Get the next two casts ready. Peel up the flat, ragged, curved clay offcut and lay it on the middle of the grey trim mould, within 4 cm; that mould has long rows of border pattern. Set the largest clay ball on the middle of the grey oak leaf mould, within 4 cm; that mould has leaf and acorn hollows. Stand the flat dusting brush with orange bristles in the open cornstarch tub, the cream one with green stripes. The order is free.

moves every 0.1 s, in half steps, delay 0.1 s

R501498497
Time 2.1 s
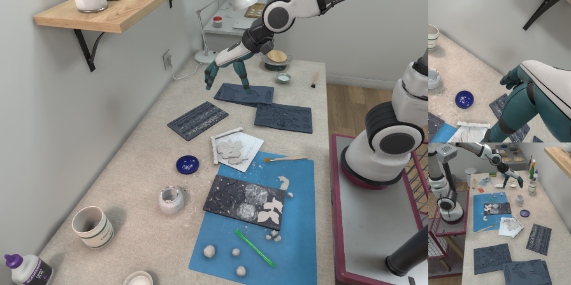C545 R503601408500600500404500527096t515488623i521606624m504606625r487607622e615512381

Rm500498500
Ri498500500m500481499r500489501
Ri496500500m500456485r500458494
Ri495500500m502445462r502437467
Rm502460457r503450448
Ri498500500m502483470r502479458
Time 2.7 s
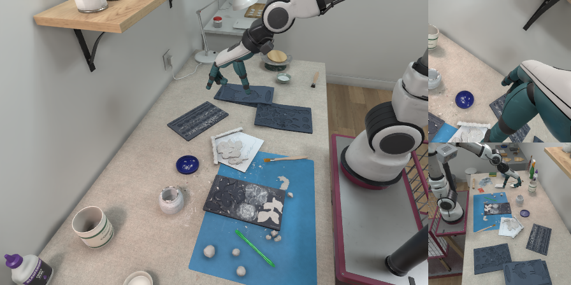C545 R503601408500600500404500527076t515488623i517605624m505552599r488549602e615512381

Rr501497480
Rm500499494r500499493
Rt500501500i500499500m500500495r500500495
R500502489t500512501i500489501
R497510477500498500500t500515501i500487501
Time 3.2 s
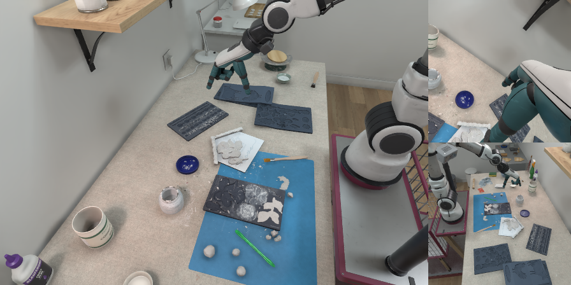C545 R503601408500600500404500527070t515489623i515604624m506543575r490540567e615512381

R493524457500494500500t500513499i500485495
R488538440500488500500t500511492i500486487
R484548424500482500500t500513484i500487483
R483554416500478500500t501510485i500496492
R482554414501476502500t500504491i500497495
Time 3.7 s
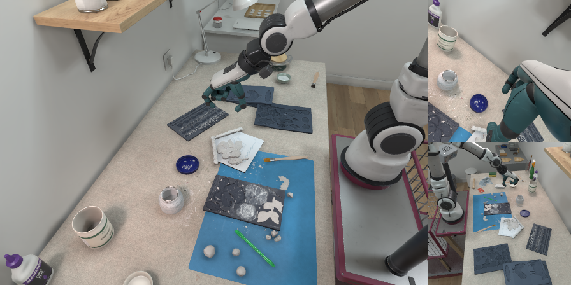C545 R499613391501600500401501514032t516514610i516578609m506544574r490540566e608512381

R482556412501476502500t499501499i500499500r500500499
R481558411500476500500t500507500i501492497m500500498r500500497
R483558412498476501500t500503499i500498499m500500499r500500499
R484558414498476501500t501510496i501493496m500500497r500500498
R482560414500476500500t500498499i499504500m500500501r500500502
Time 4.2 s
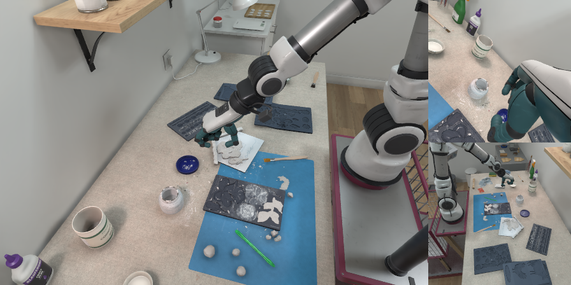C545 R494629367500600500400500491023t516521607i517573607m506544573r490540564e592514381

R481560417500476500500t500496500
R483562416498476501500i499505501
R484564418498476501500
R485564422500476500500
R484568422500476500500
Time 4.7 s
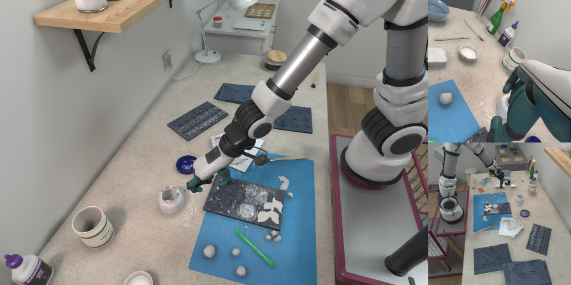C545 R489647345501600500405501469029t516517607i516577607m506544574r490540566e572521374

R484572424500476500500
R486570434499478503500
R491568445499482503500
R493558462498488501500
R496540476500494500500
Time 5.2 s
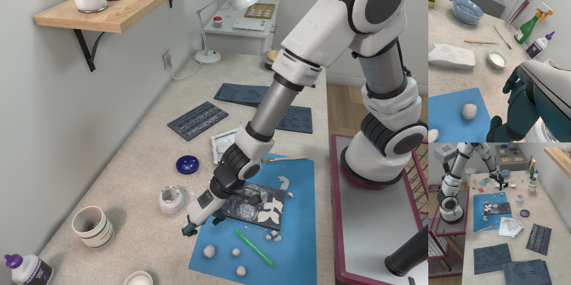C545 R485666329500600500412500452029t516517607i516577607m506544574r490540566e553533366

R499522487
hold
hold
hold
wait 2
R502494499
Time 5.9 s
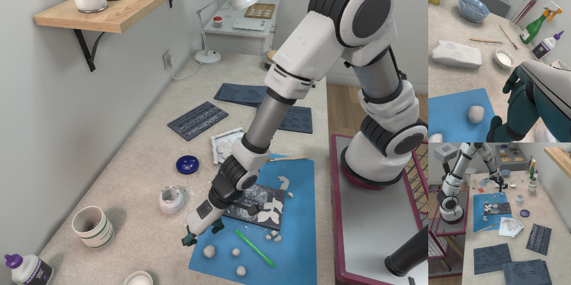C545 R485669327500600500413500451029t516517607i516577607m506544574r490540566e551535364

hold
hold
R504500498
R505512496
R507526491
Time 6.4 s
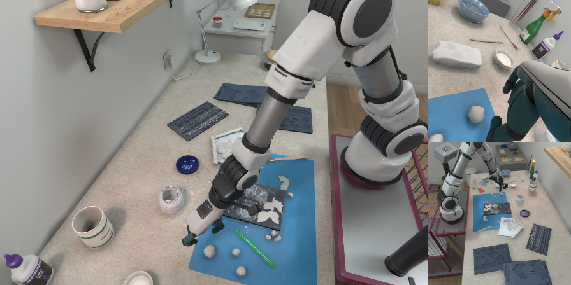C545 R485669327500600500413500451029t516517607i516577607m506544574r490540566e551535364

R510546487
R509560485
R507560491
R504548494t501506499i501494500
R504534498t501512499i501488500
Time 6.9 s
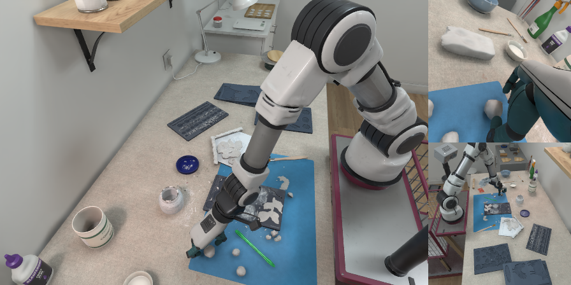C545 R487684325500600500413500451028t516517607i516577607m506544574r490540566e544543357

R504520498t501507500i501496500
R502508499t500502499i500500499m500500499r500500499
Rt499494500i500496500m500500501
R502500499t499496500i500497500m500500501
Rt500501500i501494499m500500499r500500498
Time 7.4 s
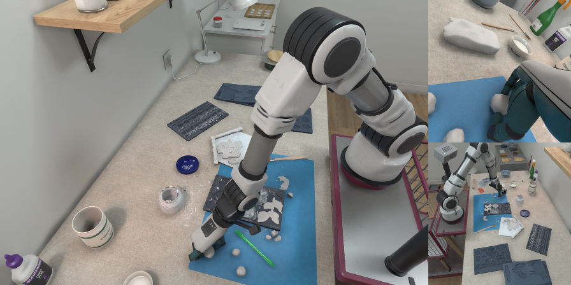C545 R487688324500600500413500451020t516521606i517568607m506543573r490540566e540547355

Rt501507500i500499500m500500501r500500501
Rt500502500i500497500m500500501r500500501
Rt501503499i501494499m500500498r500500498
Rt501505499i501492498m500500497
Rm500500497r500500497
Rt500506498i501493498m500500497r500500497
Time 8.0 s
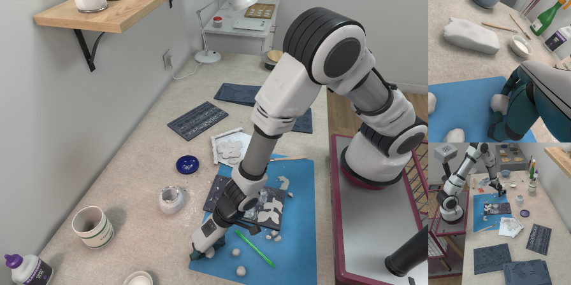C545 R487688324500600500413500451016t517524606i518565607m506544571r490540564e540547355

R502490499i501493498m500500497
R502480499m500500497r500500497
R502464499t500505499i501493498m500500497r500501497
R502454499m500500497
R500454500t500503499i501494498m500500497r500501498
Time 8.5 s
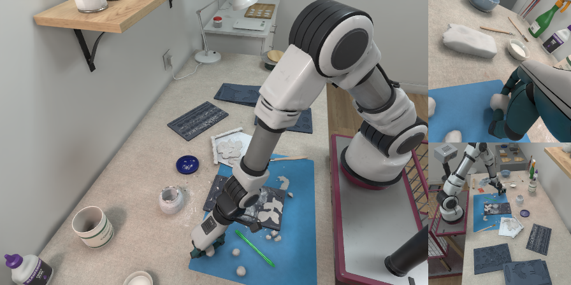C545 R487682324500600500413500451011t517528606i518563608m506544565r490541558e544542357

R500462500t501502499i501495499m500501498r500501498
R502478499m500501501r500501500
Rt500500499m500500503r500500502
Ri500496499m500500504r500499503
Rt499500500m500499504r500499503
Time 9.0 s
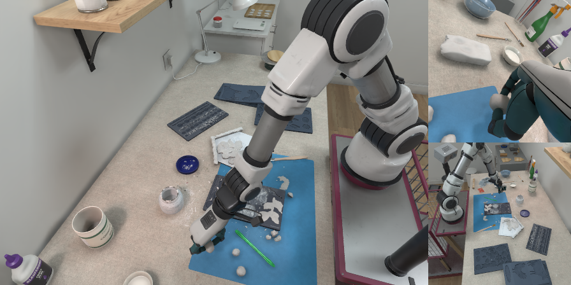C545 R487677324500600500413500451010t518528606i518562608m506544567r490542559e547539358

R501496502m500500503r500499503
R507488512m500500503r500500503
R518480527500498500500
R529476549500492500500m500500502r500500502
R539472570500484500500m500500502
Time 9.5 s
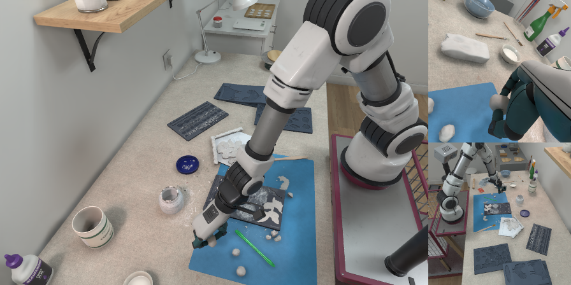C545 R489674329500600500413500450011t517527607i518562609m506544570r490541563e549537361

R547476584500478500500
R553480593500472500500i500497499r500500501
R552486591499470498500m500500501e524490626
R554488595499470498500
R554490595499472498500
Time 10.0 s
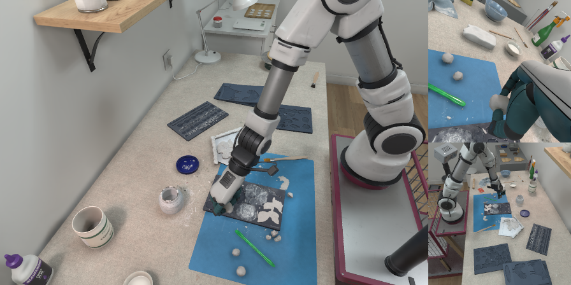C545 R502669352500600500427500431010t517527607i518562609m506543572r490541564e554531390

R554492595499472498500e545510637
R550494592500470500500e546506602
R546494587500472500500e539496547
R551496587499472498500e528490517
R555498592499470498500
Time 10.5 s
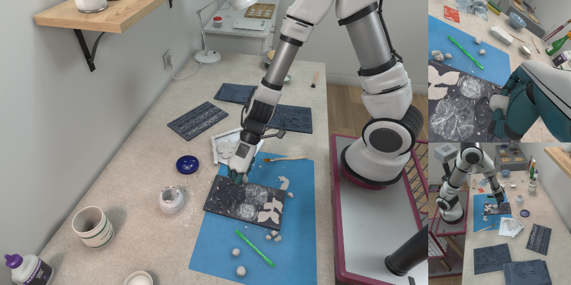C545 R515668378499600500448500415010t517527607i518562609m506543572r490541564e566531417

R555498592501472497500
R553498593502470499500
R554496595502470499500
R553498593501470497500
R551498594502470499500e513510531
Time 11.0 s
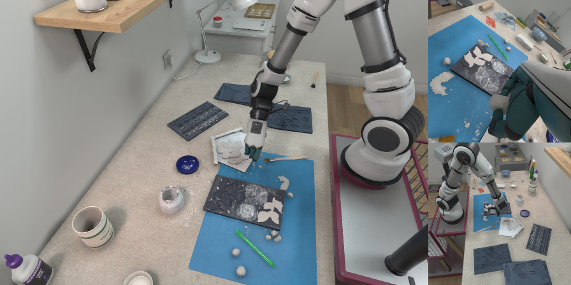C545 R531667407500600500476500403010t517527607i518562609m506543572r490541564e573530422

R551498594500470500500
R554498595500470500500
R550498592502470499500
R550498592502470499500
R550498592502470499500e485516515
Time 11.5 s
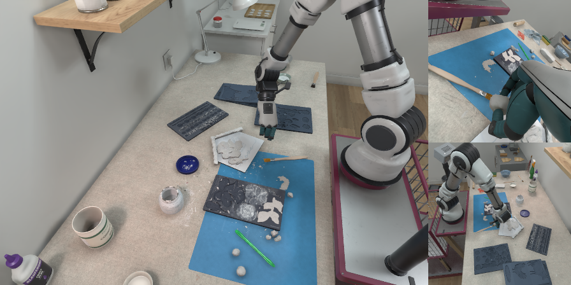C545 R545668433499600500504500400010t517527607i518562609m506543572r490541564e576533431

R551498594502470499500e467518505
R551496594502470499500e460522501
R551498594502470499500e454526504
R551500594502470499500e451532507
R549508593502470499500e450540514
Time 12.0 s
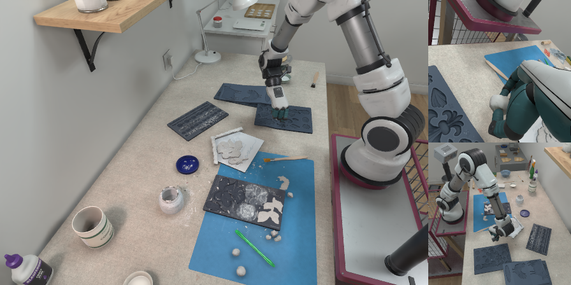C545 R558668456500600500528500404010t517527607i518562609m506543572r490541564e569537432

R547518589502470499500e446552520
R540538577502474499500e436566524
R533558564502482499500e428580525
R521560541502490499500e437576519
R510552520e451562511
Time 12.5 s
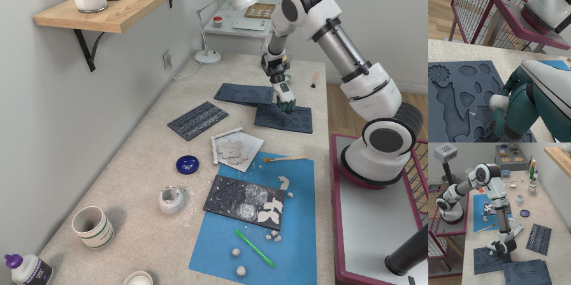C545 R570678478500600499548499412010t517527607i518562609m506543572r490541564e555552438

R505536507503498501500e465544505
R503524503e476532504
R500512500
hold
hold
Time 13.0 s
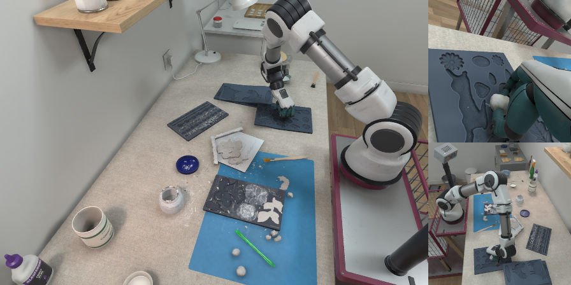C545 R571686480500600500549500413010t517528606i518562609m506543572r490541564e546563440

Rm500500501
Rt500499500i500500499
Rt500496500i500506499m500500502r500499501
Rt500494500i499510499
Rt500494500i499509499r500500501
Ri499506500m500500502r500500501
R502498499
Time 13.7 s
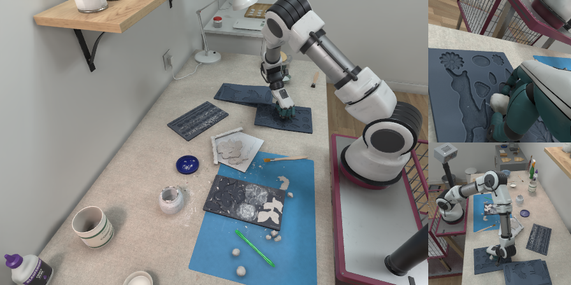C545 R570686480500600500549500413022t517521606i517572607m506543573r490540566e546563440

hold
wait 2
R501484497t499498500i500502500m500501501e489502489
R500468496e481498475
R500446489498498501500e476488458
R499430477497494503500i500499500e477474444
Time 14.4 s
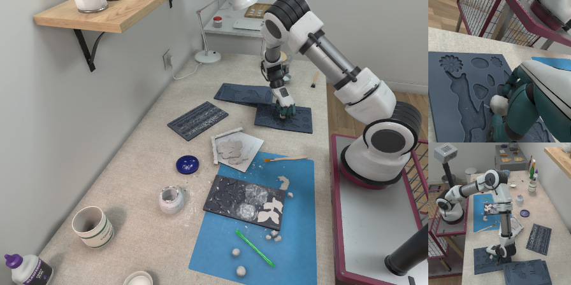C545 R570683480500600500549500413026t516519606i517575608m506544575r490540566e544563437

R492430449496486506500t500503500i500496499m500499498r500500499e492454434
R488444423495478509500t500501500i500499500m500499499r500501500e508438430
R486462407492474512500t500501500r500501500e513440430
R484480398491474510500r500500501e513450436
R484492396491474510500e513458441
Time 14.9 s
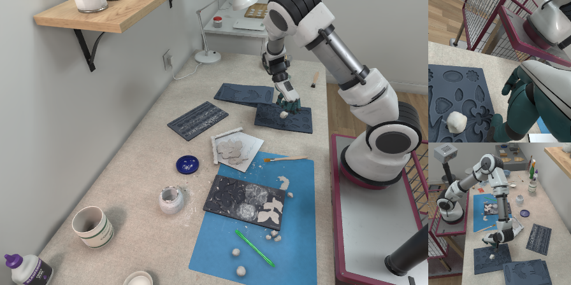C545 R567668461492600494564500423024t516520606i517573608m506543574r490541566e545547416

R484496398491474510500
R484496398489474509500
R482498397489474509500
R483498399488474507500
R484500396488474507500
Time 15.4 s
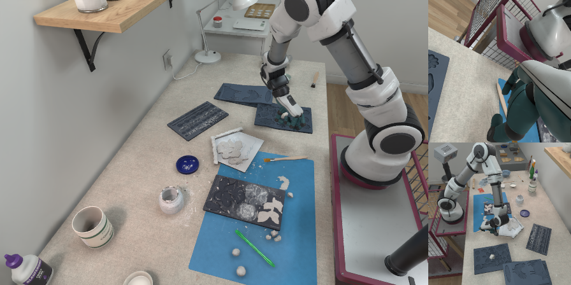C545 R562668433487598482581500441024t516520606i517574608m506543574r490540567e549537401

R484500396488474507500
R482502397488474507500
R482504397488474507500
R483506401487476505500
R484508407487478505500
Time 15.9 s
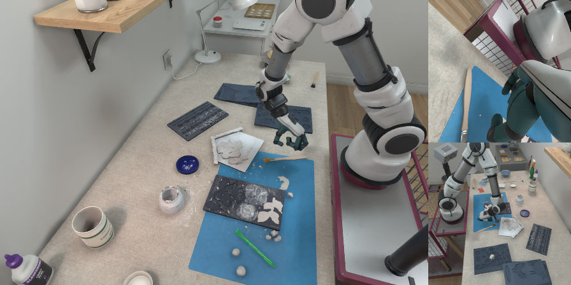C545 R558669408487594470592500460024t516520606i517574608m506543574r490540567e551534390

R485512420489482505500
R490510439
R496506463496496502500
R499502481498498501500
R500500494
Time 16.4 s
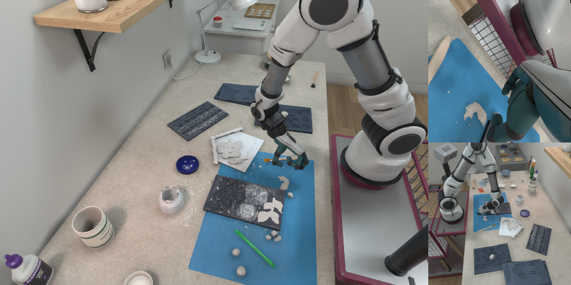C545 R555672388489591461596500473024t516520606i517574608m506543574r490540567e550534383

hold
hold
R500510500
R501526502
R501546502
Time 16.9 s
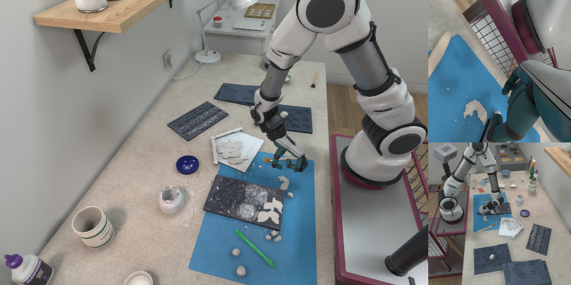C545 R554674388489591461596500474024t516520606i517574608m506543574r490540567e548535383

R501556502500498500500
R500550500
R500538500
R502528499
R502518499
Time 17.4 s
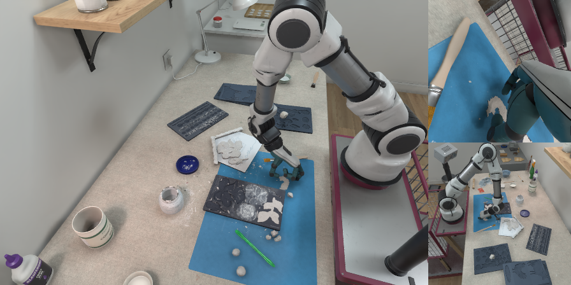C545 R554688388490591460597500475024t516520606i517574608m506543574r490540567e535548387

R501508497
hold
hold
R502502499t501504500i500496501
R502500499
Rt501505500
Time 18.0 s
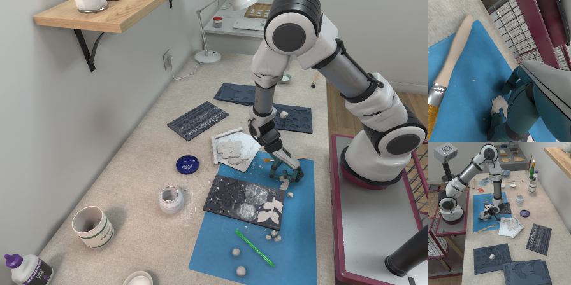C545 R555688388490591461597499474022t516521606i517573607m506543574r490540567e535548387

Ri500496501
Ri500495501
Rt500502500
hold
Rt500502500i500495500
Rt500497500i501495500
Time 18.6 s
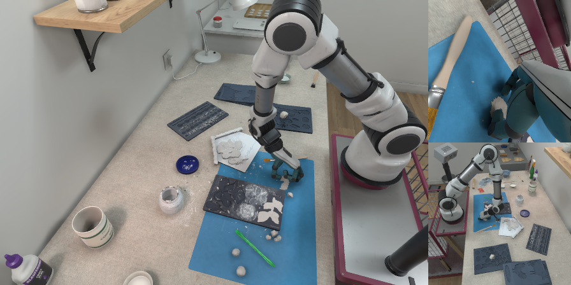C545 R555688388490591460597499474016t517526606i517571608m506543574r490540567e535548387

Rt500499500i500498499r500500499
Rt500502499i501495498m500500497r500500497
hold
Rm500500497r500500497
Rt501502500i500498501m500500497r500500497
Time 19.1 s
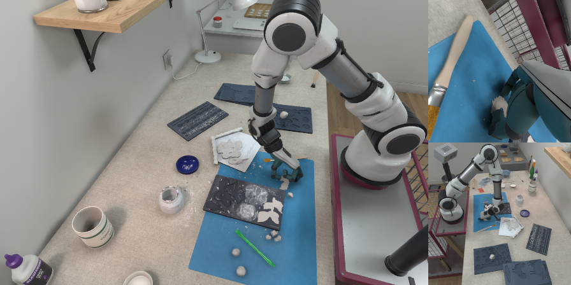C545 R554689388490591461597500474013t516527605i517567606m506543571r490540564e535548387

Rt501502500m500500497r500500497
Rt501502500i500498501m500500497r500500497
Rt500502500i500498500m500500497r500501497
Rt500502500i500497500m500500497
Rm500501498r500501498
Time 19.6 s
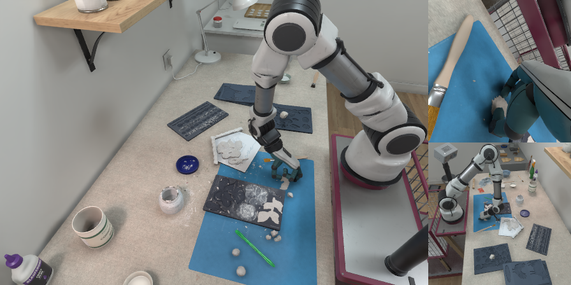C545 R555688388490591461597500475011t517529605i518566606m506543567r490541559e535548387

Rt500502500m500501498r500501499
Rr500501499
Rt501502500i500498501
hold
Ri500497500
Rt500502500
hold
Ri500497500
hold
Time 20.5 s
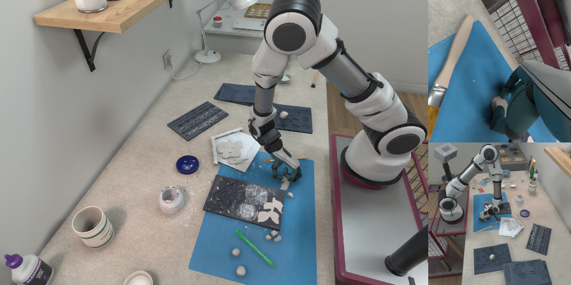C545 R555688388490591461597500475005t517534605i518562606m506544564r490542557e535548387

Rt500502499
hold
Ri500498500
hold
Ri500497500
hold
Rt500501500
hold
Rt501502500i501497500
Rt501504499i501495499r500500499
Rt501504499m500501499
Ri501495499r500501499
Rt500503499
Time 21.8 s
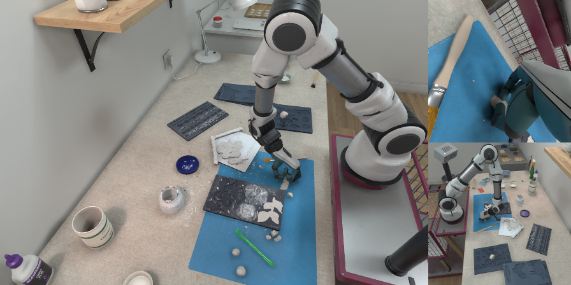C545 R555688388490591461597500474000t518538604i519558606m506545563r490543556e535548387

Ri500496499
Rt500503499i500496499
Ri500496499
hold
Rt501503500i501496500
Ri501496499
hold
Rt500503499i500495499
R499498498
R499494498t500503499
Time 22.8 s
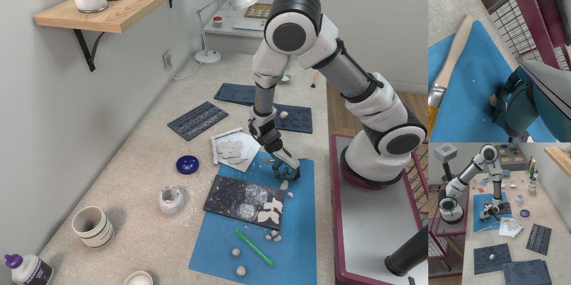C545 R555688388490591461597500474000t518541604i519555606m506545563r490543556e535548387

R499490498t501504498i501495498
R502484499t501503499m500500499
R502478499t500501500i500498500
R501466497m500499501r500499501
R501458497t500502500
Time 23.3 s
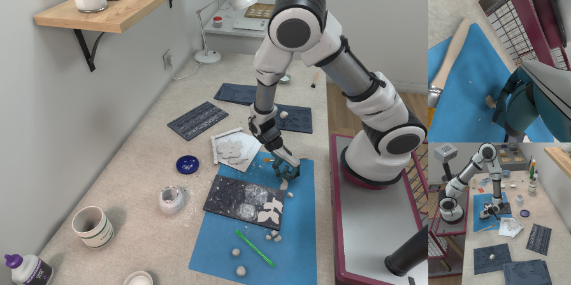C545 R554686388490591461597500475000t518542604i519553606m506545562r490543556e537546386

R502460499t500503499i500497498m500500501
R502470499t501504499i501496498r500501499
R501482497t501505498i501495497m500501499
Ri501494497
Rt500503499i500496498m500501498r500500499
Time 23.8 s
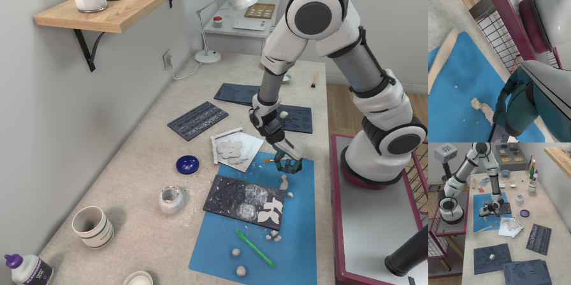C545 R554677388490591461597500475000t518542605i519554607m506545563r490543556e544539384

Rt500501500i500499499m500499500
R502498499i500498499m500499503r500499502
Rm500499504r500499503
Rm500500504r500499504
Ri500498499m500500502
R502496499503510497500t500496502i500504500m500500502r500499503
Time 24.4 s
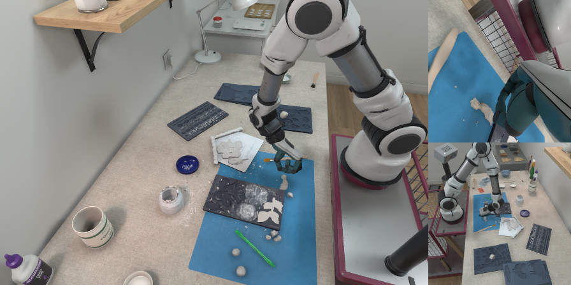C545 R554677388490591461597500475000t518542606i519554608m506544566r490542558e544539384

R502496499507522491500t497485503i498514501m500500502r500499504
R502496499508528488500t498478502i497521500m500498505r500499505
R501496497510532487500t499480500i498519500m500498505r500499505
R501496497509534485500t499488499i499511499m500500505
R501496497509534485500
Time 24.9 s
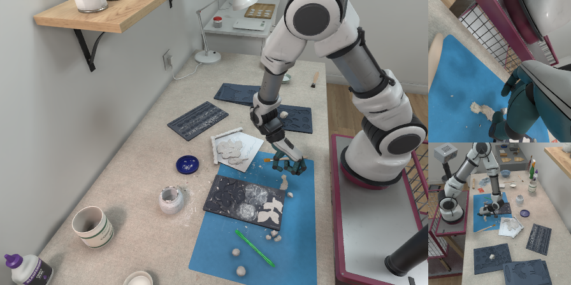C545 R554677389490594468589494456021t516522608i516573608m506542571r490541565e544539384

R502496499509534485500
R502496499510532487500t501499499
R500496500512532487500
R499496498509532485500
R501498497509532485500
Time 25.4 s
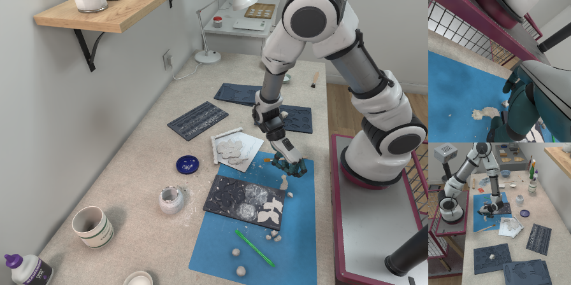C545 R555677389495598480570489429029t516517607i516578607m506544574r490540566e543540384

R502498499510534487500
R501496497510534487500
R499496498509532485500
R499496498511534485500
R500498500510532487500
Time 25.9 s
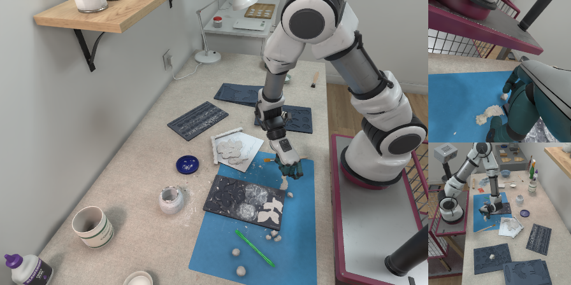C545 R555677390504599489542489410029t516517607i516578607m506544574r490540566e542540383

R502498499510532487500
R500496500509534485500
R499496498510532487500e497502488
R500498500510532487500
R500498500510530487500
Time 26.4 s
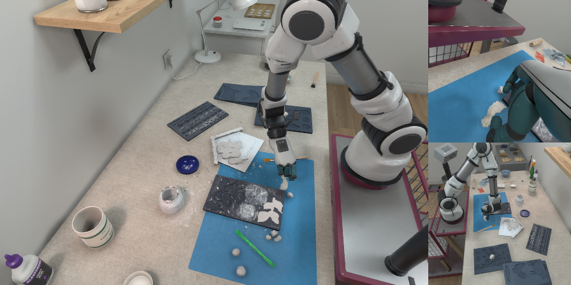C545 R555677390516599497508495400029t516517607i516578607m506544574r490540566e542541381

R500496500508526488500
R502496499506516493500
hold
R502498499500502500500
hold
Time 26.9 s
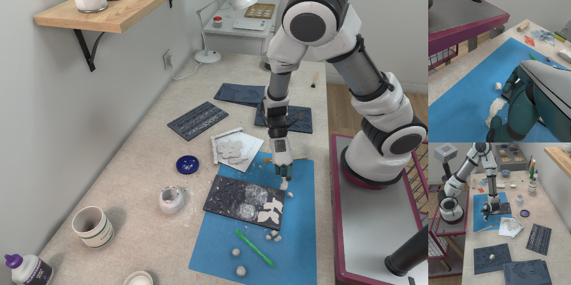C545 R555676390522597499492500400029t516517607i516578607m506544574r490540566e543540380

R499500498
R501514497
R504530498498500501500
R504542498
R502548499498500501500
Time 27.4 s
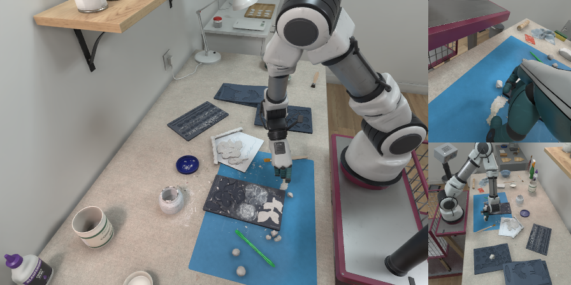C545 R555680390523597498491500400029t516517607i516578607m506544574r490540566e539544382

R502540499498500501500
R501526497
R501512497
hold
hold
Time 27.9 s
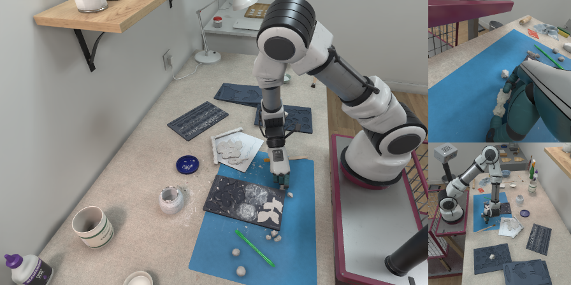C545 R555689390522597497491498400029t517517607i516577607m506544574r490540566e532552385

R501504497t500505500i500496501
R501502497
R501500497i500495501
R502500499t500504500i500495501
Ri501495500
Ri500501500
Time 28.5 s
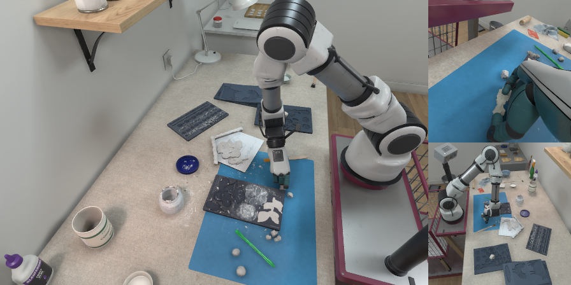C545 R555689390522597496491498400022t517522606i516573608m506544574r490540566e532552385

Ri500501500
Rt500503500
Rt500503500
Rt500503500
Rt500503500
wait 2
Rt500499500i500499500
Rt500501499i500496499m500500498r500500498
Rm500500497r500500497
Rm500500497r500500497
Rt500502500i500497500m500500497r500500497
Rm500500497r500500497
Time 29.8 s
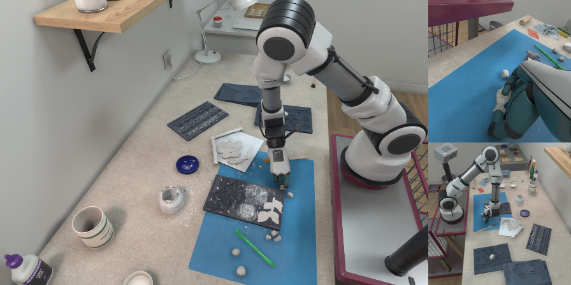C545 R555689390522597496491498400016t517526605i517571606m506544570r490540563e532552386

Rt500502500m500500497r500500497
Rt500502500i500498500m500500497r500500497
Ri500497500m500500497r500501497
Rt500502500
Rm500501498r500501499
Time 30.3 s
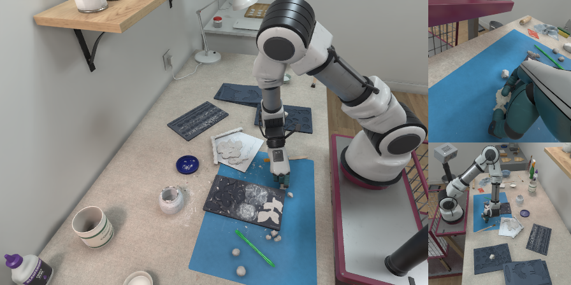C545 R555689390522597496491498400013t517529606i517568606m506544565r490541558e532552386

Rt500502500i500498500r500501499
Ri500498500
Rt500502499
Ri500497500
hold
Rt500501500
hold
Rt500502500i500498500
Rt501502500
Ri500497500
hold
Rt500501500
Rt500502500i500498500
Ri500498500
hold
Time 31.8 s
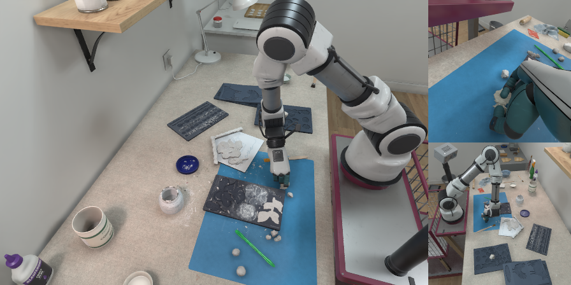C545 R555689390522597496491498400006t518533605i518564607m506545565r490542557e532552385

Ri500497500
Rt500503499i500496499
R502500499t500505498i501495498m500500499
Ri501495498r500501499
Rt500502500i500498500m500500499
Rt500499501i500500501
R501500497t500499501m500500501r500500501
Rt500501500i500499501r500499501
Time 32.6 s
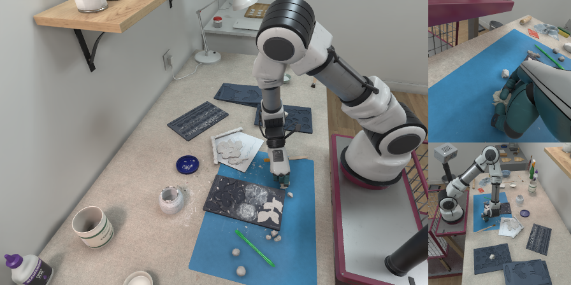C545 R555689390522597496491498400001t518537605i518560606m506545564r490543557e532552386

Rt500502499i500498500
Rt500503499i500497500m500500499r500500499
Rt500504499
Rt500504499i500496499
Rt501504499i501496499
hold
hold
R502502499t500504499
Ri500496499m500500499
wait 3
R500498500i500497500
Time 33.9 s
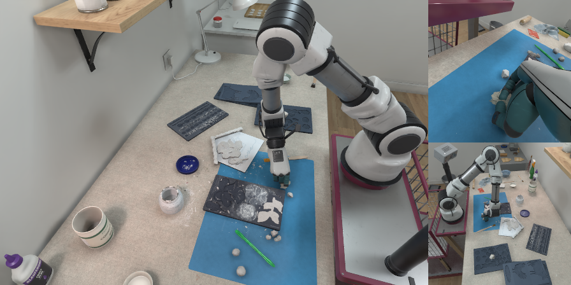C545 R555689390522597496491498400000t518540604i519557606m506545562r490543556e531552386

R500496500t500502500i500498500
R502492499
R502488499m500500501
R502484499t499500500i500499500m500500502r500500501
R501482497m500500503r500499502e509490490
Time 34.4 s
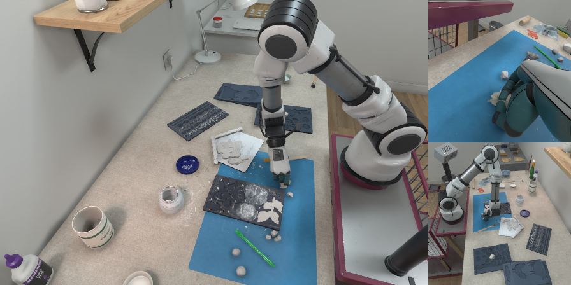C545 R555687390522597496491498400000t518541605i519557607m506545563r490543556e532551385

R501480497m500499503r500499503
R501478497m500499503
R502476499t500501500r500500502
R502476499
R502484499i500499500m500500501
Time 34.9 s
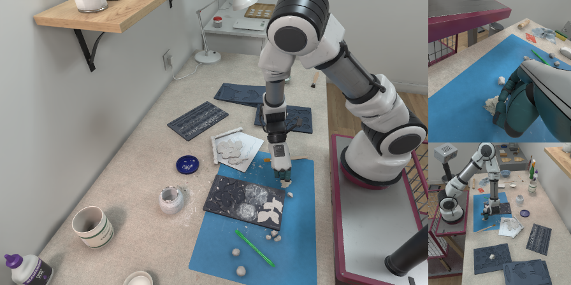C545 R555682390522597496491498400000t517541605i519556607m506543567r490542560e536547383

hold
Rt500503501i500496501m500500507r500498506
R501498497t500502501
Ri500496500
Rt500501499i500498499
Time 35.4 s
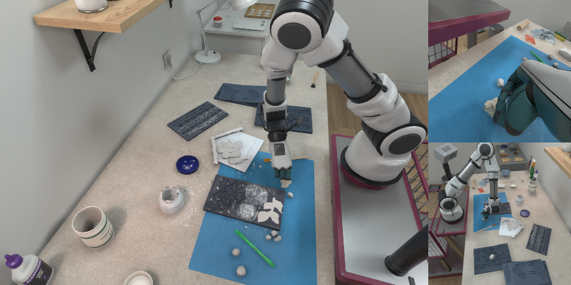C545 R555681390522597496491498400000t517542607i519554608m507543574r490540566e538545383

Rt501502498i501497498m500500498r500501498
Rm500500497r500500497
Rm500500497r500500497
Rt500502499i500498499m500500498r500500498
R501496497498490505500t499497501i499504500
R503492497493478509500t498486503i498515501m500500502r500500502
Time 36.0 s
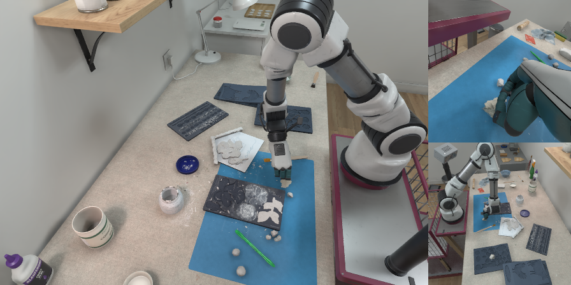C545 R555681390521598496494497400000t517541606i519554608m507543570r490540562e538545383

R504492498492472512500t498477502i497521500r500500504
R504494498491468515500t499479500i498519499
R503494497491466515500t499488500m500500502
R503492497491468515500t500494499
R504492498491468515500t500498499
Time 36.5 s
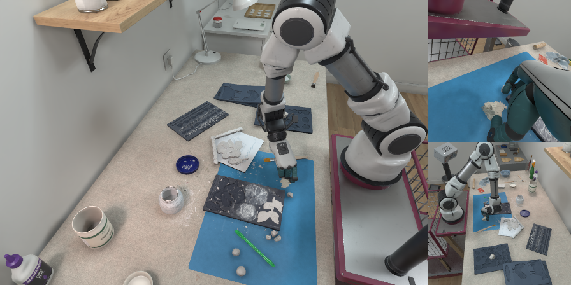C545 R555680390510599492524490404028t515517608i516577607m507543574r490540566e539543384

R504494498491466515500
R504494498491466515500
R504494498491468515500
R504494498491468515500
R503494497491466515500
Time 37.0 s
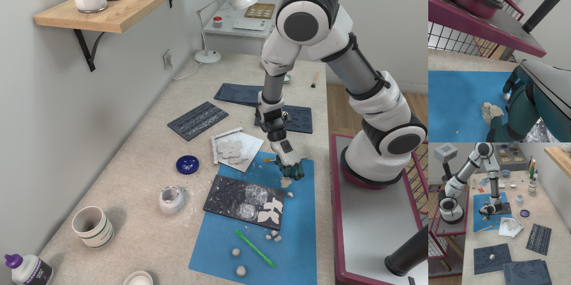C545 R556679389499599484555487417029t516516607i516578607m507543574r490540566e541542385

R502494499491468515500
R502494499491468515500
R502494499493468514500e505496491
R504494498491466515500
R504494498491466515500
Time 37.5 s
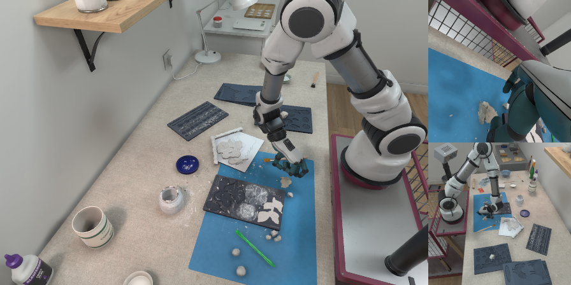C545 R556678389493597476577490437029t516516607i516578607m507543574r490540566e542541385

R502494499491468515500
R501494497491468515500
R502494499493468514500
R502494499493470514500
R501494497494476511500
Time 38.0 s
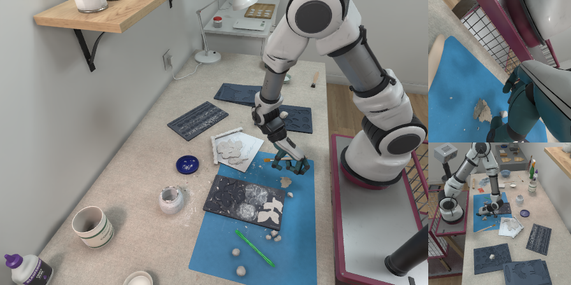C545 R556676389489593464593497464029t516516607i516578607m507543574r490540566e545538385

R501494497496486506500
hold
hold
hold
R501516497500498500500
R501534497500494500500
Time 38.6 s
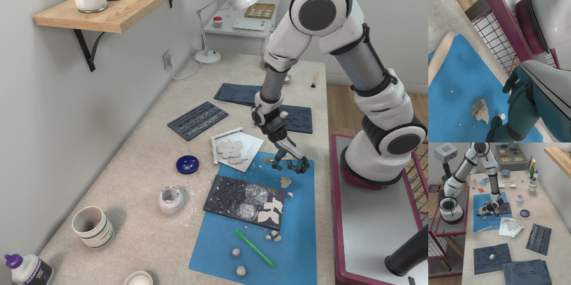C545 R556676388489591461596500473029t516516607i516578607m507543574r490540566e546537385

R503544497500492500500
R503548497501492502500
R501538497
R502524499500496500500
R502510499
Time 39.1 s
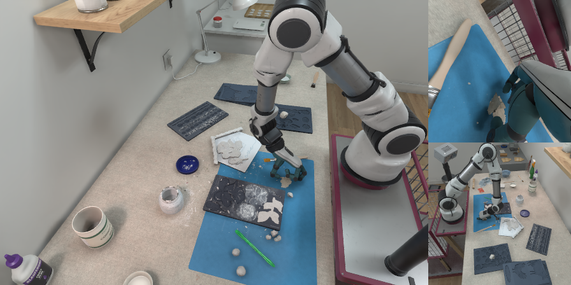C545 R556687388491591460598500478029t516516607i516578607m507543574r490540566e536547386

Ri500500501
hold
Rt501499500
hold
hold
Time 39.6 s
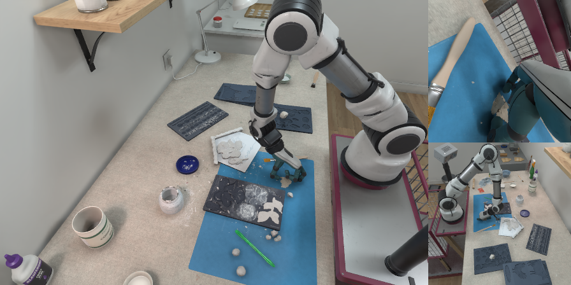C545 R556688388492591460598500480029t515517607i516578607m507543574r490540566e535548386

Rt502499501
Ri500501502
Rt502505500i501496501
Ri500495501
R499502498t501506499
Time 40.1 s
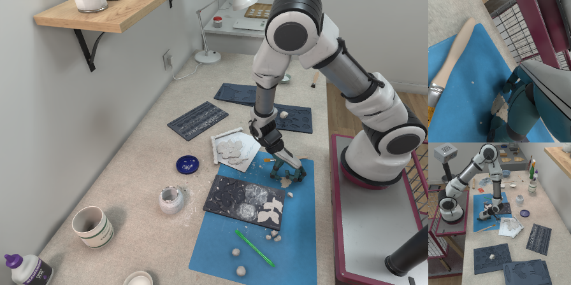C545 R556688388492591460598500480029t515516607i516577607m507543574r490540566e535548386

R499502498t501504500
Ri501495500
Ri500499500
Rt500501500
Rt500497500
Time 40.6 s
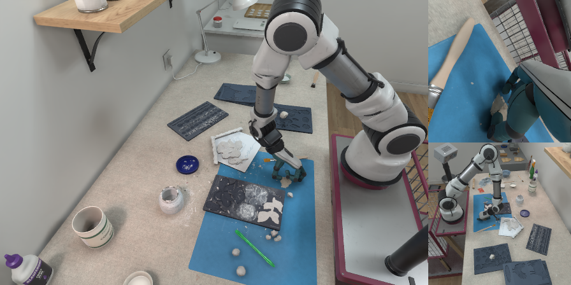C545 R556688388492591460598499480022t517523606i516576607m507543574r490540566e535548386

Rt500499500i501496500m500500499r500500499
Rt500501500i501495500m500500497r500500497
hold
Ri501495500m500500497r500500497
Rm500500497r500500497
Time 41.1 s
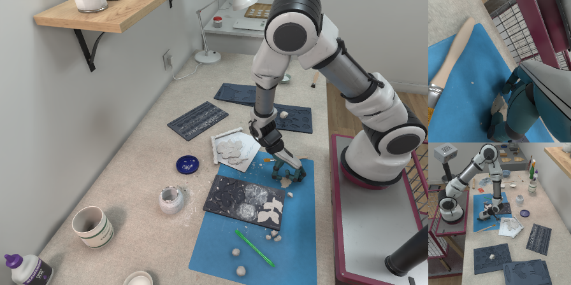C545 R556688388492591460598499480021t516523606i516574607m507543571r490540564e535548386

Rt500502500m500500497
Ri500496500m500500497r500500497
Rm500500497
Rr500501498
Rt501501500i501496500m500501498r500501498
hold
Rt501501500r500501499
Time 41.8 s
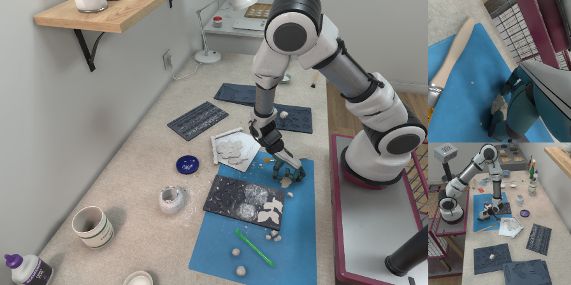C545 R556688388492591460598500480018t516525606i517571606m507544565r490542558e535548386

Rt500502500i500496500
hold
Rt501502500
Ri500497500
hold
Rt501502499i500497500
hold
Ri500497500
Rt500501500
Ri500497500
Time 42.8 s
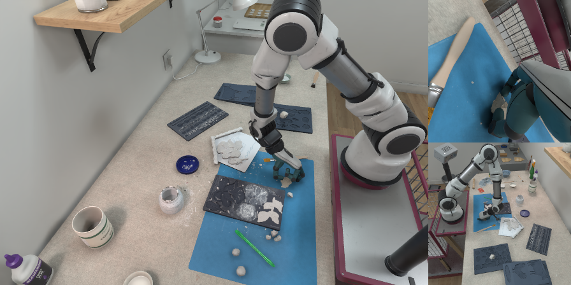C545 R556688388492591460598500480013t517529605i517568606m507544565r490542557e535548386

Rt500501500i500497500
Ri500497500
Rt500501500i500497500
Rt500501500
Rt500501500i500497500
hold
Rt500501500
Ri500497500
Rt500502500
Rt501502500
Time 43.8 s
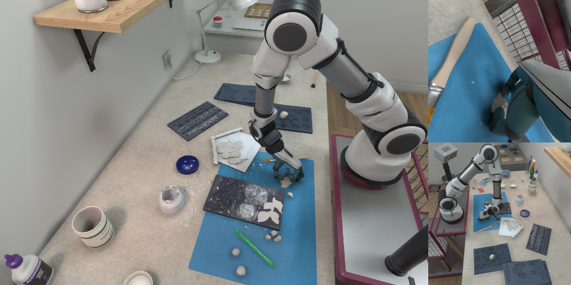C545 R556689388492591460598500480009t517531605i518564606m507544565r490542557e535548386

hold
Ri500497501
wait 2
Rt500502500i500497500
hold
Rt500502500
hold
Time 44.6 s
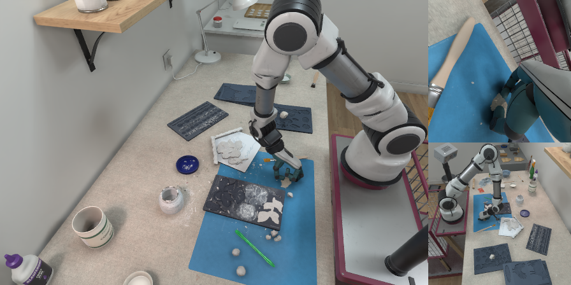C545 R556688388492591460598500480006t517533605i518563606m507544565r490542557e535548386

hold
Ri500497500
Rt500502500
hold
hold
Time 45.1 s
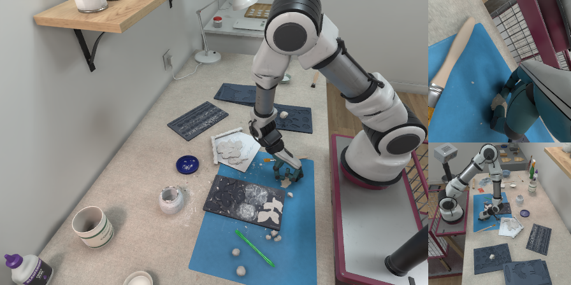C545 R556688388492591460598500480005t517534605i518562606m507544565r490542557e535548386

hold
hold
hold
hold
hold
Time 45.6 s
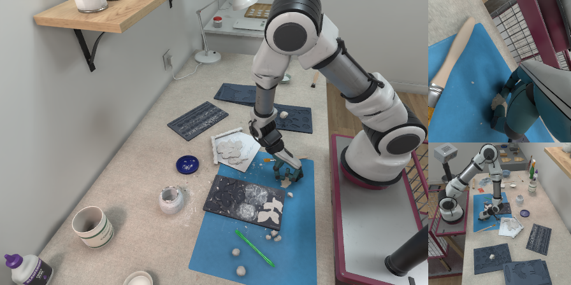C545 R556688388492591460598500480004t517534605i518562606m507544565r490542557e535548386

hold
Ri500497500
hold
hold
Rt501502500
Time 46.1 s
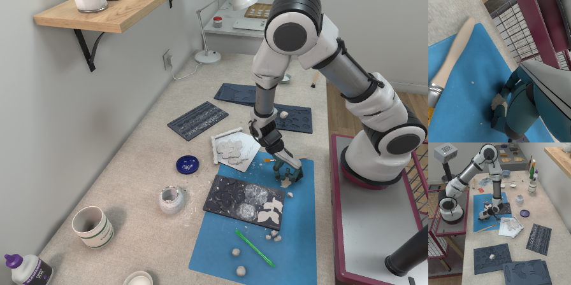C545 R556688388492591460598500480004t517534605i518561606m507544565r490542557e535548386

hold
hold
hold
hold
hold
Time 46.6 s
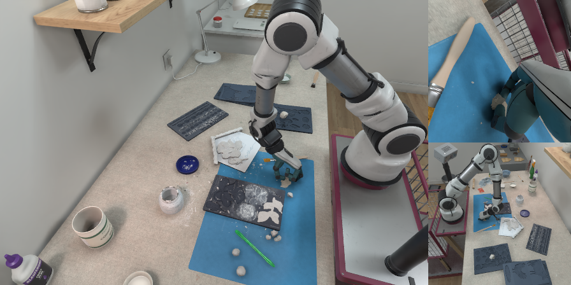C545 R556688388492591460598500480003t517535605i518561606m507544565r490542557e535548386

Rt501502499i501497500
Rt501503499i501496500m500500499r500501499
hold
Rt500501500i500497500m500501499
hold
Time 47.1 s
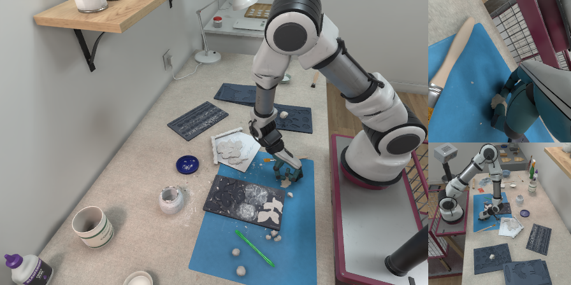C545 R556688388492591460598500480001t518536605i518560606m507545564r490543556e535548386

Ri500498500m500500501r500499501
Rt500499500i500499500m500499502r500499502
Ri500499501m500499503r500499503
Rt500499501i500500501m500499503r500499503
Rt500498501m500499504r500499503
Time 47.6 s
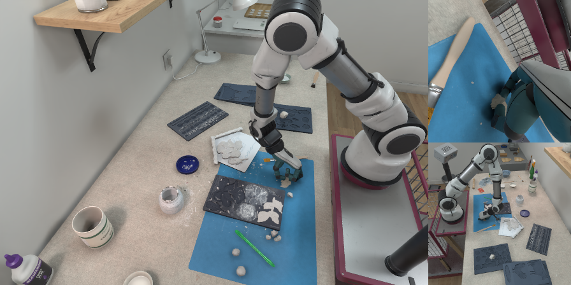C545 R556688388492591460598500480002t517535605i518560606m507544566r490542559e535548386

Rm500500504r500499504
Rm500500504
R499498498t500500501
R499494498t500501500i500499500
R500488500i500499500m500500499r500500499
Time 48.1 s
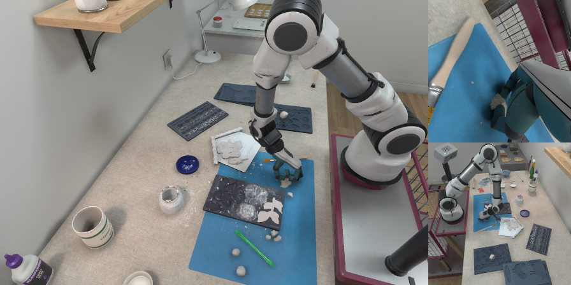C545 R556688388492591460598500480002t517535606i518560607m507543572r490541563e535548386

R502484499t500499500i500500501
R501480497t500498501i500501501m499500503r500499503
R501476497m500500502
R502472499m500500502r500500503
R502472499m500500501
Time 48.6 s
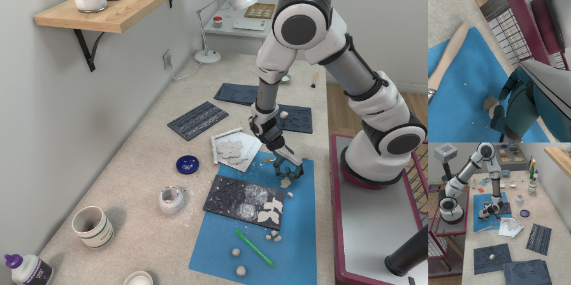C545 R556684388492591460598500480003t517534606i518561608m506543573r490540566e538544385

R502474499
R501476497
R501482497
hold
hold
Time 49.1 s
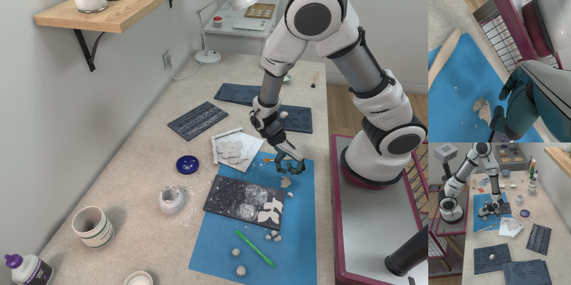C545 R556678388492591460598500480004t517533607i518561608m506543574r490540566e544539384

R501500502t500498500i499502500
R502502506t499487500i498513500
R502504506t499490499
R502506506t499491500
R502508504
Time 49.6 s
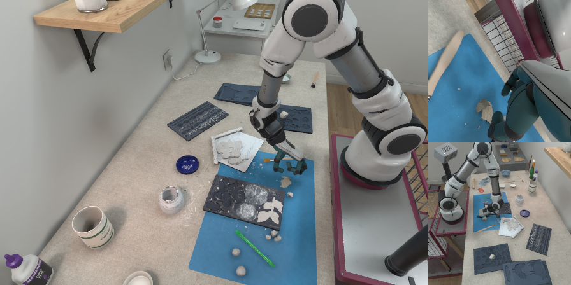C545 R556679389492591460598500480020t517523606i517572608m506543574r490540566e543540385

R503512501
R502512499t500499500
R501512497
R501512497
R502516499
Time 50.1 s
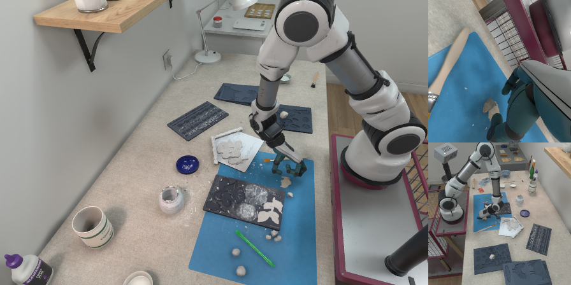C545 R556684390492591460598500480023t516520607i516574608m506543574r490540566e539544386

R502516499
R502516499
R501514497
R499510498
R500504500
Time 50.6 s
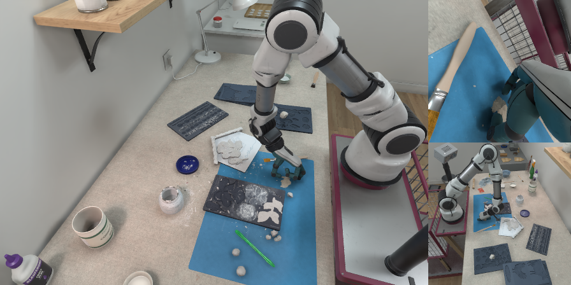C545 R556688390492591460598500480023t516520607i516574608m506543574r490540566e536548387

hold
hold
Ri500499500
Rt501505500i501495500
hold
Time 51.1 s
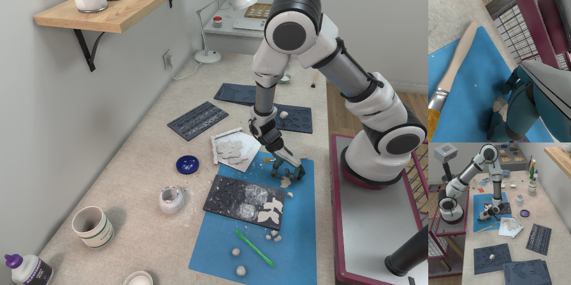C545 R556688390492591460598500480023t516520607i516574607m506543574r490540566e535548387

hold
Ri500495500
hold
Rt500502500i500495501
Rt500503500i500495501
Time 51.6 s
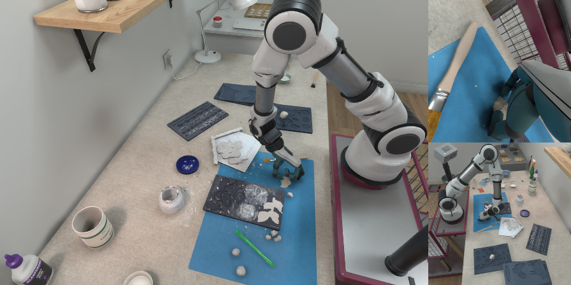C545 R556688390492591460598500480015t517525607i517568607m506543574r490540566e535548387

hold
Rt501503500i501495500
Ri501494500
Rt500503500
Rt500501500i501495500
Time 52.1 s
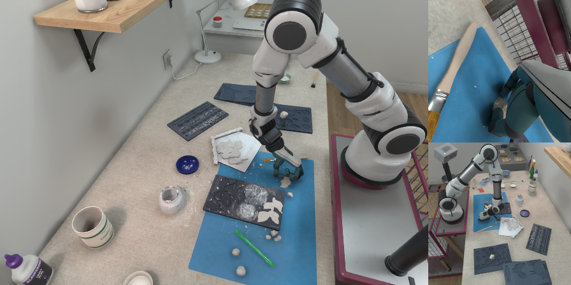C545 R557688390492591460598500480009t518530607i518564608m506543574r490540566e535548387

Rt500497500i501495500
Rt500497500i501495500
Ri500495500
Ri500495500
Ri501495500
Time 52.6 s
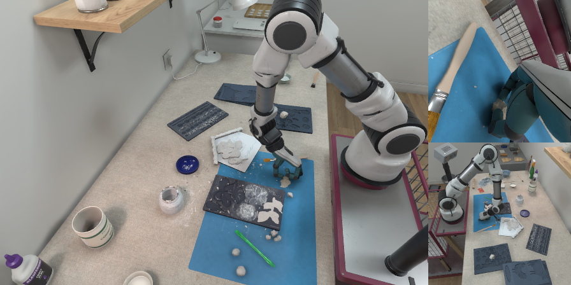C545 R557688390492591460598500480009t518528607i518560608m506543574r490540566e535548387

Ri500499500
Rt500504499i500498499m500500499r500500499
Ri500497499m500500497r500500497
hold
R499500498t500502499m500500497r500500497
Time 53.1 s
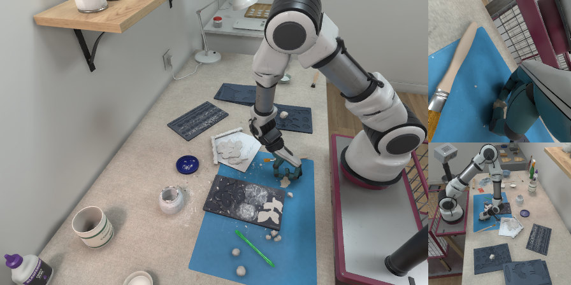C545 R556688390492591460598500480005t518531606i518558607m506543572r490540564e535548387

Ri500497499m500500497r500500497
hold
Rt500501500m500501498r500501498
hold
Rt500501500
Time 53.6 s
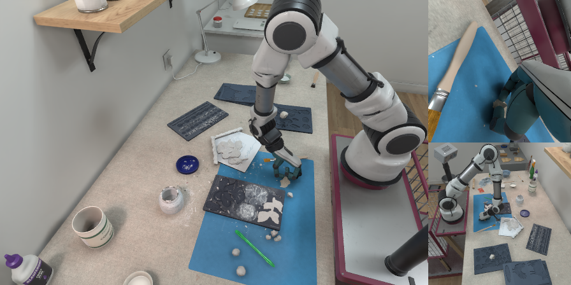C545 R556688390492591460598500480003t518532606i519557607m506544568r490541560e535548387

Ri500497500
hold
Rt500501500
Rt500502499
hold
Ri500497499
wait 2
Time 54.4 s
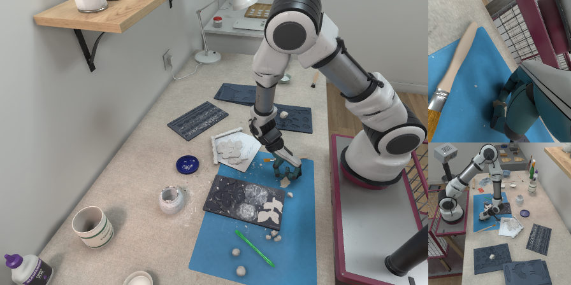C545 R556688390492591460598500480002t518534606i519556607m506544568r490541560e535548387

hold
hold
hold
hold
hold
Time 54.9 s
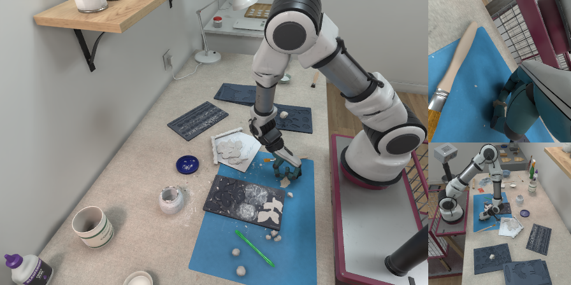C545 R556688390492591460598500480001t518534605i519556607m506544568r490541560e535548387

hold
hold
hold
hold
hold
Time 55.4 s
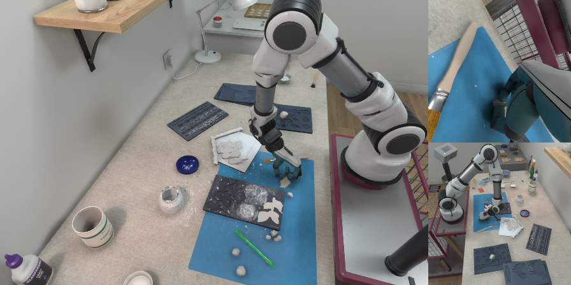C545 R556688390492591460598500480001t518534605i519556607m506544568r490541560e535548387

hold
hold
hold
hold
hold
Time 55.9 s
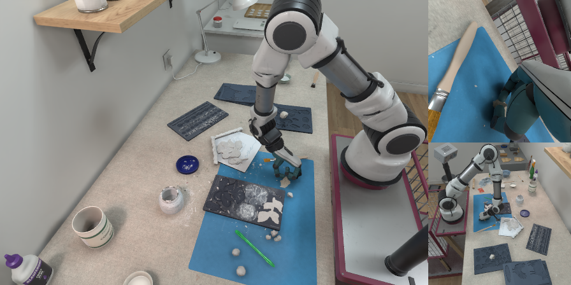C545 R556688390492591460598500480001t518534605i519556607m506544568r490541560e535548387

hold
hold
hold
hold
hold
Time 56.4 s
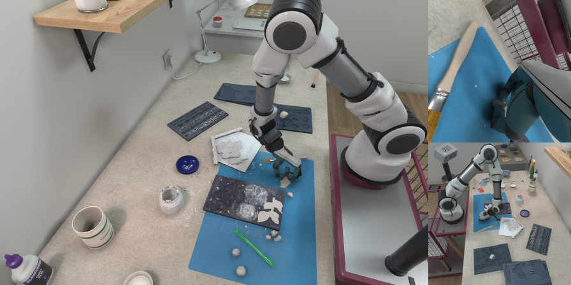C545 R556688390492591460598500480001t518534605i519556607m506544568r490541560e535548387

hold
R499496498
R499494498
R502490499
R502486499t500501500
R501484497i500498500
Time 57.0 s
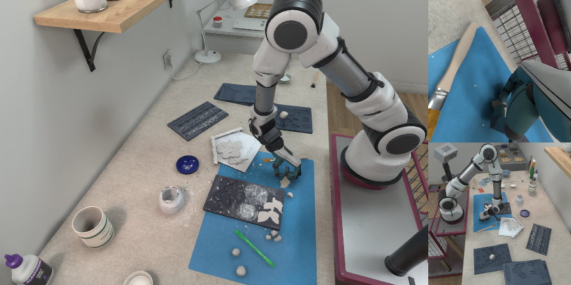C545 R556687390492591460598500480001t518534606i519555607m506544568r490541560e536547387

R501482497
R502480499i500497499
R502478499t500502499
R502476499
R501478497
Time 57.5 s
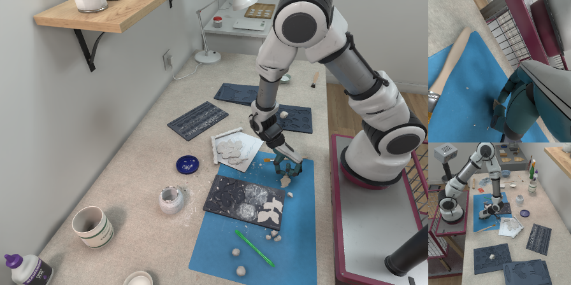C545 R556683390492591460598500480000t518534606i519554608m506544568r490541560e540543386

R501484497i500497499
hold
hold
Rt500502500
hold
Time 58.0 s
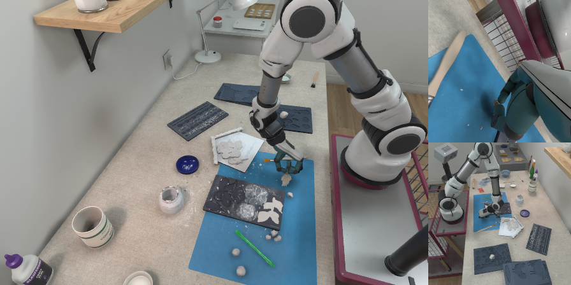C545 R556680390492591460598500480000t518535606i519553608m506544568r490541560e542541385

hold
hold
R499486503t500502499
R496472506i500497499
R487458512
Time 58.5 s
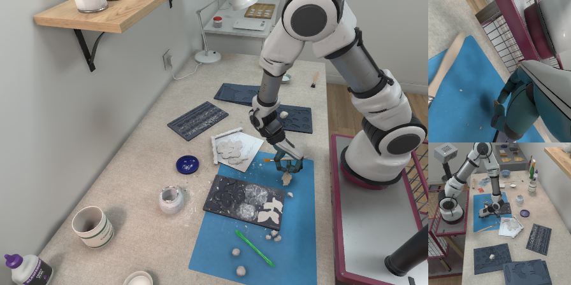C545 R556678390492591460598500480000t518535606i519553608m506544568r490541560e543540385

R479448522500502500500
R465446536500512500500
R451450550500522500500t500503499
R442462560500528500500
R437472567500532500500
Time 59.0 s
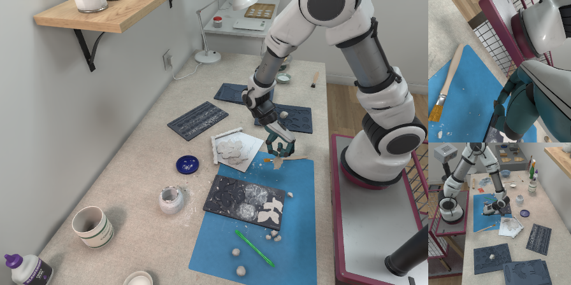C545 R544665402486591461594500466000t517536606i519553608m506544568r490541560e551534389

R436484565500532500500e478522531
R436490565500532500500e472528533
R433494568501534502500i501497499e472530537
R434496570501534502500
R435498568500534500500
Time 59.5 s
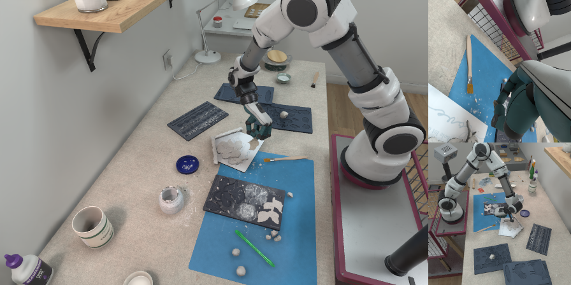C545 R527662419476591467581500441000t517536606i519553608m506544568r490541560e545539396

R435498563500532500500t500503499i500496498
R435496563501532502500
R434496566501534502500
R434498566501534502500
R436498565501534502500t501504498
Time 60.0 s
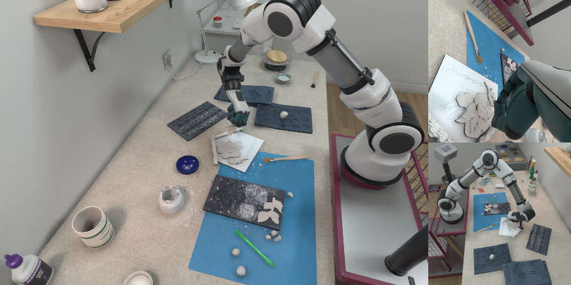C545 R508662438468591476559499419000t517536607i519551608m506544568r490541560e539549408

R434496566501534502500
R434496566501534502500
R433498564501532502500t500503499
R435498563503532501500
R431498565501534502500
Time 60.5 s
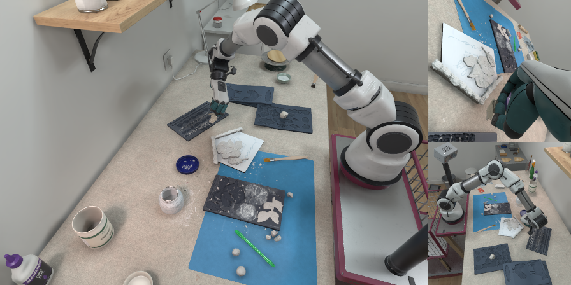C545 R489662457462592487531499405000t517538606i519551608m506544568r490541560e535559419

R433500564501534502500
R435506563501532502500
R436516561501530502500
R454540547501522502500
R477562529501512502500
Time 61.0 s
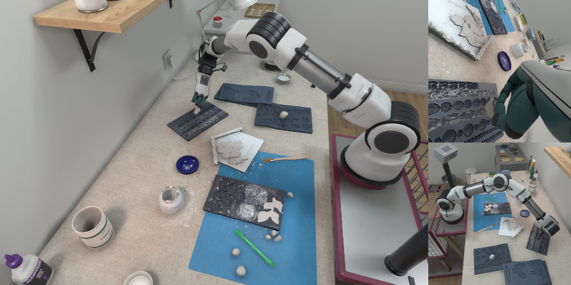C545 R471666475460592498503499400000t517538606i519551608m506544568r490541560e532573430

R500566511503506501500
R516562502
R521544498
R521534498
R517524495
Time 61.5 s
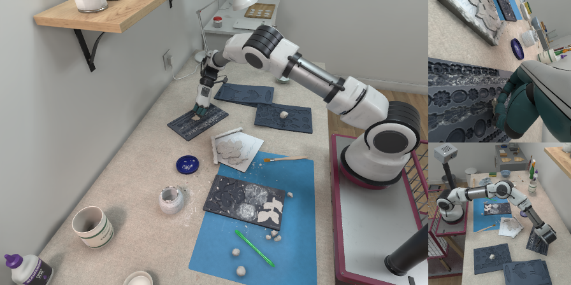C545 R473683478460591501499500400000t517538606i519551608m506544568r490541560e530584435

R514518497
R507508497
hold
R501496497
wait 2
Rt500499500i500502500m500500502r500500502
Rt500495501i499509501m500499504r500499504
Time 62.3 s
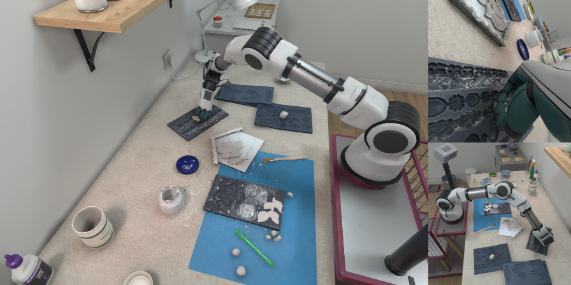C545 R475686478460591501499500400000t517538606i519550607m506544568r490541560e530585435

Rt500492501i498513501m500500505r500499505
Ri498512500m500500505r500499504
Ri499506500m500500502
Rm500500501
hold
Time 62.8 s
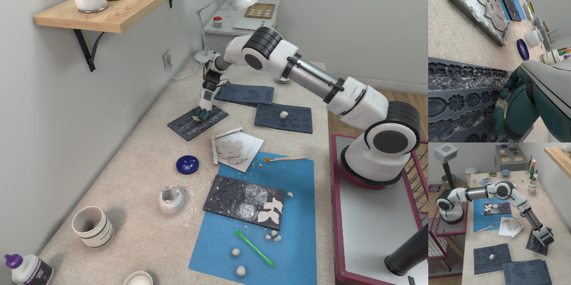C545 R475686478460591501499500400009t517530607i518564608m507544574r490540566e530585435

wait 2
R501482497t500495500i500504500
R503466497
R510444492
R522430485499500498500t500499500
R546432470500498494500
R569448457501498491500
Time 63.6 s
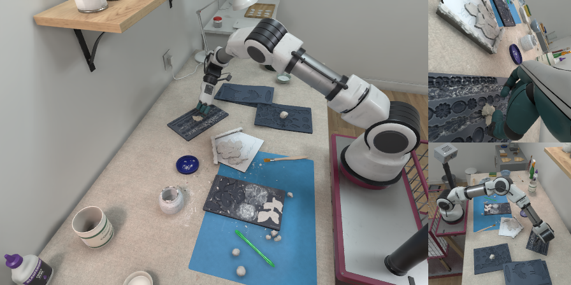C545 R477675476460592501499500400015t517526607i518568608m507544574r490540566e532576432

R581464445500498489500
R587482443499496487500
R589492442499496487500e509456458
R590496440499496487500
R589496442499496487500
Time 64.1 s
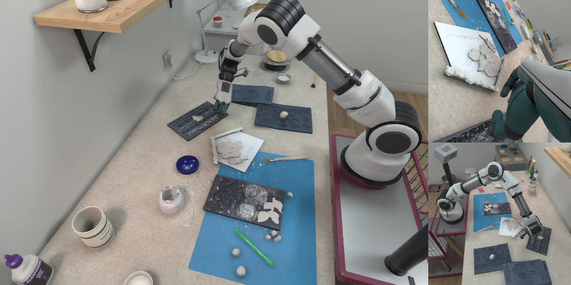C545 R501668461469595500501500400015t517526607i518568608m507544574r490540566e537556418

R590496444499498487500
R588498440499498487500
R589498442501496487500
R591498441501496487500
R589498442499496487500
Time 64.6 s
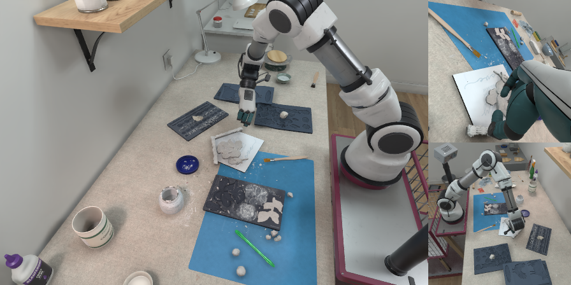C545 R526668446480598499504500400015t517526607i518568608m507544574r490540566e543546410

R588498440499496487500e514476471
R587500443501498487500
R589502442501498487500
R587502443500496489500
R587502443500496489500
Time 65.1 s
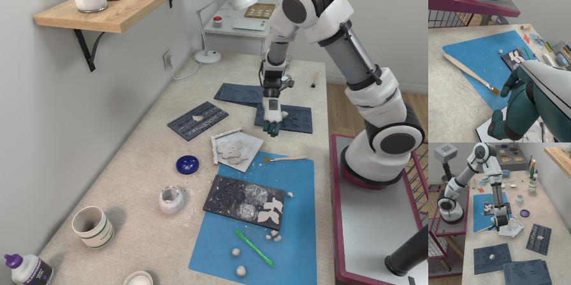C545 R548669433490599500506500400015t517526607i518568608m507544574r490540566e547540405

R589504442501498487500
R578508449502498488500
R568510455501498491500e496502495
R552510464
R535508475
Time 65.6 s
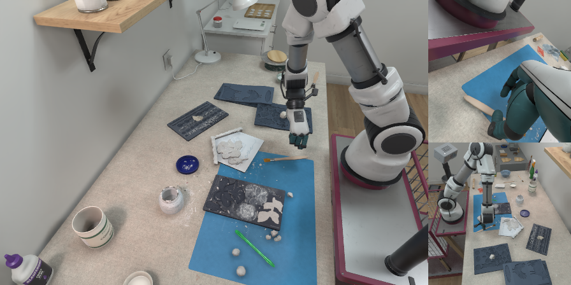C545 R570671419499600500508500400015t517526607i518568608m507544574r490540566e550537402

R517502489
hold
hold
hold
R499512498
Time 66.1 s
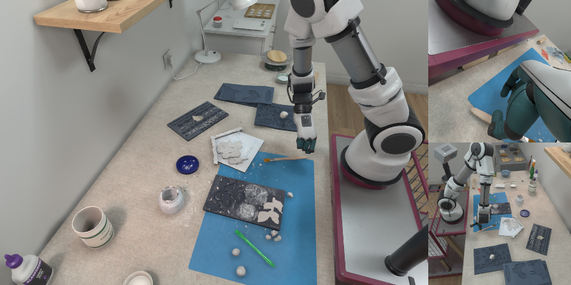C545 R575672416500600500508500400015t517526607i518568608m507544574r490540566e550537403

R499528498
R502544499
R502554499
R501554497
R501540497t500505500i500495500
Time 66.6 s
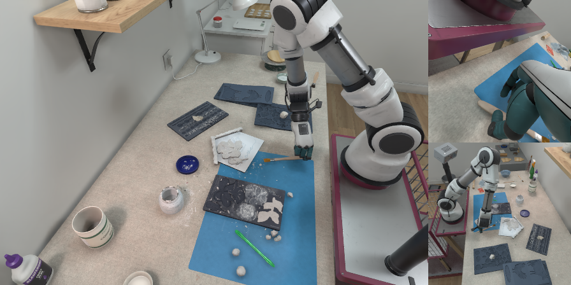C545 R575684416500600500508500400015t517526607i518568608m507544574r490540566e543546409

R502526499
R502518499i500495500
R499508498t500502500i501495500
hold
Rt500502500i500496501
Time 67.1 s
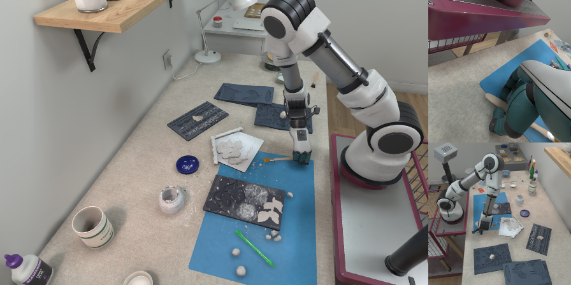C545 R575689415500600499508499400007t517531607i518562607m507544574r490540566e538552414

Rt500503500i500496501
Rt500503500i500496501
Rt500498500i500498501
Rt500501498i500498499r500500499
Rt501505497i501495498m500500497r500500497
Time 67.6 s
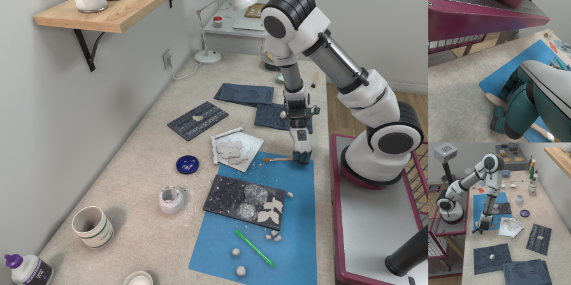C545 R575689415500600499508499400005t517532607i518561607m507544574r490540566e538552414

R501504502t501508496i501493497
R501502502t501504498i501495498m500500497r500500497
R501496502t500504498i501494498m500500497r500500497
R501486502i501493498m500500497
R502472499t500506498i501493498m500500497r500500497
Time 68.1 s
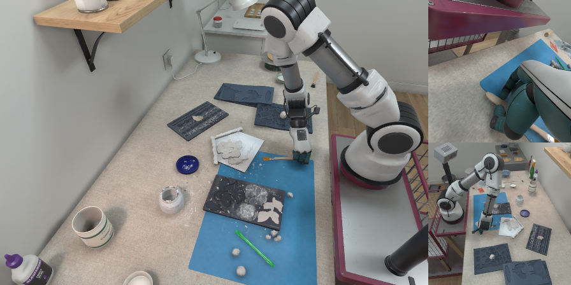C545 R575689416500600500508500400003t518534605i518560607m507544569r490540561e539552414

R501458497i501493497m500500497e518468469
R501446497t500507497m500500497r500501497
R501442497
R501450497i502492496m500500497r500501498
R501464497
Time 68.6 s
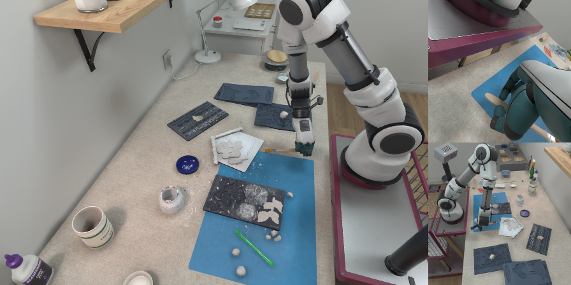C545 R575677416499600500508500400003t518534606i518560608m507544565r490541557e545542406

R501482497
Rm500501499r500501499
hold
hold
R491484493
R477470486499502498500
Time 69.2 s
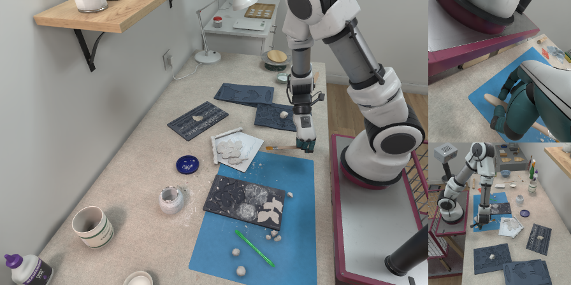C545 R574673416500600500508500400004t517534606i519560608m507545562r490542556e549538404

R460454475500506494500
R444442469501512491500
R431434463501518487500
R425436459500524483500
R416438454498528479500
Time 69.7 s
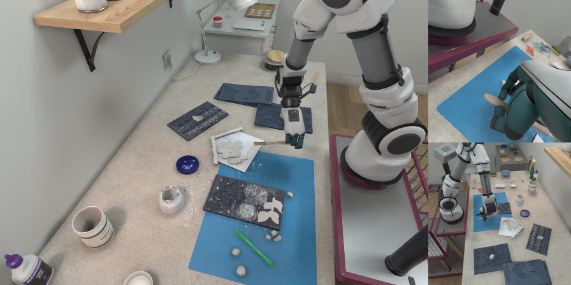C545 R560659408509600500497500400004t517534606i519560608m507545562r490542556e558528388

R414444453496528480500
R412452454496528480500
R410456455494528481500e489508461
R409460453494528481500e479514465
R407462452492528481500e475518469
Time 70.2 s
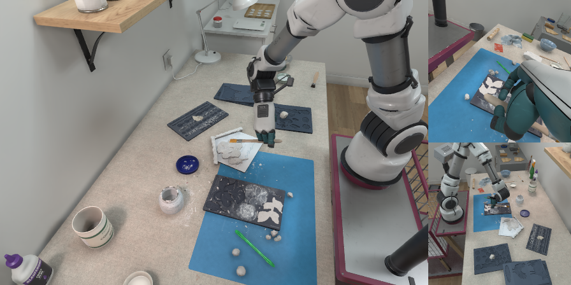C545 R537645395527596492472500404004t517534606i519559608m507545562r490542556e562526375

R407466452491528482500
R405468452491530482500
R406472454491530482500
R405474452489528483500t501507497r500501500
R408478453487528484500
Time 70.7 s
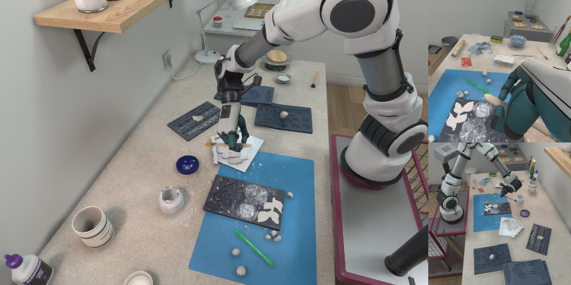C545 R508636380541587474446501416004t517534606i519559608m507545562r490542556e553533367

R407478452487528484500
R408480453486528486500
R405482452486530486500
R406484454484530487500e461536490
R406484454482530488500
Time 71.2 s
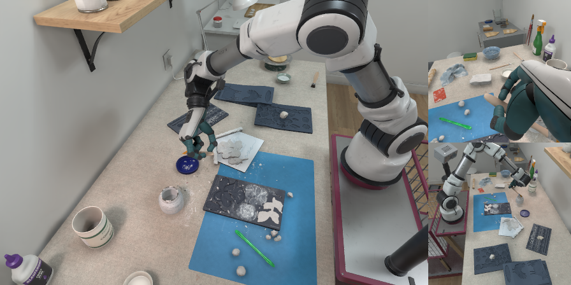C545 R483630366544576453426501432004t518534606i519559607m507545562r490543556e543541365

R405484452482530488500
R408486455483530490500
R406488456483530490500
R406488454482530492500
R408490453482530492500
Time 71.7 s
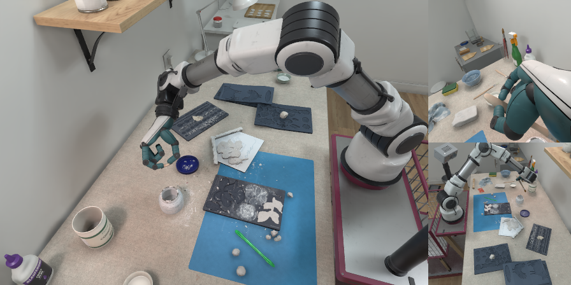C545 R456626352537562430411500454004t518534606i519559607m507545562r490543556e535550364

R408490453480530493500e471538492
R406492454479530496500e470542491
R406494454481530495500
R408496455481530495500
R405498452479532496500
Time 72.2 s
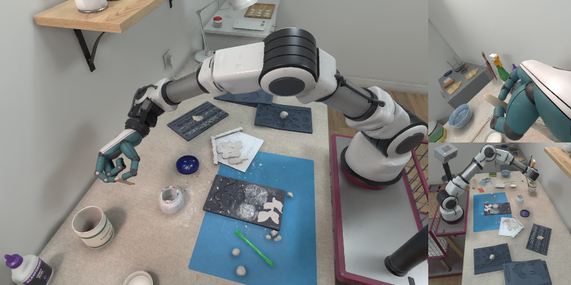C545 R433623339522547415403501475004t518534606i519559607m507545562r490543556e529558362

R408502455480530498500
R408504455480528499500
R412506458483524500500
R422508463488518503500
R442508474494512502500
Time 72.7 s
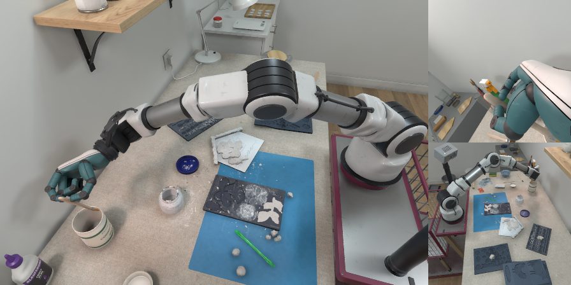C545 R406623324502530405400500498004t518534606i519559607m507545562r490543556e520575360

R463504485
R483502496500504500500
hold
R501500502
hold
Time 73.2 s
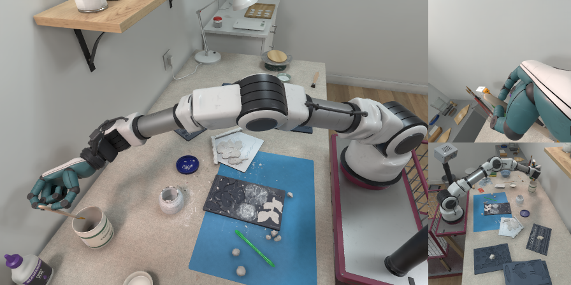C545 R400624322499529404400500501004t518534606i519559607m507545562r490543556e518580360

hold
hold
R501496502
R502496504
Rt502507497
hold
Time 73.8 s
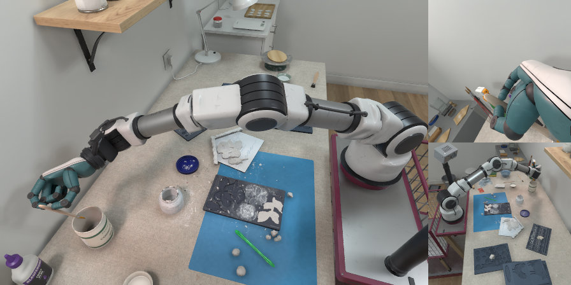C545 R400624322499529404400500501004t518533606i519559607m507545562r490543556e518580360

hold
R503512501
R503528503
R502544506e490528497
R502554506
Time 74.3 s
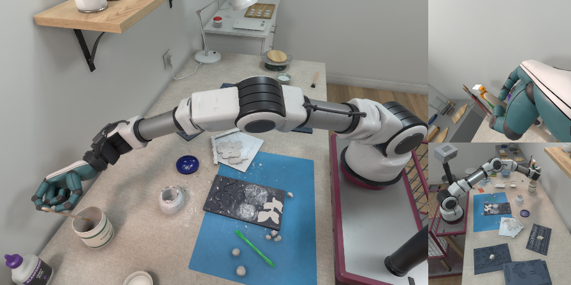C545 R400629323499529404400500501004t519533606i519559607m507545562r490543556e517582361

R502560506
R504558509
R504558509
R504556509
R503544507
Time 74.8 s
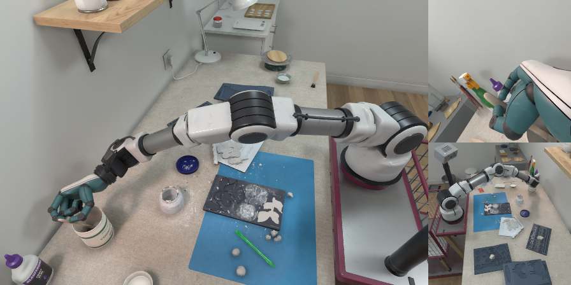C545 R401647325499529404400500501004t519533606i519559607m507545562r490543556e513593362

R502532506
R502522504
R502518504
R503508501
hold
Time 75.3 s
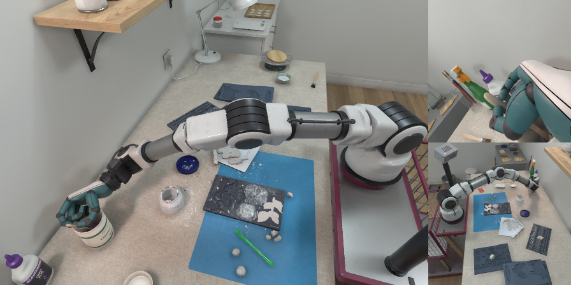C545 R401654326499529404400500501004t519533606i519559607m507545562r490543556e512597363

R502496499
hold
hold
hold
hold
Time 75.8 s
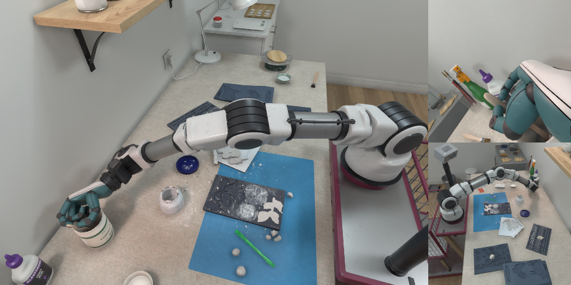C545 R401654326499529404400500501004t519533606i519559607m507545562r490543556e512597363

R501494497
hold
R504496498
hold
hold
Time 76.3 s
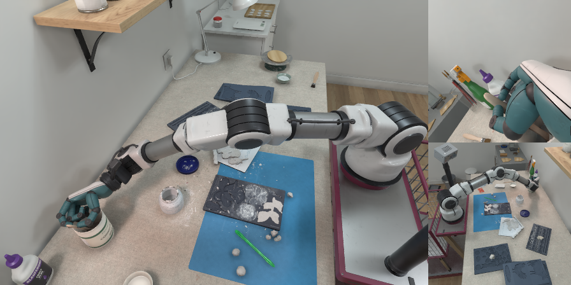C545 R401654326499529404400500501004t519533606i519559607m507545562r490543556e512597363

hold
hold
hold
hold
hold
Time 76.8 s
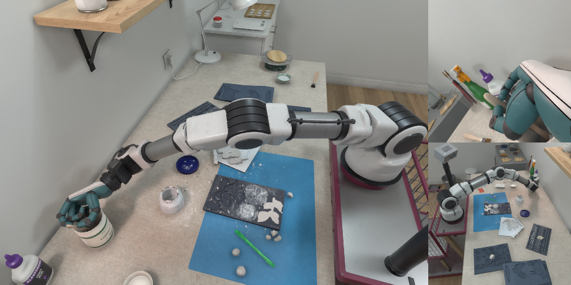C545 R401654326499529404400500501004t519533606i519559607m507545562r490543556e512597363

hold
hold
hold
hold
hold
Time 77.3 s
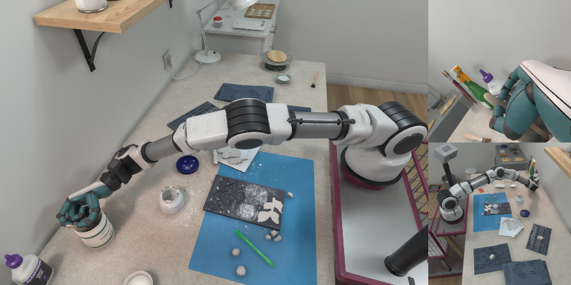C545 R401654326499529404400500501004t519533606i519559607m507545562r490543556e512597363

hold
hold
Rt500506498i501494496
Rt500502499i500498498
Rt500499500i500501500
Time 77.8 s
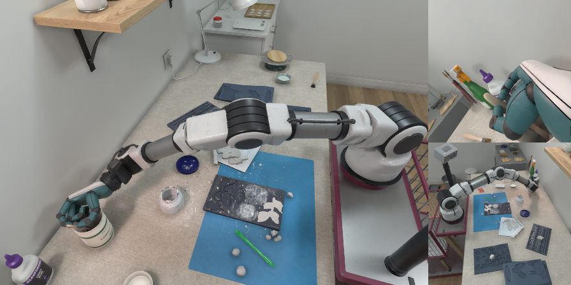C545 R401654326499529404400500501004t519533607i519559607m507545562r490543556e512597363

Rt500497500i500503501
Rt500495500i500505501
Rt500497500m500500502r500499502
Rt499499500i499503500m500499506r500499505
Rm500498507r500497506
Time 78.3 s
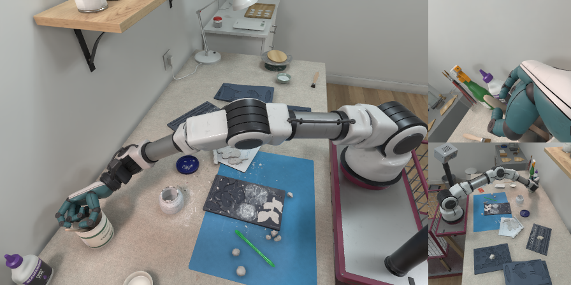C545 R401654326499529404400500501011t519529607i519564608m507544565r490542558e512597363

Rt498496500i498505500m500499507r500498506
R501490508t498489501i498513500m500500506r500499505
R502480516t498489501
R502462527t498492500r500500502
R503446533t499497499e506472509
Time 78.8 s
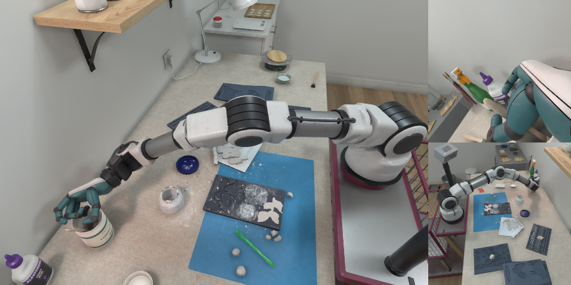C545 R401652329499529404400500501027t516518608i516576608m507543574r490540565e512596364

R502432538t500499499
R502418538
R502418538
R504426531
R504444520
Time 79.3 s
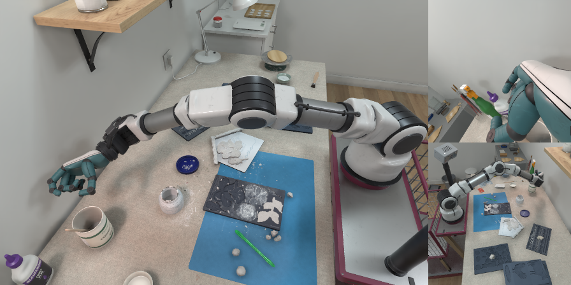C545 R401631339499529404400500501029t516517607i516578608m507543574r490540566e515583368

R503462512
R502482506
hold
R501496497
hold
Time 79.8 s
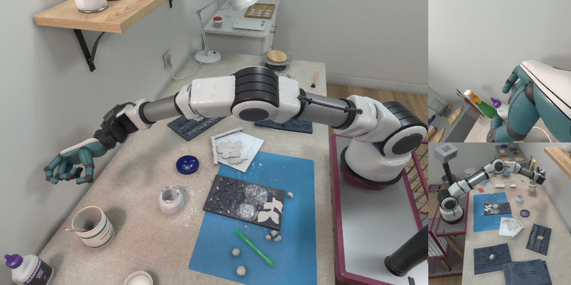C545 R401626341499529404400500501029t516517607i516578608m507543574r490540566e516581369

hold
hold
R502496499
hold
hold
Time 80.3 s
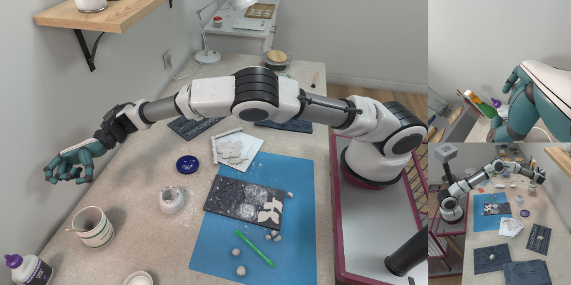C545 R401626341499529404400500501029t516517607i516578608m507543574r490540566e516581369

hold
hold
hold
hold
hold
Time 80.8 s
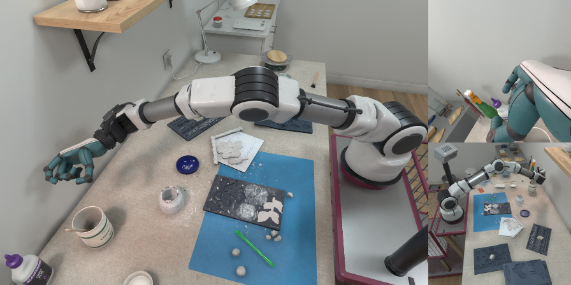C545 R401626341499529404400500501029t516517607i516578608m507543574r490540566e516581369

hold
hold
hold
hold
hold
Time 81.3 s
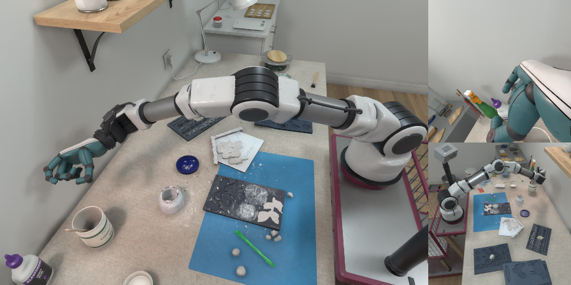C545 R401626341499529404400500501029t516517607i516578608m507543574r490540566e516581369

done
